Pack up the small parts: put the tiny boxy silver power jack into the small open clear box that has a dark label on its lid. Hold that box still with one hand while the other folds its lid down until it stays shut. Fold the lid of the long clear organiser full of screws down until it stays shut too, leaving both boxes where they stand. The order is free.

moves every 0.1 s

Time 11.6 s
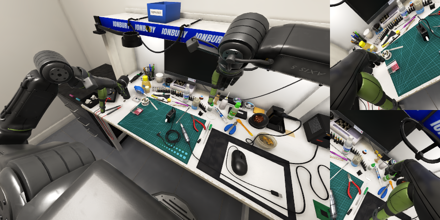C546 R546566334499600501552500585096t515488623i521606624m504606625r487607622l472604602e593522263 L446584341500600500447500415097t515512623i521394624m504394625r487393622l472396602e384580284

R501499499 L501499499
R501501499 L501501499
R500507499e499508501 L500507499e500509499
R500515499e499516501 L500515499e500517499
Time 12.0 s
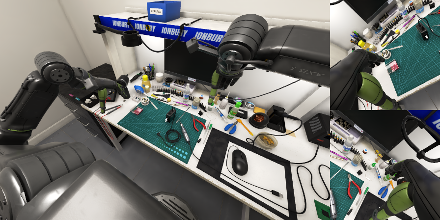C546 R546566335499600501552500585096t515488623i521606624m504606625r487607622l472604602e593522263 L446585341500600500447500415097t515512623i521394624m504394625r487393622l472396602e384580284

R500522499e499521501 L500521499e500522498
R501523499e500521501 L501522499e500522498
R501522498e500521501 L501521499e500522498
R501519498e499520500 L501519499e500520499
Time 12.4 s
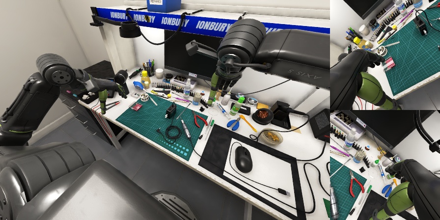C546 R546568334500600500552500585096t515488623i521606624m504606625r487607622l472604602e593522263 L446586341500600500447500415097t515512623i521394624m504394625r487393622l472396602e384580283

R500519499e499520501 L501518499e500521500
R500517499e499519501 L501517499e500520500
R500517499e499518501 L500517499e500519499
R501517499e499518500 L500517499e500519500
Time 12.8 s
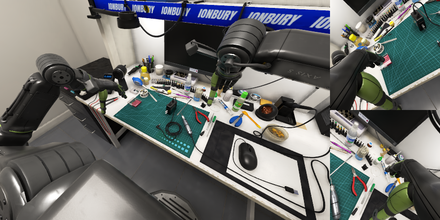C546 R546568334500600501552500585096t515488623i521606624m504606625r487607622l472604602e593522263 L446586341500600500447500415097t515512623i521394624m504394625r487393622l472396602e384581283

R501515499e498518500 L501515499e500518502
R501509500e498514500 L501509499e500514504
hold
hold
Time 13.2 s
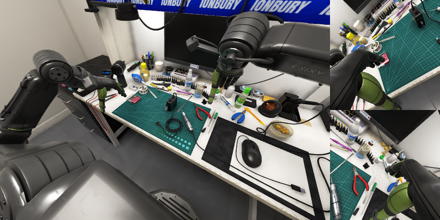C546 R546565335500600500552500586096t515488623i521606624m504606625r487607622l472604602e593523263 L447584341500600500447501415097t515512623i521394624m504394625r487393622l472396602e385581284

R501499499
hold
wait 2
Li498500500m500513500r500505501
Li496500500m500539491r500528499l501515506
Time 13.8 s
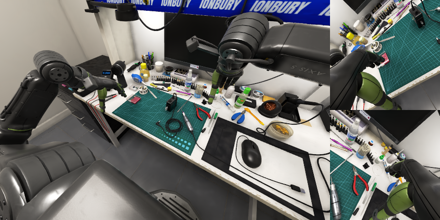C546 R546566335500600501552500585096t515488623i521606624m504606625r487607622l472604602e593523263 L446584341500600500447500415097t515512623i521394624m504397625r487394622l472396602e384581284

Li495500500m501556468r501560478l505546502
Lm502546454r502559452l507563478
Li498500500m502523460r504534448l506547454
Lm501506479l504519457
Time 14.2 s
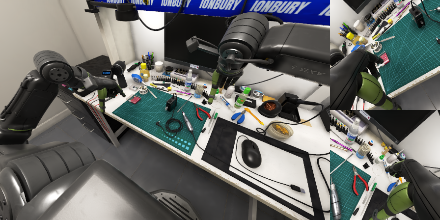C546 R546566335500600500552500585096t515488623i521606624m504606625r487607622l472604602e593523263 L446584341500600500447500415072t515512623i516396624m506455582r490460579l478460583e384581284

Lr500500488l500500479
Lr500500497l500498494
Lm500500499l501500498
Lr500500499l501500498
Le502505501
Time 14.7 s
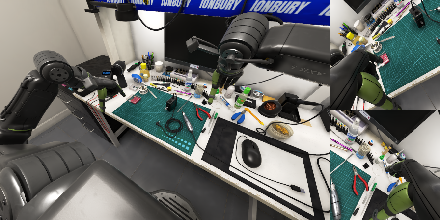C546 R546566335500600501552500585096t515488623i521606624m504606625r487607622l472604602e593523263 L446584341500600500447500415072t515512623i516395624m506456574r490460567l479461560e384581284

L500500500
hold
hold
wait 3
L502498499
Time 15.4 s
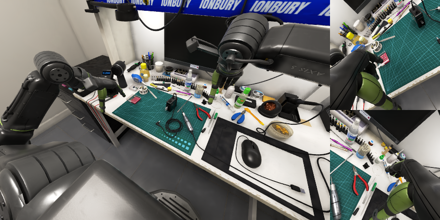C546 R546566335500600500552500585096t515488623i521606624m504606625r487607622l472604602e593523263 L446584342500600500447500415072t515512623i516395624m506456574r490460566l479461560e385582285

hold
L501498499
hold
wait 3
Le503505503
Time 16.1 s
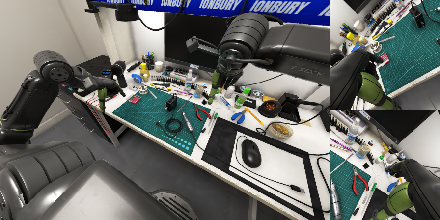C546 R546566335500600501552500585096t515488623i521606624m504606625r487607622l472604602e593523263 L446584341500600500447500415072t515512623i516395624m506456574r490460566l479461560e385582285

hold
hold
hold
L501499500t500499500i500501500
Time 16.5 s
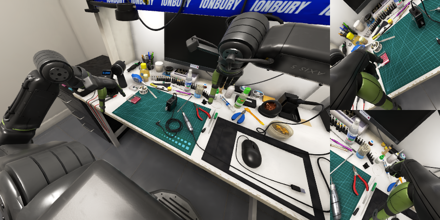C546 R546566335500600501552500585096t515488623i521606624m504606625r487607622l472604602e593522263 L446584341500600500447500415072t515512623i516395624m506456574r490460566l479461560e386583286

L499500503500496500500t500488501i500511501
L497502507500491499500t500488501i500512501
L495503512501487498500t500487499i499515495
L494504515501484498500t500489493i500514487
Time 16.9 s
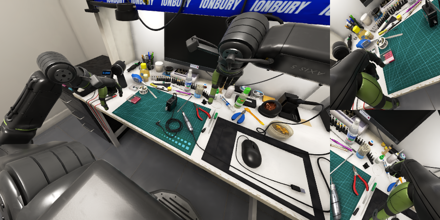C546 R546566335500600501552500585096t515488623i521606624m504606625r487607622l472604602e593522263 L445585346502600501461502408049t515498624i515412622m506456574r490460566l479461560e386583286

L493505516501482498500t500487486i500514483
L493505516501482498500t500489485i501511488
L493504516501482498500t501488489i501510495
L493504516501482499500t501488494i501510499
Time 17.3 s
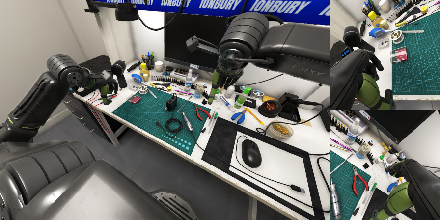C546 R546566335500600501552500585096t515488623i521606624m504606625r487607622l472604602e593523263 L442588353505600503487503401026t516482608i516427608m506456574r490460566l479461560e386581287

L493504516501482499500i501505500
L493504515502482498500t502491499i501505500
L493505515502482498500t500499500i500502499
L493504516501482498500t500497498i501509496m500500498r500499498l500500498
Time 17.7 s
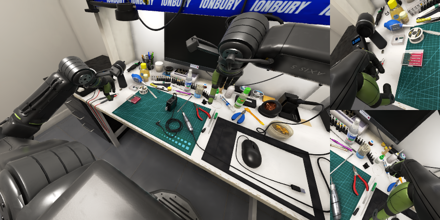C546 R546566335500600501552500585096t515488623i521606624m504606625r487607622l472604602e593523263 L438590361507600506515505401015t517474606i517433607m506456574r490460566l479461560e385578289

L493504516501482498500t499500500i500503500m500500501r500499500l500500499
L494504516501483498500t501498500m500500501r500500501
L494504516501483498500t501498500i500502501m500500501r500500501
L493504516501482499500t502489496i502510495m500500497r500500498l500500498e500483511
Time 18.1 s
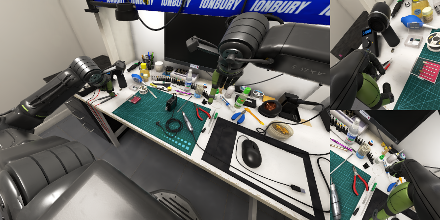C546 R546566335500600501552500585096t515488623i521606624m504606625r487607622l472604602e593523263 L436592368509599509540505409010t518471606i518437607m506457574r490460566l479461559e386573294

L493504515501482499500t500498499i500502499m500500499r500500499l500500501e501481512
L493504515502482498500t500501502i499496502m500500501r500500501e502481512
L493504516502482498500t499505503
L493505516501482498500r500500501
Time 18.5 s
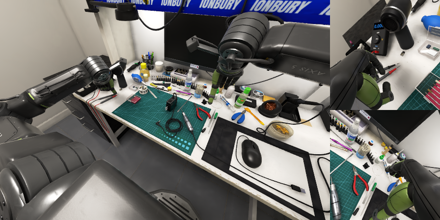C546 R546566335500600500552500585096t515488623i521606624m504606625r487607622l472604602e593522263 L432595376509599513564504423009t518470606i518436608m506457574r490460566l478461560e387565299

L493504515501482498500i500499500
L493503515501482498500
L493503516501482498500
L493504516501483498500
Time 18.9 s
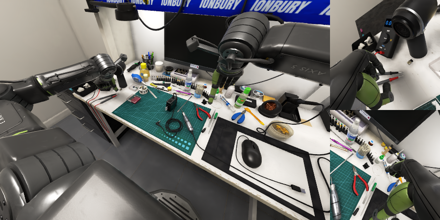C546 R546566334500600500552500585096t515488623i521606624m504606625r487607622l472604602e593522263 L429597383508598516583502444010t517471607i518436608m506457574r490460566l478461560e390554306

L493504515501483498500
L494503514502483498500
L495502511501486499500
L496502509501489499500
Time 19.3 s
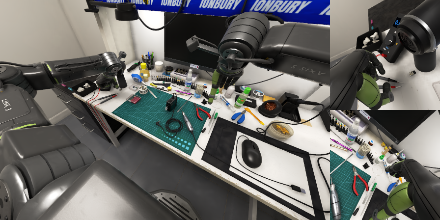C546 R546566334500600500552500585096t515488623i521606624m504606625r487607622l472604602e593522263 L427599390507598519593501464010t517471607i518436608m506457574r490460566l478461560e396544313

L497501506501492499500
L498500503500495500500
L499498501500498500500
L500498500
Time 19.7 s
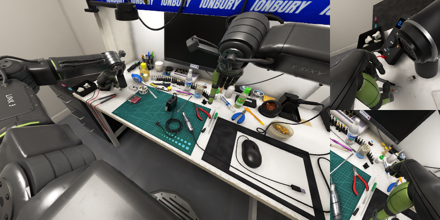C546 R546566334499600500552500585096t515488623i521606624m504606625r487607622l472604602e593522263 L426600392506598520595500470010t517471607i518436608m506457574r490460566l478461560e399542315

hold
hold
L503508508500502500500
L506517517500504500500
L507522523500505500500
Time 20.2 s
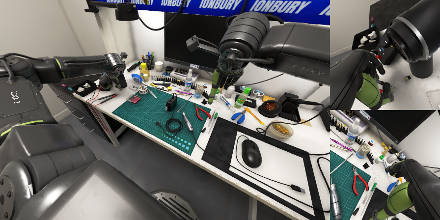C546 R546566334500600501552500585096t515488623i521606624m504606625r487607622l472604602e593522263 L427604396507598519595500467010t517471607i518436608m506457574r490460566l478461560e402540318

L508524524501506500500e524491519
L506521518501505500500e522491516
L503515511e517493511
L501512504500501500500
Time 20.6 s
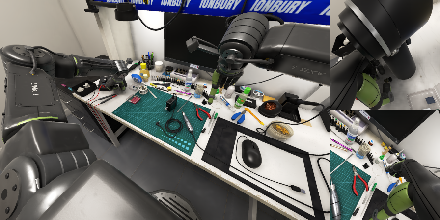C546 R546566334499600500552500585096t515488623i521606624m504606625r487607622l472604602e593522262 L430614404508598519592500461010t517471607i518436608m506457574r490460566l478461560e411537325

L501509500
L500504499
hold
hold
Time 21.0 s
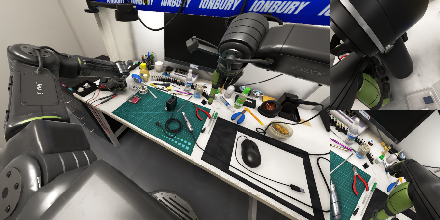C546 R546566335499600501552500585096t515488623i521606624m504606625r487607622l472604602e593523263 L430616405508598519592500461010t517470606i518436607m506457574r490460566l478461560e412537326

Lt500496501i500505500
hold
hold
Li500505501
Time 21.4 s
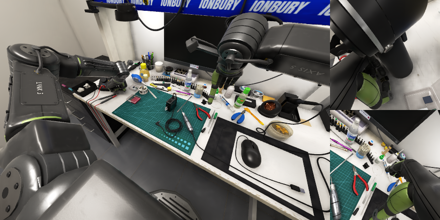C546 R546566335499600500552500585096t515488623i521606624m504606625r487607622l472604602e592523263 L430616405509598519592499461005t517468606i518440607m506457574r490460566l478461560e412537326

Lt500498501
Lt500498500i500505500
Lt500497500i500505500
Lt500501500i500501500
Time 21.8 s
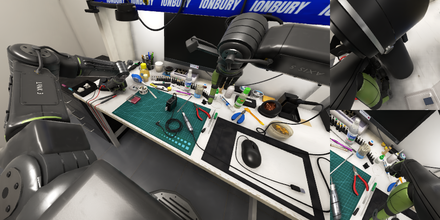C546 R546566335499600500552500586096t515488623i521606624m504606625r487607622l472604602e593523263 L430616405508598519592500461000t517466606i519444608m506457574r490460566l478461560e412537326

Lt500498499i500502498m500500498r500500498l501500498
Li501503498m500500497r500500497
L500501498500500500500t501497499m500500497l501500497
L501495497m500500497r500500497
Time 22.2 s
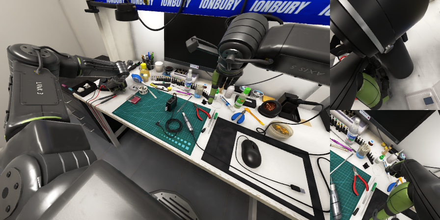C546 R546566335499600500552500585096t515488623i521606624m504606625r487607622l472604602e593523263 L430616405508598519592500461000t518465605i519444607m506457571r490460563l479461557e412537326

L504488497501499500500m500500497r500500497l500500497
L517481495505497499500t500498500m500500497r500500497
L530478492508494498500t500499500i500502499m500500497l500499498
L533484496510492497500r500499499
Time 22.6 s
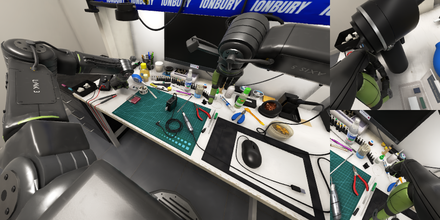C546 R546566334499600500552500585096t515488623i521606624m504606625r487607622l472604602e593523263 L439609403509596528594501467000t518465606i519444608m506457568r490460560l479460554e413534325

L530491504511492497500
L522498509510492497500
L514501510509493497500
L508502508507495498500
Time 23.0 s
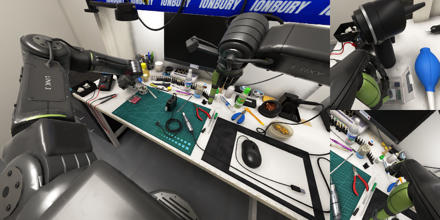C546 R546566334499600500552500586096t515488623i521606624m504606625r487607622l472604602e593522262 L447609406509591540597500477000t518465606i519444608m506457567r490459560l479460554e421533329

L505501505504497499500
L504499502502499499500
hold
hold
hold
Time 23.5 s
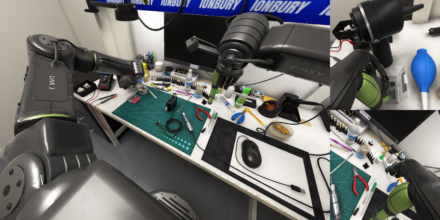C546 R546566334499600500552500585096t515488623i521606624m504606625r487607622l472604602e593522262 L449609408510589544598500480000t518465606i519444608m506457567r490459560l479460554e423533331

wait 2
L499498498
hold
L499498499
hold
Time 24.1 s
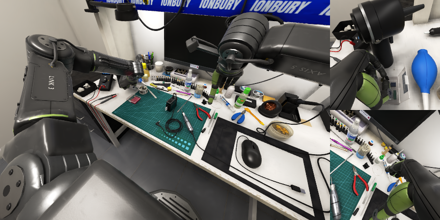C546 R546566334499600500552500585096t515488623i521606624m504606625r487607622l472604602e593522263 L448609408509589544598500480000t518465606i519444608m506457567r490459560l479460554e423533330

hold
L501501498
L500503498
L500504498
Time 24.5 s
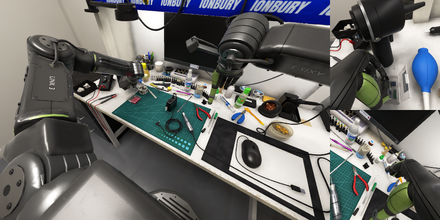C546 R546566334499600500552500585096t515488623i521606624m504606625r487607622l472604602e593522263 L448611408510589544598500480000t518465606i519444608m506457567r490459560l479460554e423534331

L500504499
hold
hold
hold
Lt500499500i500501500m500500501
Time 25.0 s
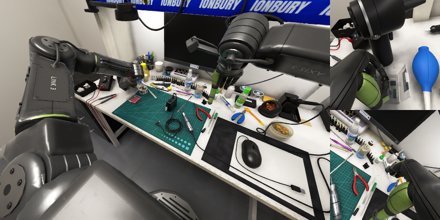C546 R546566334499600500552500585096t515488623i521606624m504606625r487607622l472604602e593522262 L448612408509589544598500480000t518465606i519444608m506457567r490459560l479460554e423534331

Lt501500500i500501500m500500501
Lt500502500i500498500m500500499
Lt500504500i500496499m500500499
Lt500504500
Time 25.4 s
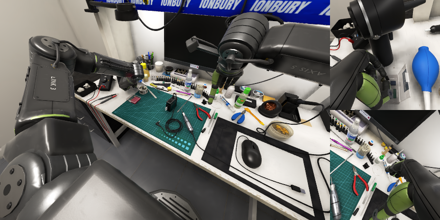C546 R546566334499600500552500585096t515488623i521606624m504606625r487607622l472604602e593522262 L448612408510589544598500480004t518468606i519442608m506457567r490459560l479460554e423534331

Lt500501500i500496500m500500502r500500502l500500501
Li499497500m500500505l500500502
Lm500500506
L499496496501501501500t499500500i499499500r500500502l500500502
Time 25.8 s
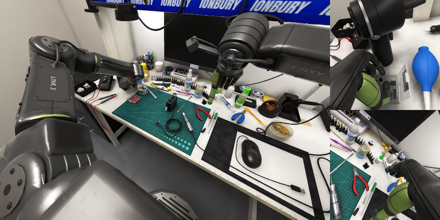C546 R546566334499600500552500585096t515488623i521606624m504606625r487607622l472604602e593522262 L448612408510589544598500480007t518469606i518438607m506457571r490459562l478460556e423534331

L498493492501505501500
L498489484501509500500m500500502r500500502l500500502
L499486475501513501500r500500502
L503483469501514501500
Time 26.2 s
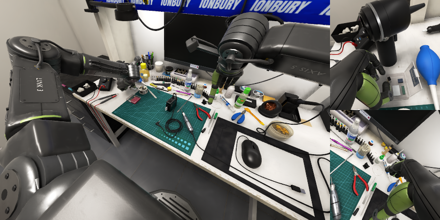C546 R546566334499600500552500586096t515488623i521606624m504606625r487607622l472604602e593522262 L447607402514589544595501468007t517469606i518437607m506457574r490459564l478460558e413533325

L507481469501513500500r500500502l500501501
L508480471501511500500r500501501
L508480473501510501500
L507483476501508501500l501500501
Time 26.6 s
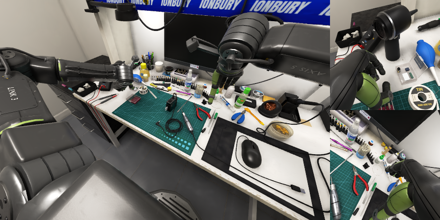C546 R546566334499600500552500585096t515488623i521606624m504606625r487607622l472604602e593523263 L450599389521588543587503451007t517469606i518437607m506457574r490460566l478461559e401537316

L506486481501506500500
L504491488500504500500
L502495494
hold
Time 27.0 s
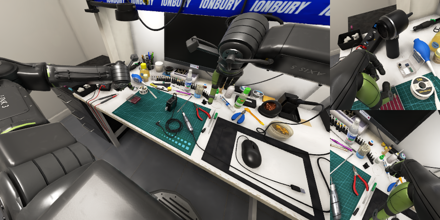C546 R546566335499600500552500585096t515488623i521606624m504606625r487607622l472604602e593523263 L451595384523588542584504446007t517469606i518437607m506457574r490460566l479461560e397540313

hold
hold
L498506507501502498500
L496515515502504496500
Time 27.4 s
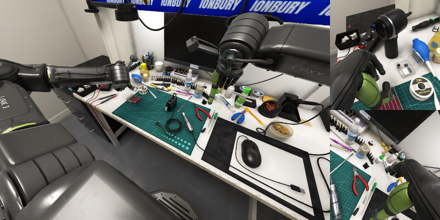C546 R546566335499600500552500585096t515488623i521606624m504606625r487607622l472604602e593523263 L451598386526587542583502444007t517469606i518437607m506457574r490460566l479461560e396541313

L495522521502506494500
L495523524502507492500
L495521522502507493500
L496517518502505494500
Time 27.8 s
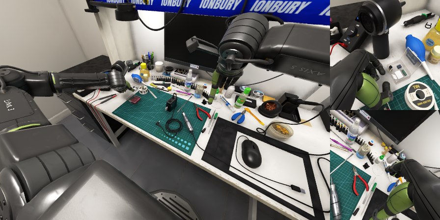C546 R546566334500600500552500585096t515488623i521606624m504606625r487607622l472604602e593523263 L450607396538583541577495437007t517469606i518437607m506457574r490460566l479461560e395546312

L497512513501504496500
L498508509501503497500
L500504508
L502501509
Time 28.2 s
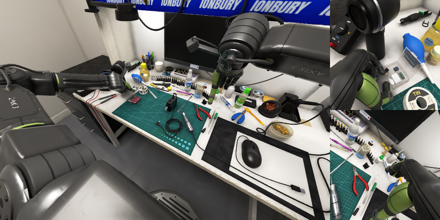C546 R546566334500600500552500585096t515488623i521606624m504606625r487607622l472604602e593523263 L449611401543581540575493434007t517469606i518437607m506457574r490460566l479461560e397545313

L503498510
L503498509
L502499509
L502498508
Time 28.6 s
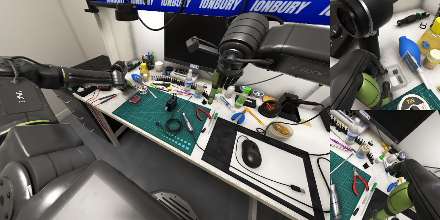C546 R546566334499600500552500585096t515488623i521606624m504606625r487607622l472604602e593523263 L451611405543581540575493434007t517469606i518438607m506457574r490460566l479461560e401541317

L501494503
L500490498i500500501
L499491496
hold
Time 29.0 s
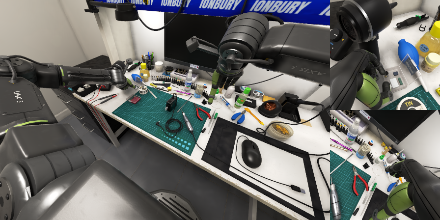C546 R546566334499600500552500585096t515488623i521606624m504606625r487607622l472604602e593523263 L450608406543581540575493434007t517469606i518437608m506457574r490460566l479461560e401540317

hold
L501499499
hold
hold
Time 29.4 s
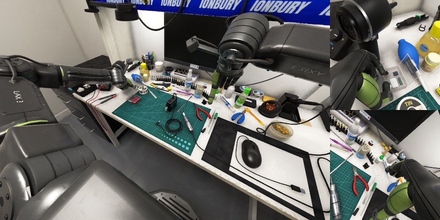C546 R546566334499600500552500586096t515488623i521606624m504606625r487607622l472604602e593523263 L451608405543581540575493434007t517469606i518437608m506457574r490460566l479461560e401540317

L501498500500497499500
L502498501499493498500
L503498502499489497500
L503497503499486496500
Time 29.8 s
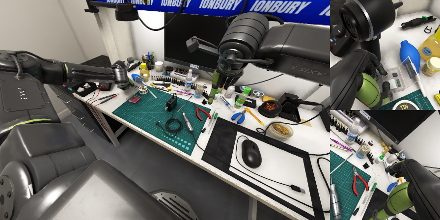C546 R546566334499600500552500585096t515488623i521606624m504606625r487607622l472604602e593523263 L451608407541580544582489444007t517469606i518437608m506457574r490460566l479461560e404538319

L503497503498485496500
L503498503497485496500
L503497503498486496500
L503497502499488497500
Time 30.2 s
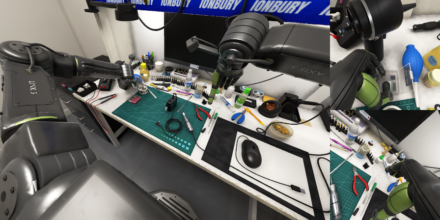C546 R546566334499600500552500585096t515488623i521606624m504606625r487607622l472604602e593523262 L452608409535579550591482463007t517469606i518437608m506457574r490460566l479461560e411535324

L502498501499490498500
L502500501499493498500
L501502501499496499500
L501504500
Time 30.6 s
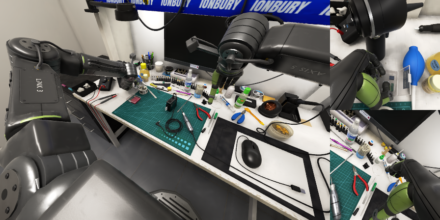C546 R546566334499600500552500585096t515488623i521606624m504606625r487607622l472604602e593522263 L453609409532579551594480472007t517469606i518437608m506457574r490460566l479461560e415534326

L500503499500500500500
hold
hold
hold
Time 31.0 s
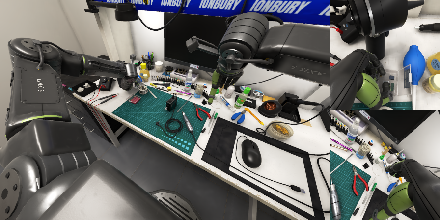C546 R546566334499600500552500585096t515488623i521606624m504606625r487607622l472604602e593522263 L453610410533579551594479472007t517469606i518438608m506457574r490460566l479461560e415534327

hold
Li499499500
hold
Li499498500
L501500500
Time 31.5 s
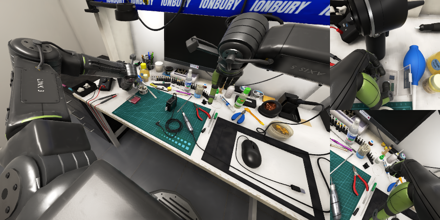C546 R546566334499600500552500585096t515488623i521606624m504606625r487607622l472604602e593523263 L453610410533579551594480472007t517469606i518438607m506457574r490460566l479461560e415534327

L502499502
L502499504
L502499504i499499501
L502499503
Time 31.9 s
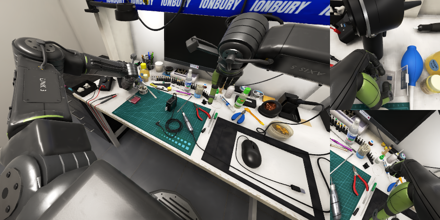C546 R546566334499600500552500585096t515488623i521606624m504606625r487607622l472604602e593523263 L454610411532579551594480472007t517469606i518437607m506457574r490460566l479461560e417534328

L502498502
L502496500i499499501
L501491496i499499501
L500489494
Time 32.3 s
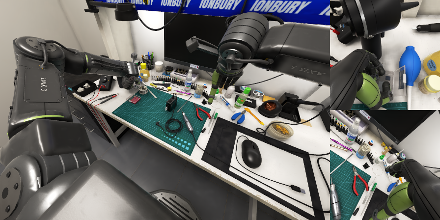C546 R546566334499600500552500585096t515488623i521606624m504606625r487607622l472604602e593522262 L454609411533579551594479472008t517469606i518437608m506457574r490460566l479461560e417533327

L500493495i500501500
hold
hold
hold
L500498499
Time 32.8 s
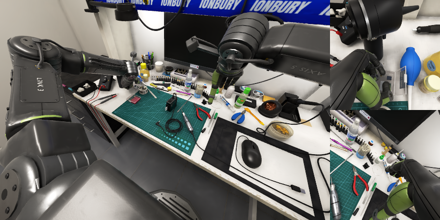C546 R546566334499600500552500585096t515488623i521606624m504606625r487607622l472604602e593522262 L454607410533579551594479472008t517469606i518437608m506457574r490460566l479461560e416533327

L499499497
L496502494
L496505493
L497506495
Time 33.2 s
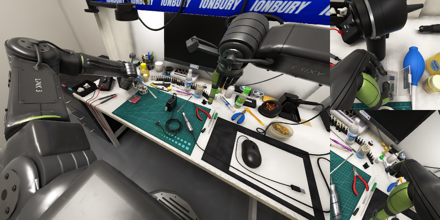C546 R546566334499600500552500585096t515488623i521606624m504606625r487607622l472604602e593522263 L453609409533579551594479472008t517469606i518437608m506457574r490460566l479461560e414534326

L499504498
L500501499
L501499500
L502497501
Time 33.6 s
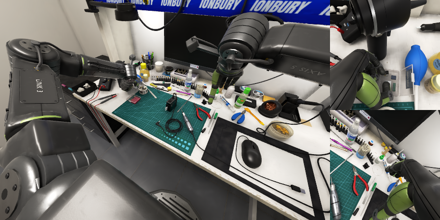C546 R546566334499600500552500585096t515488623i521606624m504606625r487607622l472604602e593523262 L452610409533579551594479472008t517469606i518437608m506457574r490460566l479461560e415534326

L503496502
L503496502
L502497503
L502498504
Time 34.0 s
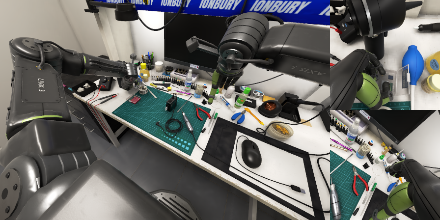C546 R546566334499600500552500585096t515488623i521606624m504606625r487607622l472604602e593522263 L453610410533579551594479472008t517469606i518437608m506457574r490460566l479461560e416534327

L503498503
L502497502
L501494499
L499490493
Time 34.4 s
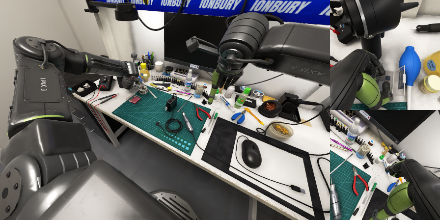C546 R546566334499600500552500585096t515488623i521606624m504606625r487607622l472604602e593522262 L454609412533579551594479472008t517469606i518437608m506457574r490460566l479461560e417533328

L498490491
L499493495
hold
hold
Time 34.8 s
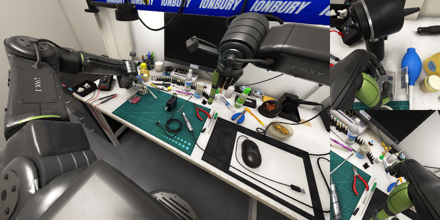C546 R546566334500600500552500585096t515488623i521606624m504606625r487607622l472604602e593522263 L454606410533579551594479472008t517469606i518437608m506457574r490460566l479461560e415533326

hold
L498503497
L497507495
L497508496
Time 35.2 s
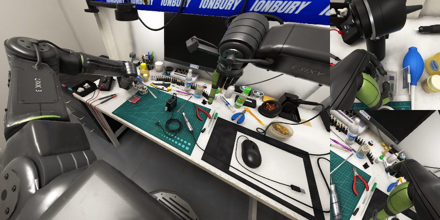C546 R546566334499600500552500585096t515488623i521606624m504606625r487607622l472604602e593523263 L453608409532579551594479472008t517469606i518437608m506457574r490460566l479461560e415534326

L499507498
L500504499
hold
L501498500
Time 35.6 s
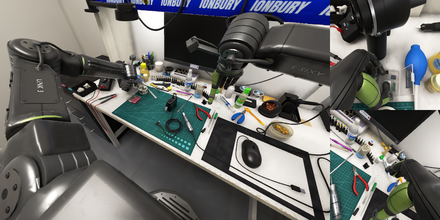C546 R546566334499600500552500586096t515488623i521606624m504606625r487607622l472604602e593522263 L453611409533579551594479472008t517469606i518437608m506457574r490460566l479461560e415534326

L502498502
L503497503
L503497504
L503498504
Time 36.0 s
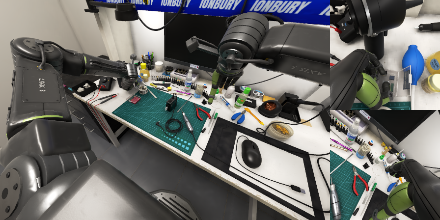C546 R546566334499600500552500585096t515488623i521606624m504606625r487607622l472604602e593523262 L454610410533579551594479472008t517469606i518437608m506457574r490460566l479461560e416534327

L503498503
L502497502
L501495500
L499490493
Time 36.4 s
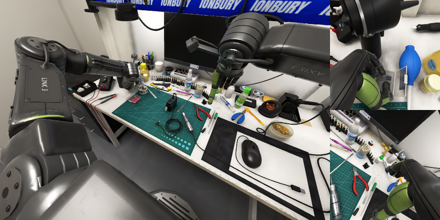C546 R546566334499600500552500585096t515488623i521606624m504606625r487607622l472604602e593522262 L454610412533579551594479472008t517469606i518437608m506457574r490460566l479461560e418534328

L497486488
L497490490
hold
hold
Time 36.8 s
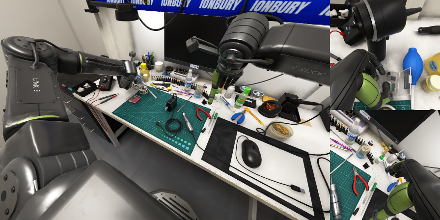C546 R546566334500600501552500586096t515488623i521606624m504606625r487607622l472604602e593522263 L453606409533579551594479472008t517469606i518437608m506457574r490460566l479461560e414533326

hold
hold
hold
L496495493500501504500
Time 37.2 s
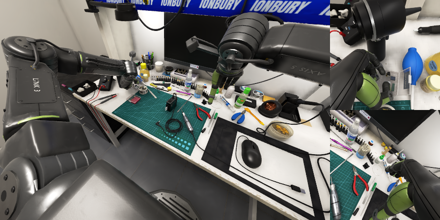C546 R546566334499600500552500585096t515488623i521606624m504606625r487607622l472604602e593522262 L453606408532580551594480472008t517469606i518437608m506457574r490460566l479461560e414533326

L491492486499502508500
L486489480498502512500
L483487476497503515500
L483487476497503516500
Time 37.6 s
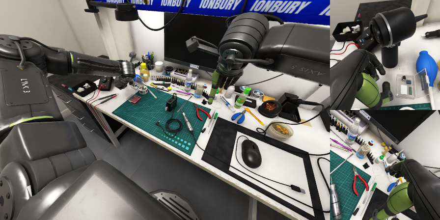C546 R546566334499600500552500586096t515488623i521606624m504606625r487607622l472604602e593522263 L446602400518586548595498468008t517469606i518437608m506457574r490460566l479461560e410531322

L484488476497503515500
L486490479497503513500
L489491483497502511500
L492493487498501508500
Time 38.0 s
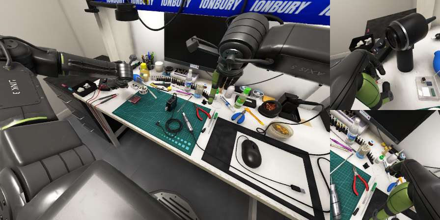C546 R546566334499600500552500585096t515488623i521606624m504606625r487607622l472604602e593523263 L439598392503590544592514465008t517469606i518437608m506457574r490460566l479461560e406530318

L495495491499501506500
L497497495
hold
hold
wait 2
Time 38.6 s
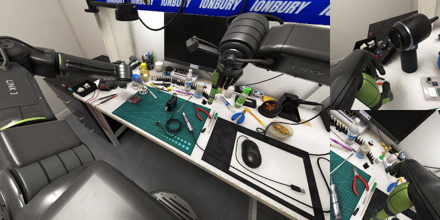C546 R546566334499600500552500585096t515488623i521606624m504606625r487607622l472604602e593523263 L438598390500590543592517464008t517469606i518437608m506457574r490460566l479461560e405530317

Lt501500500
Lt512494503i500495503m499498504r500500501
Lt534478500i497464510m498489532r499500516l500501506
Lt545461489i504435500m496446551r496474548l496494528
Lt535448475i506434488m497402529r492423547l487461543
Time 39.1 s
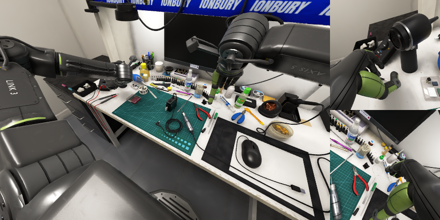C546 R546566334499600500552500585096t515488623i521606624m504606625r487607622l472604602e593523263 L438598390500590543592517464013t550451608i516402619m504445609r490460587l481461569e405530317

Lt509447467i510456480m500403494r493402517l478425523
Lt494463474i507481486r496425488l483426498
Lt488480486i504496496m502489492l493462489
Lt492497500i498511510m500508506r500490491l499489492
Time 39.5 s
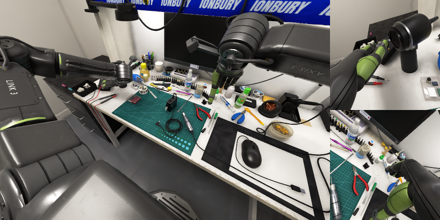C546 R546566334499600500552500585096t515488623i521606624m504606625r487607622l472604602e593523263 L438598390500590543592517464029t560398574i526358599m504350605r483362604l458384592e405530318

Lt496514510i491540526m499548521r501518510l500506504
Lt490529514i490572526m500588499r504570513l508537513
Lt480541509i495578514m502588467r507596480l517571494
Lt469545499i500557500m503555453r506574454l518566467
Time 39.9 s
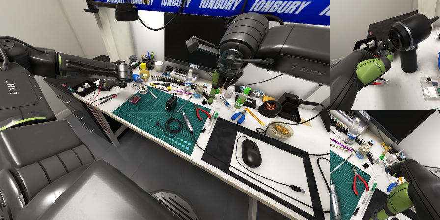C546 R546566334499600500552500585096t515488623i521606624m504606625r487607622l472604602e593523263 L438598390500590543592517464000t551416586i516412628m503423620r485407619l463407603e405530318

Lt476532494i502527496r504531453l506538457
Lt485517494i500507498l504509475
Lt494504496i500501500m500501494r500500492l503500493
L501499501501500501500t498501498l501500496
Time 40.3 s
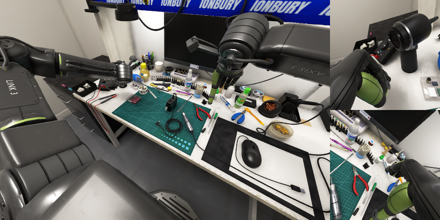C546 R546566334499600500552500585096t515488623i521606624m504606625r487607622l472604602e593523263 L438598390500590543592517464000t523455582i517451625m506456578r490460568l476462563e405530317

L507502509502500503500t499501498
L514505519502500506500
L519508527502500508500t498500499
L521509530503500507500
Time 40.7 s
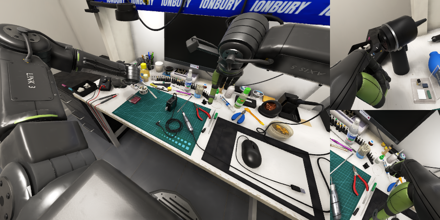C546 R546566334500600500552500585096t515488623i521606624m504606625r487607622l472604602e593523263 L443600398493589546590525464000t522456581i517452625m506457575r490460566l477462559e418527326

L519508529503500505500
L515506526
L510504520501500501500
L507502513
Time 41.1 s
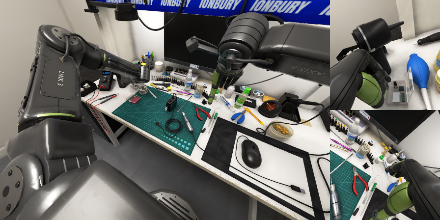C546 R546566334500600500552500585096t515488623i521606624m504606625r487607622l472604602e593522262 L450604410489587548589530465000t521456581i517452625m506457575r490460566l477462559e432529333

L503500506
hold
hold
hold
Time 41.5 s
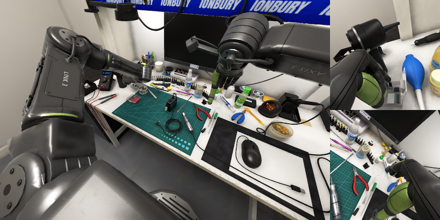C546 R546566334500600500552500586096t515488623i521606624m504606625r487607622l472604602e593522263 L451605412489587548589530465000t521456581i517452625m506457575r490460566l477462559e433530334

L500502499500500501500
L500505499
L500506499
L499505499
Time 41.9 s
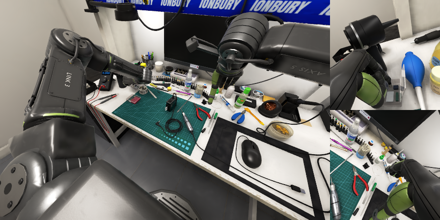C546 R546566334499600500552500585096t515488623i521606624m504606625r487607622l472604602e593522262 L450608412488587548588531465000t521456581i517452625m506457575r490460566l477462559e434531334

L500502499
hold
L502500497i500501500
L503500495
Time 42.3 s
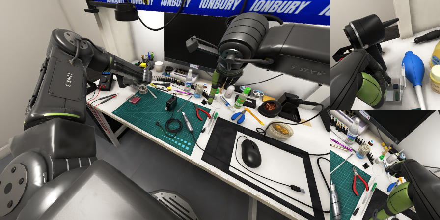C546 R546566334499600500552500585096t515488623i521606624m504606625r487607622l472604602e593522263 L451608411488587548588531465000t521456581i517451625m506457575r490460566l477462559e435531334

L504500494
L504500495
L503499496
L502498497
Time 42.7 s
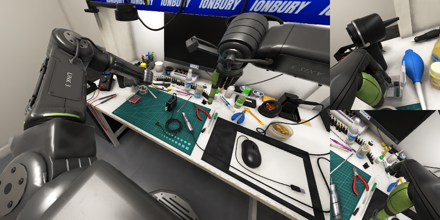C546 R546566334499600500552500585096t515488623i521606624m504606625r487607622l472604602e593522263 L452608410488587548588531465000t521456581i517453624m506457575r490460566l477462559e435531334

L500496499
L498494501i500499500
L495495503
L494497504
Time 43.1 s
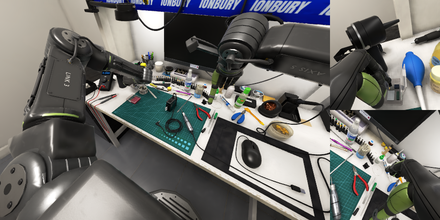C546 R546566334499600500552500585096t515488623i521606624m504606625r487607622l472604602e593522263 L451607411488587548588531465000t521456580i518454624m506457575r490460566l477462559e434531334

L496499502
L499499500
hold
hold
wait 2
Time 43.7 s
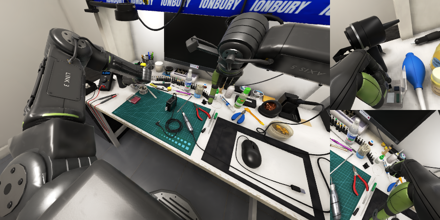C546 R546566334499600500552500585096t515488623i521606624m504606625r487607622l472604602e593522263 L450607412488587548588531465000t521456580i518454624m506457575r490460566l477462559e434531334

L498500500
L497502501
L497503500
L499504499
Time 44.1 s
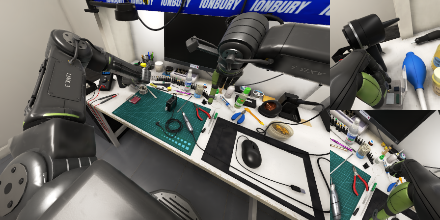C546 R546566334499600500552500585096t515488623i521606624m504606625r487607622l472604602e593522262 L449608412488587548588531465000t521456580i518454624m506457575r490460566l477462559e434532334

hold
L501500499
L502500498
L503500497
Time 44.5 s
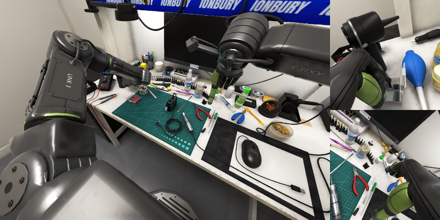C546 R546566334499600500552500585096t515488623i521606624m504606625r487607622l472604602e593522263 L449609412488587548588531465000t521456580i518454624m506457575r490460566l477462559e434532334

L504499496
L504497496i500498501
L505496496
L505497495
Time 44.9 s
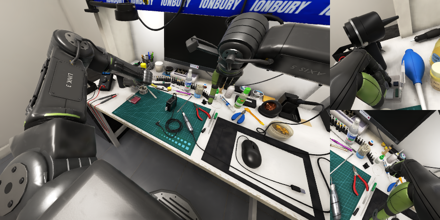C546 R546566334499600500552500585096t515488623i521606624m504606625r487607622l472604602e593522263 L451609411488587548588531465000t521456581i518453624m506457575r490460566l477462559e435532335

L505498495
L506498495
L506498494
L505498494
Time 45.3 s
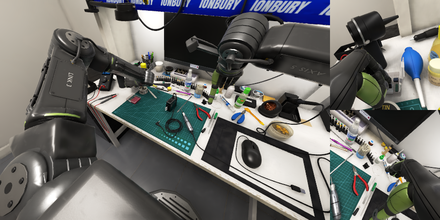C546 R546566334499600500552500585096t515488623i521606624m504606625r487607622l472604602e593522262 L453609409488587548588531465000t521456581i518452625m506457575r490460566l477462559e436531335

L502496496
L499495498
L494494500
L491493501
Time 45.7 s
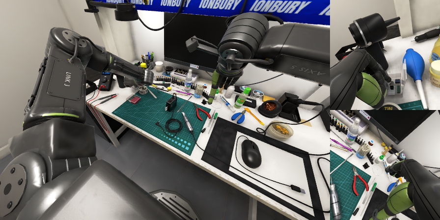C546 R546566334499600500552500585096t515488623i521606624m504606625r487607622l472604602e593522263 L452607409488587548588531465000t521456581i518452625m506457575r490460566l477462559e434531334

L493494500
L497497499
hold
hold
L497503501
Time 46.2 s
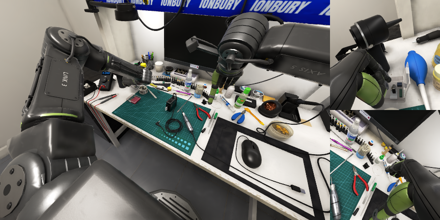C546 R546566334499600500552500586096t515488623i521606624m504606625r487607622l472604602e593522263 L451606409488587548588531465000t521456581i518452625m506457575r490460566l477462559e433530333

L493508502
L494510499
L497508495
L497503491
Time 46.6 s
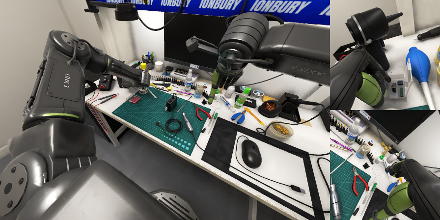C546 R546566334499600500552500585096t515488623i521606624m504606625r487607622l472604602e593522262 L449611409488587548588531465000t521456581i518452625m506457575r490460566l477462559e432532334

L497500488
L497498487
L497497487
L498492491500500499500
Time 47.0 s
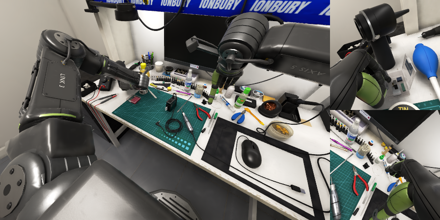C546 R546566334499600500552500585096t515488623i521606624m504606625r487607622l472604602e593522263 L447611404488587548588531465000t521456581i518452625m506457575r490460566l477462559e429531332

L498485494500501498500
L495482486500505496500
L491482475499509493500
L489483469499511490500
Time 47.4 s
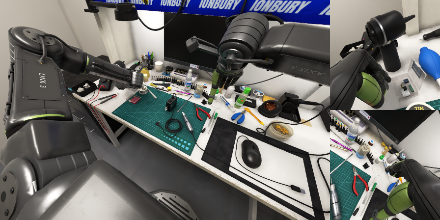C547 R546566334499600500552500585096t515488623i521606624m504606625r487607622l472604602e592522262 L444604398497588548587525459000t521456581i518452625m506457575r490460566l477462559e416529325

L489485468499511490500
L493488474499509492500e446544462
L496490480499507494500e456568466
L497492485500506495500e473577471
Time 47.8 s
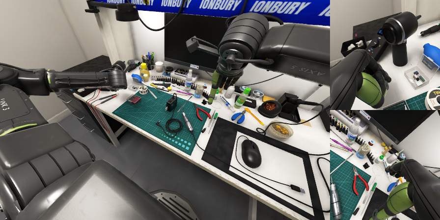C546 R546566335499600501552500585096t515488623i521606624m504606625r487607622l472604602e593523263 L441598387515588546583514446000t521456581i518452625m506457575r490460566l477462559e393548309

L497494488500504496500e487572477
L498495492500502497500e498552486
L499498496500501499500
hold
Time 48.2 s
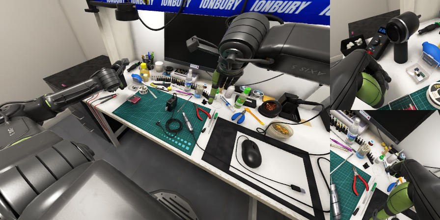C546 R547566335499600500552500585096t515488623i521606624m504606625r487607622l472604602e593523263 L440596383521587545581510442000t521456581i518452625m506457575r490460566l477462559e390569303

L500499499
hold
Le501507499
Le504517499
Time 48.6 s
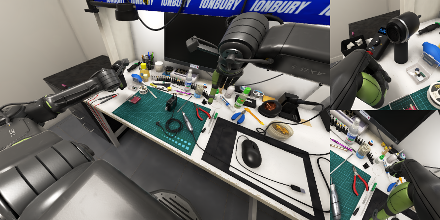C546 R546566335499600500552500586096t515488623i521606624m504606625r487607622l472604602e593523263 L440596383521587545581511442000t521456581i518452625m506457575r490460566l477462559e390570302

L501499499e507525499
Le509528499
L502499499e510528499
Le507518499
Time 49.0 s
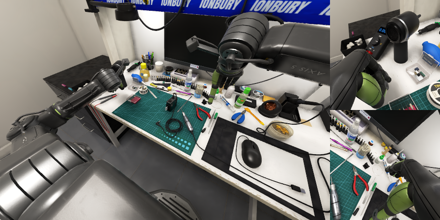C546 R546566334500600500552500585096t515488623i521606624m504606625r487607622l472604602e593522263 L440596383521587545581510443000t521456581i518452625m506457575r490460566l477462559e393582302

hold
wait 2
Rt502501500i500502499
Rt527518502i501506497m500506499r500502499
Rt554548492i503523487m500519496r499511496l498503498
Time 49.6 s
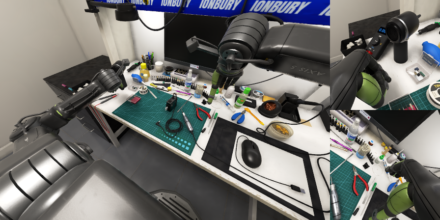C546 R546566335499600500552500585096t522492624i521606624m504608625r487607621l472604602e593523263 L440597383521587545581511443000t521456581i518452625m506457575r490460566l477462559e394583302

Rt557576473i505533478m500534487r497525488l495508495
Rt525589455i505533475m500534484r496529483l491514489
Rt489572458i503522480m501526482r497520487l490516486
Rt477542475i501509490r498510492l493510490
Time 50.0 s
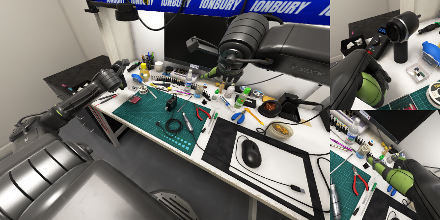C546 R546566335499600500552500585042t574586585i526641601m504647609r484637606l464617593e593523263 L440597383521587545581511443000t521456581i518452625m506457575r490460566l477462559e394583302

Rt489514491i500500499r499505495l497505494
Rt497498503i495481517m499487511r499498501
Rt495483511i490451529m499443522r501463518l501485511
Rt484469512i491422525m500404498r505416505l508447515
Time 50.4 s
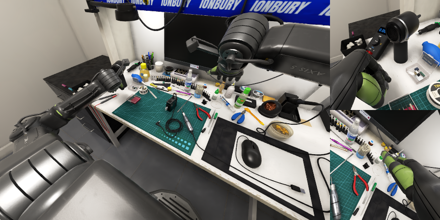C546 R546566335499600500552500585017t559596582i521624615m504632618r483631609l461617592e593523263 L440597383521587545581511443000t521456581i518452625m506457575r490460566l477462559e394583302

Rt472459504i496427510m502411463r507410470l515423488
Rt469459494i500456499m503451450r506441446l514437459
Rt479473493
Rt488486495i500495499l504496480
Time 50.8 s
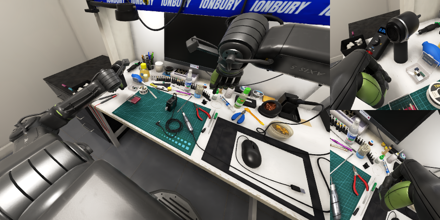C546 R546566334499600500552500585000t527550582i517553626m506544577r490540570l477538567e593523263 L440597383521587545581511443000t521456581i518452625m506457575r490460566l477462559e394583302

Rt495495498i500495499r500500496l501499494
Rt497497499l500501496 Lt500500501i499498501
Rl500501497 Lt500501513i499486503m500500507
Lt498515535i499470505m499494527l501500500
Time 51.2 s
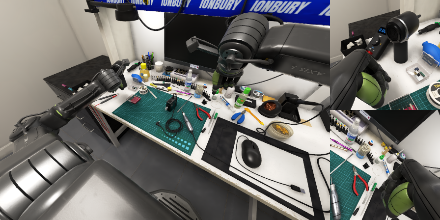C546 R546566335499600500552500585000t521544580i517549625m506544575r490540566l478539560e593523263 L440597383521587545581511443000t521456584i517450625m506457576r490460566l477462559e394583302

Ri500499500 Lt495542541i503456502m499468545
Lt495553528i504455497m500446540
Lt497539510i505470496m501450522l501499500
Lt499520500i504481496m501469505
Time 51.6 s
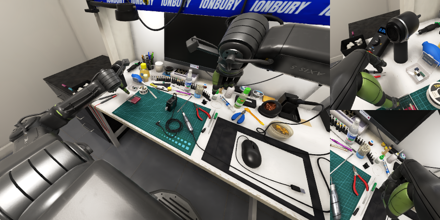C546 R546566335499600500552500585000t521544580i517548624m506544575r490540566l478539560e593523263 L440597383521587545581511443084t515505625i520404627m506409625r490460566l478461559e394583302

Lt500508498i503491497m501484500
Lt500504499
Li501497499
hold
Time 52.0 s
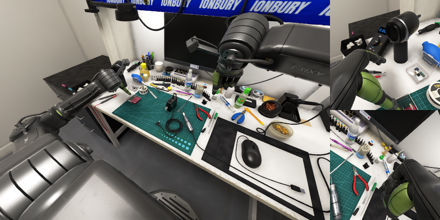C546 R546566335499600500552500585000t521544580i517548624m506544575r490540566l478539560e593523263 L440597383521587545581511443097t515512623i523398626m506394625r490460566l479461559e394583302

L504500503t500488501i501507500m500510500
L511503511501499501500i500511500m500513500
L516505520501498503500t500486501i500512500m500512500
L516504525501497503500t500489500i500510499m500512500
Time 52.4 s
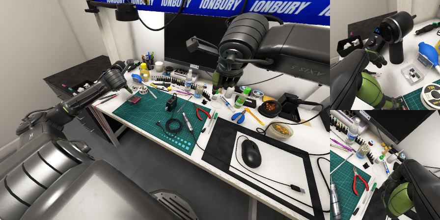C546 R546566335500600501552500585000t521544580i517548624m506544575r490540566l478539560e593523263 L444598388518587546582513444079t515500624i523407625m506406625r490460566l479461559e398582308

L514503525501498502500t500490500i500503500m500505500r500500499
L509501519501499502500t500497500i500503500r500500499
L505499512t500491500i500506500m500505500
Lt501478498i499514500m500512499r500500497l500500498
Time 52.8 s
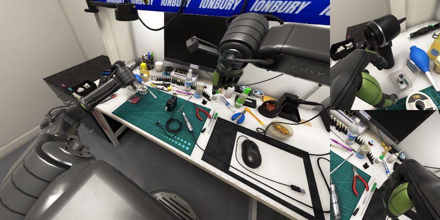C546 R546566334500600500552500585000t521544580i517548624m506544575r490540566l478539560e593523263 L447600397514587547583515446064t515491625i524414625m506412625r490460566l479461559e406586314

L500498500t500501500i500501500m500502500r500500501l500501500
L500498499r500500501l500500501
hold
hold
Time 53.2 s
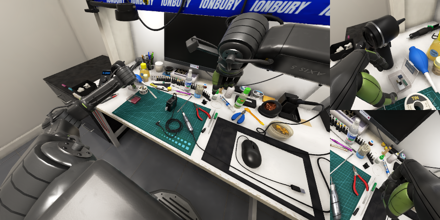C546 R546566334500600500552500586000t521544580i517548624m506544575r490540566l478539560e593523263 L447600398515587547583515446061t515490625i524415625m506415625r490460566l478461560e406587314

L498502499
L495506499499500500500
L496508500
L499509501
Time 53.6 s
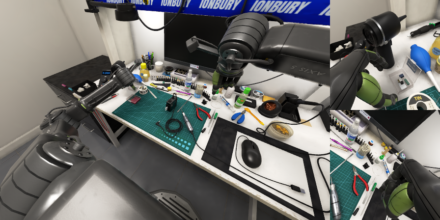C546 R546566334499600500552500585000t521544580i517548624m506544575r490540566l478539560e593523263 L446602398515587546583515446063t515492625i524415625m506414625r490460566l478461560e406587313

L501509502500500499500
L501508504
L501506506499499499500
L502505507499499498500
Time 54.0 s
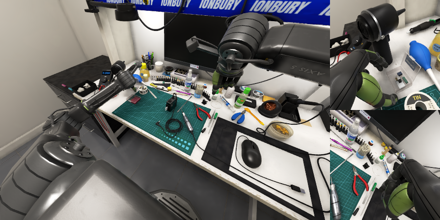C546 R546566334499600500552500585000t521544580i517548624m506544575r490540566l478539560e593523263 L446606400516588546583513447063t515492625i524415625m506414625r490460566l478461560e407589313

L503506507499500497500
L502506506498500497500
L501506505498501497500
L501506503498501498500
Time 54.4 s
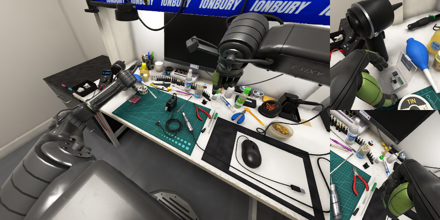C546 R546566334499600500552500585000t521544580i517548624m506544575r490540566l478539560e593523263 L447610403520588543584508446063t515491625i524415625m506414625r490460566l478461560e409590314

hold
Lt499501500
L501502500500500500500
Lt499502500
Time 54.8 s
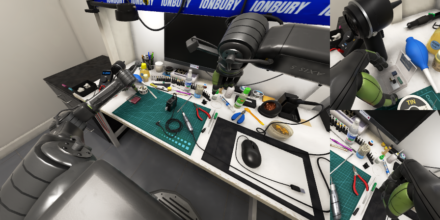C546 R546566335499600501552500585000t521544580i517548624m506544575r490540566l478539560e593523263 L447610404521588542584506446063t515491624i524415625m506414625r490460566l478461560e409591315

Lt499499500i500501500
L501500499t500493500i500504500m500503500r500500499l501500499
L500498499t501483499i500508500m500508499r500500497l501500497
Lt501475496i499512499m500512498
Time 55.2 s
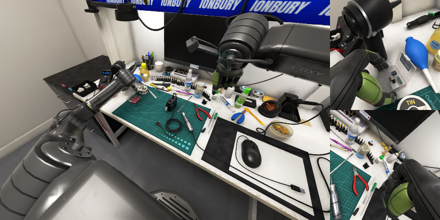C546 R546566335499600500552500585000t521544580i517548624m506544575r490540566l478539560e593523263 L447610404521588542584506445053t515485624i524417625m506419625r490460564l479461558e409590314

L499499499t499503500i500499500m500499500r500500501l500500501
Lt499506500l500500502
L500500498t499507500m500497501e498497500
Lt499505500m500499501
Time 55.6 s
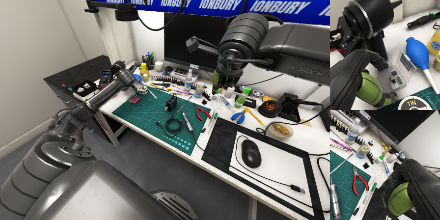C546 R546566334499600500552500586000t521544580i517548624m506544575r490540566l478539560e593523263 L447610404521588542584506446058t516489624i524416625m506416625r490460566l479461559e409590314

L501501499t499505500
Lm500501500
hold
Lt499497500i500505500m500505500
L501500498t499496500
L501499498t499495500i500505500m500505500
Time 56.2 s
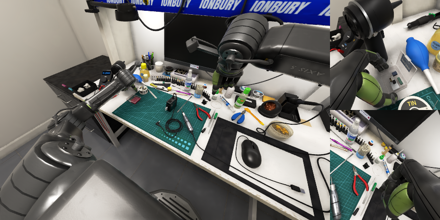C546 R546566335499600500552500585000t521544580i517548624m506544575r490540566l478539560e593523263 L447610404521588542584506446056t516489624i524419625m507419626r490460566l479461559e409590315

Lt499500500i500499500m500506500
R499499499501499500500 L501498498i500499500
R494501501502496500500 L501494495501500502500t499497500i500502500m500501499
R488504503504492500500 L501490491502500505500t500491500i500505500m499502499r500500498l500500498
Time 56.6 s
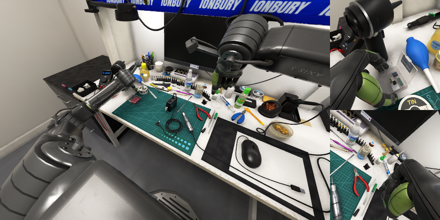C546 R545566335499600502550499587000t521544580i517548624m506544575r490540566l478539560e593523263 L447609403520588542584507446055t515490625i524419625m507422626r490460566l479461559e408589314

R482507505505488501500 L500486491502500504500t500488499m499503499r500500497
R479508507507485501500 L499484493502500502500t501490499l501500497
R477509507508484501500 L500483494501500502500i499505499m500505499r500500497
R476510507507483501500 L502483494r500500497l501499498
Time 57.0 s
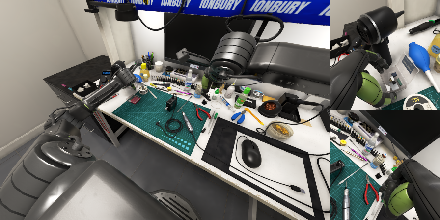C546 R536570339497599511531490595000t521544580i517548624m506544575r490540566l478539560e593527264 L447604400515588545583513446053t515488624i524420626m506421626r490460563l479461557e407587314

R476510508507483501500 L503485490500504500500l501500498
R477509508508484501500 L504488485500508500500r500500497l500500498
R476509507508484501500 L505491479500513500500
R476509507508483501500 L507493475499517499500r500499497l500500498e470477480
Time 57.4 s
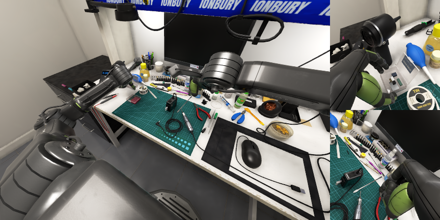C546 R525575343493598521506480598000t521544580i517548624m506544575r490540566l478539560e593532267 L449599394520588543576513437053t515488624i523420625m506422625r490460559l479460554e401583311

R477509507508483501500 L510496474499519498500
R477509508508484501500 L513498474499519498500r500499498l500499498
R477509508508484501500 L515500474498518499500
R477510508507483501500 L515501474498518499500
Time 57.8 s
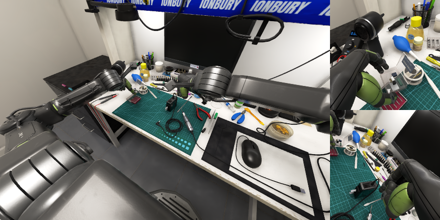C546 R515579348486595529482469593000t521544580i517548624m506544575r490540566l478539560e592539270 L455598382533589533555510417053t515488624i523420625m506422625r490459557l478460552e392577302

R478510509507484501500 L515501475498519499500r500499499l500499499
R477509509508484501500 L515501474499519499500
R477509508508484501500 L516503473499518499500
R477509508508483501500 L516505471498517499500r499498499
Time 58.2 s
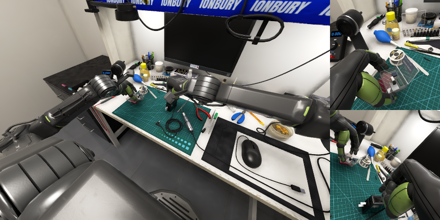C546 R504583352477591535460459582000t521544580i517548624m506544575r490540566l478539560e589545273 L462600370542589520530508405053t515488624i523420625m506422625r490458556l478459551e390585294

R478509509507483501500 L514509470499515499500
R477509509507483501500e485507508 L511513470499511499500
R477509508507484501500e482505509 L507515476499506499500
R477510507507485501500e474482509 L504515484
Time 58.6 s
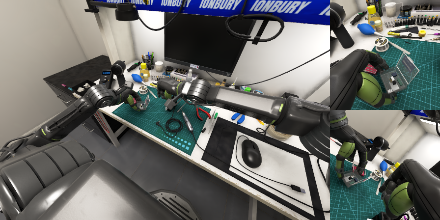C546 R493588357467587537441451564000t521544580i517548624m506544575r490540566l478539560e583548276 L467605358545588512513506401053t515488624i523420625m506422625r490457556l478458551e390592285

R482506507507487501500e461453507 L502511492
R489503508506491500500e454450504 L501508497
R493500506504493500500e464471502 L501505498
R494500503503495501500e479491502
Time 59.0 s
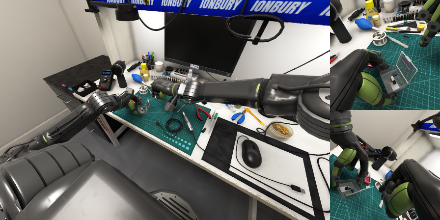C546 R487590360461584538432446550000t521544580i517548624m506544575r490540566l478539560e567531278 L467609356546588511513506401053t516488624i523420625m506422625r490457556l478458551e391594282

R497501501501497501500e490500502
hold
L501500500
R500500498
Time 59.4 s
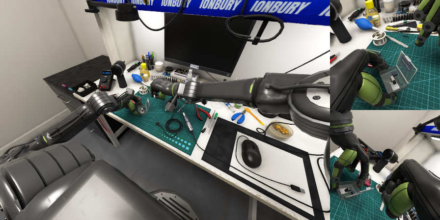C546 R486591360460583538431445548000t521544580i517548624m506544575r490540566l478539560e564531279 L467610356546588511513506401053t516488624i523420625m506422625r490457556l478458551e391594282

hold
R501500499
R499505499
R496512497e505518504
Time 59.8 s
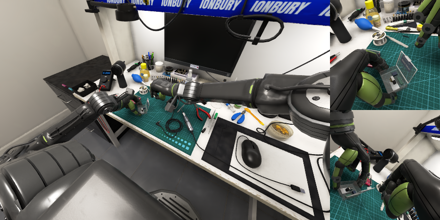C546 R485592360460583538431445548000t521544580i517548624m506544575r490540566l478539560e565532279 L467610356546588511513506401053t516488624i523420625m506422625r490457556l478458551e391594282

R493516496e507526505
R493517497e506528504
R494515498e503524503
R495512497e503521502
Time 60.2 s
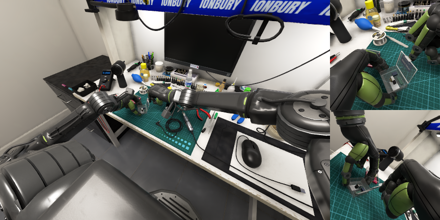C546 R482599359460583538431445548000t521544580i517548624m506544575r490540566l478539560e567543281 L467609356546588511513506401053t516488624i523420625m506422625r490457556l478458551e391594282

R493506497501500500500e503519501
R489499496501500502500e502519501
R488496495502499503500
R488497495502499503500
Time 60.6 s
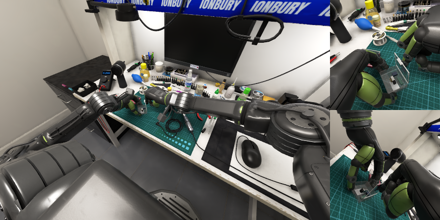C546 R478600358458582539432443546000t521544580i517548624m506544575r490540566l478539560e569552281 L467610356546588511513506401053t516488624i523420625m506422625r490457556l478458551e391594282

R489499496502500503500
R489500496502500503500
R489502496502500503500
R489504496502500503500
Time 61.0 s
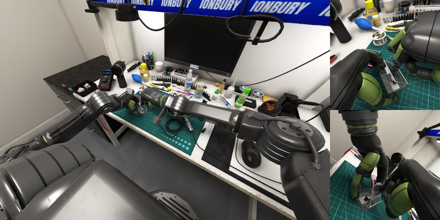C546 R473600357454579541435439545000t521544580i517548624m506544575r490540566l478539560e569562281 L467610356546588511513506401053t516488624i523420625m506422625r490457556l478458551e391594282

R491507496502500503500
R492508497502500503500
R493509497502500503500
R495510498502500503500
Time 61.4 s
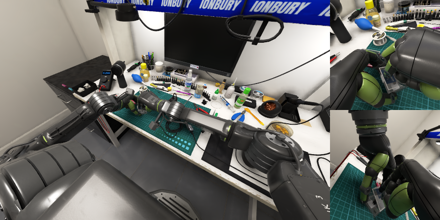C546 R469604356451576544438435543000t521544580i517548624m506544575r490540566l478539560e567573279 L467610356546588511513506401053t516488624i523420625m506422625r490457556l478458551e391595282

R497511498502500502500
R498511498
R499511499501500501500
R500513499
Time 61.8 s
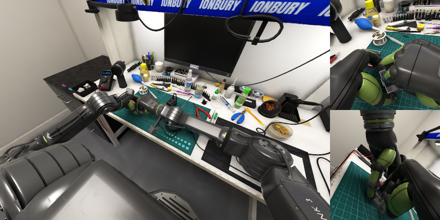C546 R467608356449573546440432541000t521544580i517549625m506544575r490540566l478539560e566579278 L467610356545588511513506401053t515488624i523420625m506422625r490457556l478458551e391595282

R500515500
R499518500
R499518501i501497499
R499518501i501494498
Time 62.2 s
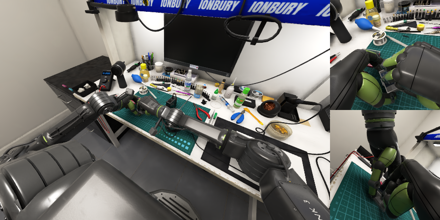C546 R467608356448571547441430540000t521544580i516553626m506544575r490540566l478539560e565581278 L466610357545588512513506401053t515487624i523419625m506421625r490457556l478458551e390595282

Ri501492498 L501500500500501500500
Ri502490497
hold
R498508502
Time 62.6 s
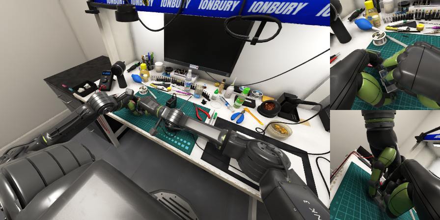C546 R467608356447571547441430540000t521544580i516553626m506544575r490540566l478539560e565581278 L466610357545588512513506401053t515487624i523419625m506421625r490457556l478458551e390595282

R499496502
R500486503i502490497
R503479503i501492497 L501499500
R509479495i500499500 L500491502500498500500
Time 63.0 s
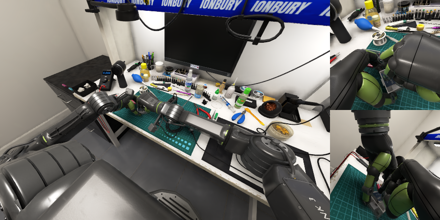C546 R468603356449573545439432542000t521544580i518543623m506544575r490540566l478539560e567576279 L467610356546588511512506401053t516488624i523420625m507422625r490457556l478458551e391594281

R515486484i499503501e521501495 L498481506500496500500
R515487476e524508491 L492477516501492501500
R511483473e521509490 L484481527501487501500
R506482476e515506492 L479484534502483501500
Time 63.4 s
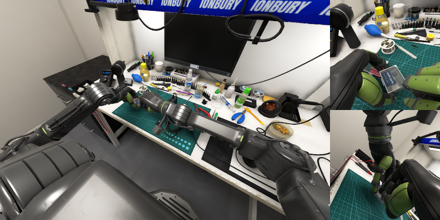C546 R473596347449573546440432542000t521544580i518545624m506544575r490540566l478539560e576578275 L463602364543588517524507403053t516488624i523420625m506422625r490457556l478458551e391590289

R504486481e510503495 L479485536502482500500
R503492488e505501498 L480486536502482500500
Re501500500 L483488534502483501500
L486492531502482501500
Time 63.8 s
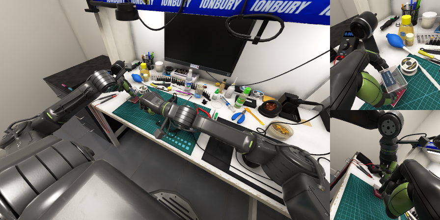C546 R475593342449573546439432542000t521544580i518545624m506544575r490540566l478539560e580579273 L454596380537588530549509413053t516488624i523420625m506422625r490457556l478458551e392582299

L489497528502482501500e502470522
L491502525503483501500t499491499i500505500e508482521
L493505522503483501500e517506520
R500499499 L497507519502484500500e523524518
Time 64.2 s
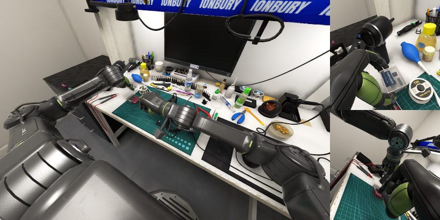C546 R474593342449573546439432542000t521544580i518545624m506544575r490540566l478539560e580579273 L449597392526587542570512430053t515488624i524420625m506422625r490457556l478458551e395576308

L500507518502486500500e525525517
L500507514501489501500
L499507510500493500500
L498508506
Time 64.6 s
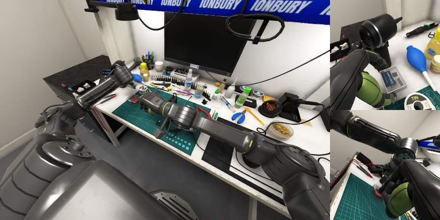C546 R474593342449573545439432542000t521544580i518545624m506544575r490540566l478539560e580579273 L447601399519587546581513443053t515488624i524420625m506422625r490457556l478458551e404584313

L498510504499500500500
L499510503498501500500
L501510503499502500500
L502510503499503499500
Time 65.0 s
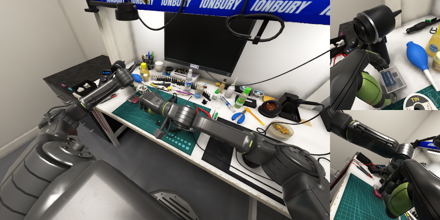C546 R474593342449573545439432542000t521544580i518545624m506544575r490540566l478539560e580579273 L447606401519588544581512442053t515488624i524420625m506422625r490457556l478458551e405586313

L503509504498503499500t502490500m500504500
L502507505498502498500
L501506505498501497500
L500503504
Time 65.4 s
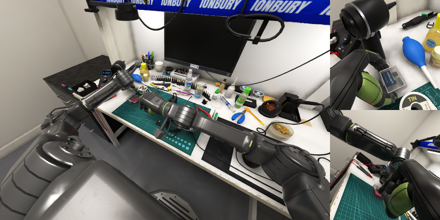C546 R474593342449573546439432542000t521544580i518545624m506544575r490540566l478539560e580579273 L448610404523588541579507439053t516488625i524420625m506422626r490457556l478458551e406587313

L500501501499500499500
hold
hold
L501501499
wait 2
R501498498
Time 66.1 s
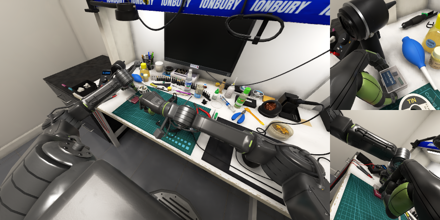C546 R474593342449573546439432542000t521544580i518545624m506544575r490540566l478539560e580579273 L448610404524588540579506439053t516488625i524420625m507422625r490457556l478458551e406587314

hold
Lt499490499
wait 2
Lt500493500i500503500m500502500
Lt500498500i500501500m500501500
Lt500501500i500499500m500499500
Lt500503500i500497500m500496500
Lt500505500i500495500m500494500
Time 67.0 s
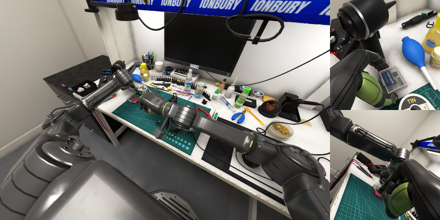C546 R474592342449573546439432542000t521544580i518545624m506544575r490540566l478539560e580579273 L448610404524588540579506439056t516490625i524418625m507420625r490457556l478458551e406587314

Lm500495500
hold
Lt499504500m500497500
L501499498500500501500t499504500
L501493495502499502500t498505500
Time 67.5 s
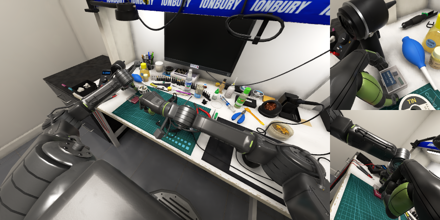C546 R474592342449573546439432542000t521544580i518545624m506544575r490540566l478539560e580579273 L448610404524588540579506439062t517492625i524415625m507415625r490457556l478458551e407587314

L502487492504498503500
L501484489503499505500t498505499m500501500
L499483488500500506500t500499500m500499500r500501502l500501501
L499483489500501504500t500497500r500502506l501502505
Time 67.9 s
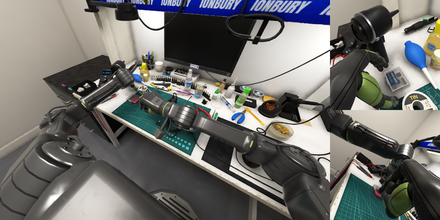C546 R475592342449573546439432542000t521544580i518545624m506544575r490540566l478539560e580579273 L447604401518588543579513441067t515496624i524415625m507415625r490457556l478459551e405586314

L504483492501502502500t500496500r500502504l500501504
L517481502501504504500r500501507
L530480512500507506500r500501505l501502503
L532483520500511508500r500501505l501502503e526500521
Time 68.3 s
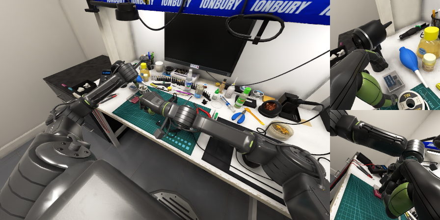C546 R475592342449573546439432542000t521544580i518545624m506544575r490540566l478539560e580579273 L454597401515589543575518436064t515492624i524415625m507414625r490459564l478460556e411585318

L526486524501514510500r500500502l501501504e520495517
L519489524502515511500r500500501l500500501
L516491524502515512500l500499501
L515492524501515512500
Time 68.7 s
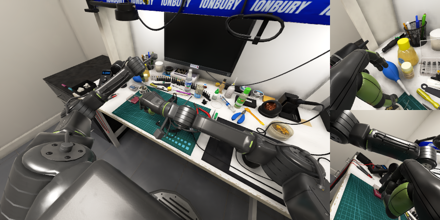C546 R474592342449573546439432542000t521544580i518545624m506544575r490540566l478539560e580579273 L463593412509591541555530422063t515492624i524415625m507414625r490460566l478462559e419584325

L514492524501515511500
L514492523501516511500
L514492523501516511500
L514492523501515511500
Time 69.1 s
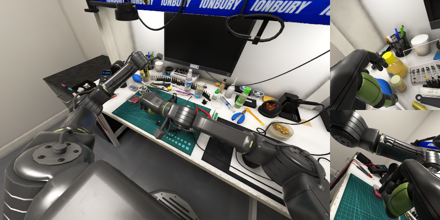C546 R474592342449573546439432542000t521544580i518545624m506544575r490540566l478539560e580579273 L469590423503591541530538412063t515492624i524415625m507414625r490460566l478461559e425581329

L514492523502515511500
L514492523502515511500
L513493522501514510500
L512494519501512509500
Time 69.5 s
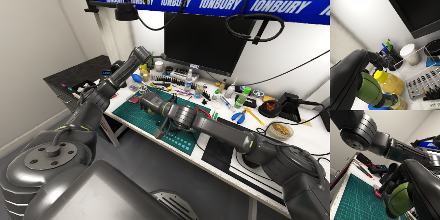C547 R474592342449573546439432542000t521544580i518545624m506544575r490540566l478539560e580579273 L475587433497591542504542409063t515492624i524415625m507414625r490460566l478461559e432577333

L509494515501510507500
L506495510501507505500
L504497505501505503500
L502498502
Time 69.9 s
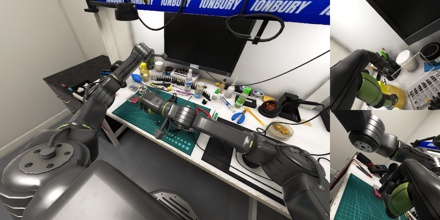C547 R474592342449573546439432542000t521544580i518545624m506544575r490540566l478539560e580579273 L478585439494590543489543410063t515492624i524415625m507414625r490460566l478461559e437574335

hold
hold
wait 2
Li500499500
Lt518491501i501489499m499495501r500500502
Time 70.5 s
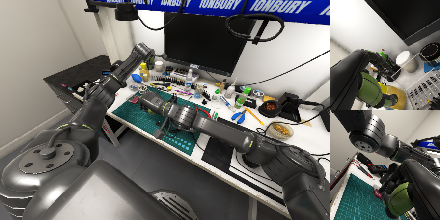C547 R474592342449573545439432542000t521544580i518545624m506544575r490540566l478539560e580579273 L478586439494590544489543410064t516492624i524414625m507414625r490460566l478461559e437574335

Lt545467493i502471493m499477501r500499521l501501507
Lt554443476i502452479m499453492r496469550l496491531
Lt534428459i502456475m498446481r493416543l486453544
Lt497432455m498459478r493399509l477423522
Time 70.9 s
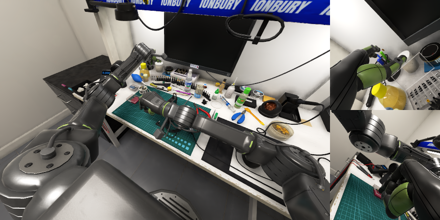C547 R474592342449573545439432542000t521544580i518545624m506544575r490540566l478539560e580579273 L478586439494590544489543410051t575427595i526363604m505361614r484406622l469437602e437574335

Li501489490m499479484r497431486l484428495
Lt489482486i500497497m500494494r500476485l493463485
Lt497501501i496511511m500509508r500500499l502491493
Lt498516511i490541527m499548522r501524512l502507505
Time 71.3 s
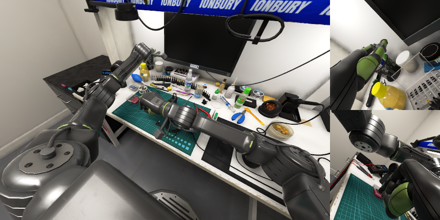C547 R474592342449573545439432542000t521544580i518545624m506544575r490540566l478539560e580579273 L478586439494590544489543410026t560400577i524364605m504355610r483364605l459383591e437574335

Lt488530514i490573528m500591503r504573509l508544514
Lt475541508i495578514m502592464r507592472l515573492
Lt467543495i499551501m503557453r506568450l516566465
Lt475529492i501521497m502517468r503526459l518532460
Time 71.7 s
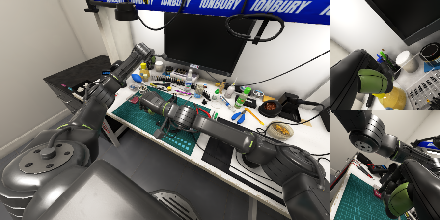C547 R474592342449573545439432542000t521544580i518545624m506544575r490540566l478539560e580579273 L478586439494590544489543410000t531446585i517447626m506456583r490459577l476459576e437574335

Li500507498l507506476
Lt494503497i501504499m500500494r500500494l500501491
L501498501t498502499r500500495
L503500512t499501499
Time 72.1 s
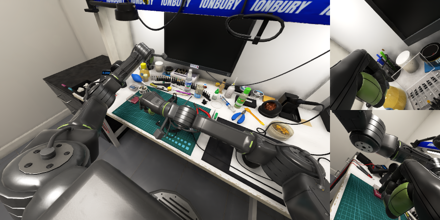C546 R474592342449573546439432542000t521544580i518545624m506544575r490540566l478539560e580579273 L478586440494590544489543410000t522455581i517451625m506456575r490460567l478462560e437574336

L505502524
L506503529
L505503528
L505503520
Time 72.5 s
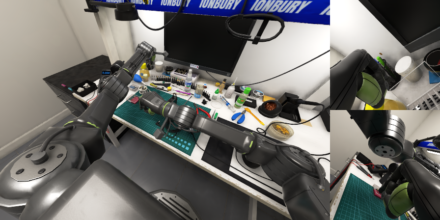C547 R474592342449573546439432542000t521544580i518545624m506544575r490540566l478539560e580579273 L480588453494590543489542410000t521456580i517452625m506456574r490460566l478462560e451568339

L505502509
L504501502501500501500
hold
hold
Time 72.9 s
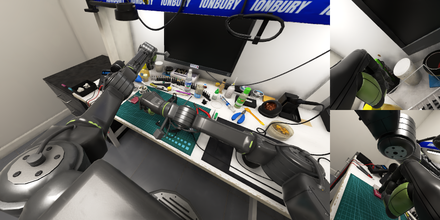C547 R474592342449573545439432542000t521544580i518545624m506544575r490540566l478539560e580579273 L481589454494590544489543410000t521456580i517452625m506456574r490460566l478462560e458565340

hold
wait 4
L500505497
L500511496
L499514496
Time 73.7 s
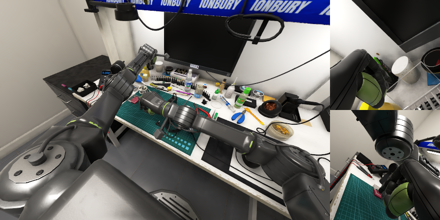C547 R474592342449573545439432542000t521544580i518545624m506544575r490540566l478539560e580579273 L481592454494590544489543410000t521456580i517452625m506456574r490460566l478462560e457567339

L499513497
L499511497
L500507496
L500501491498500500500
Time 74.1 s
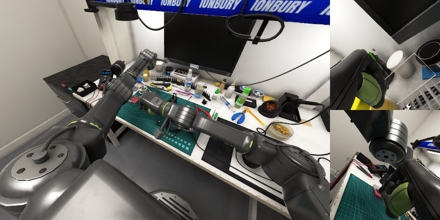C547 R474592342449573545439432542000t521544580i518545624m506544575r490540566l478539560e580579273 L480597453494590544489543410000t521456580i517452625m506456574r490460566l478462560e455570339

L500496486496500500500
L500495484496500500500
L501496485496500500500e488500500
L501498486495500501500e491499499
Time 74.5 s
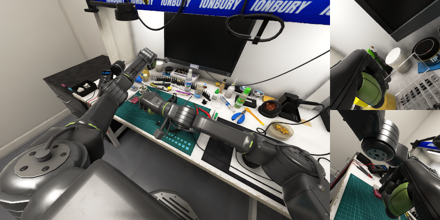C547 R474592342449573545439432542000t521544580i518545624m506544575r490540566l478539560e580579273 L481597448494592539489538408000t521456580i517452625m506456574r490460566l478462560e449572338

L501499486495500501500
L501502486495500501500
L500502487495500500500
L500503488495500500500
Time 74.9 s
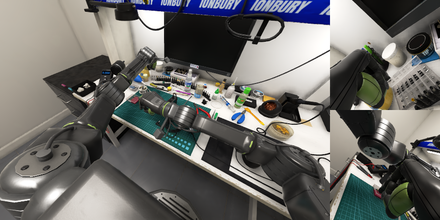C547 R474592342449573545439432542000t521544580i518545624m506544575r490540566l478539560e580579273 L481598442493595532488531405000t521456580i517452625m506456574r490460566l478462560e446573337

L501504488495500501500
L501506489495500501500
L501507490495500501500
L500508491495500500500
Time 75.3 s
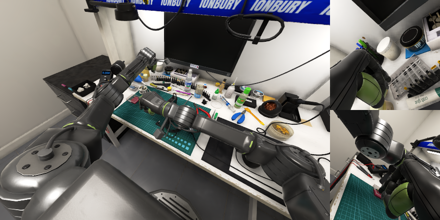C547 R474592342449573545439432542000t521544580i518545624m506544575r490540566l478539560e580579273 L481601437491597524488523403000t521456580i517452625m506456574r490460566l478462560e445574337

L501509492495500500500
L500510493495500501500
L501511494495500501500
L501511496496500500500
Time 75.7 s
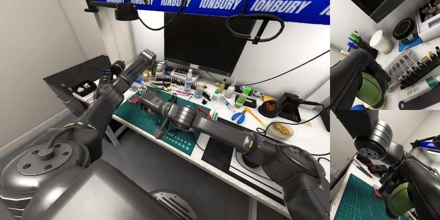C547 R474592342449573545439432542000t521544580i518545624m506544575r490540566l478539560e580579273 L481606435491598517488516402000t521456580i517451625m506456574r490460566l478462560e446575337

L501511497
L500513497498500501500i500501500
L500516498i500502499
L500517499
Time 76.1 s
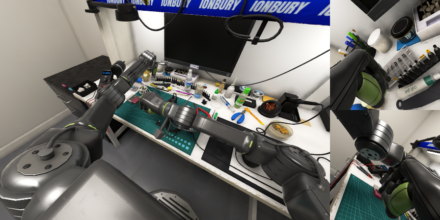C546 R474592342449573546439432542000t521544580i518545624m506544575r490540566l478539560e580579274 L481607435491598516488515402000t521456580i517451625m506456574r490460566l478462560e447575338

L500519498
L500520497i500503499
R500500501499500500500 L500520497497500501500i501504499
hold
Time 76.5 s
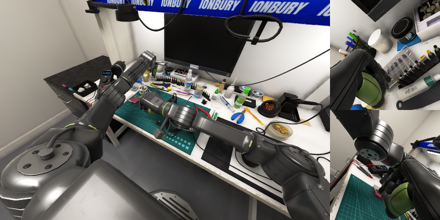C546 R474592342449573546439432542000t521544580i518545624m506544575r490540566l478539560e579579274 L481607436491598517488516402000t521456580i517451625m506456574r490460566l478462560e447576338

Li500503499
L500517497
L500507497
L499494497i500502499
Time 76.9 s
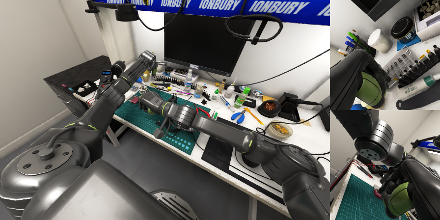C546 R474592342449574545439433542000t521544580i518545624m506544575r490540566l478539560e579579274 L481607435491598516488515402000t521456580i517451625m506456574r490460566l478462560e447575338

L494480494
L487468490
R501497497 L478470484
L473477481
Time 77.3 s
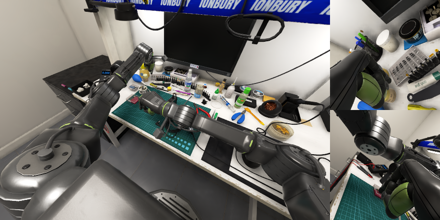C547 R474592342449574545439433542000t521544580i518545624m506544575r490540566l478539560e580579273 L475597431490598515488514402000t521456580i518455623m506456574r490460566l478462560e440573336

L477483485e473495494
L485487491
L493492495
R500499499
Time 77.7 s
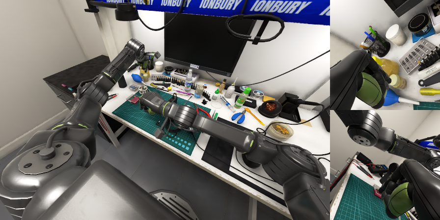C546 R475592342449574545439433542000t521544580i518545624m506544575r490540566l478539560e580579273 L468592426490598515488513402000t521456580i518455623m506456574r490460566l478462560e431572334

L500498499
hold
hold
hold
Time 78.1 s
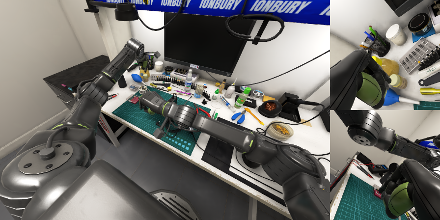C547 R474592342449574545439433542000t521544580i518545624m506544575r490540566l478539560e580579273 L468592426490598514488513402000t521456580i518455623m506456574r490460566l478462560e431572334

L501498499
hold
hold
hold
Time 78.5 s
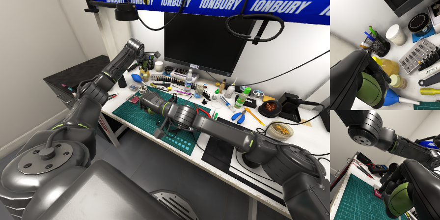C547 R474592342449574545439433542000t521544580i518545624m506544575r490540566l478539560e580579273 L468592427490598514488513402000t521456580i518455623m506456574r490460566l478462560e432572334

hold
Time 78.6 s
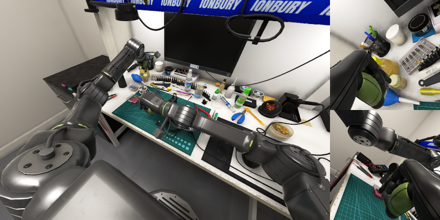C547 R474592342449574545439433542000t521544580i518545624m506544575r490540566l478539560e580579273 L468592427490598514488513402000t521456580i518455623m506456574r490460566l478462560e432572334

hold
hold
hold
hold
hold
L500498499
done
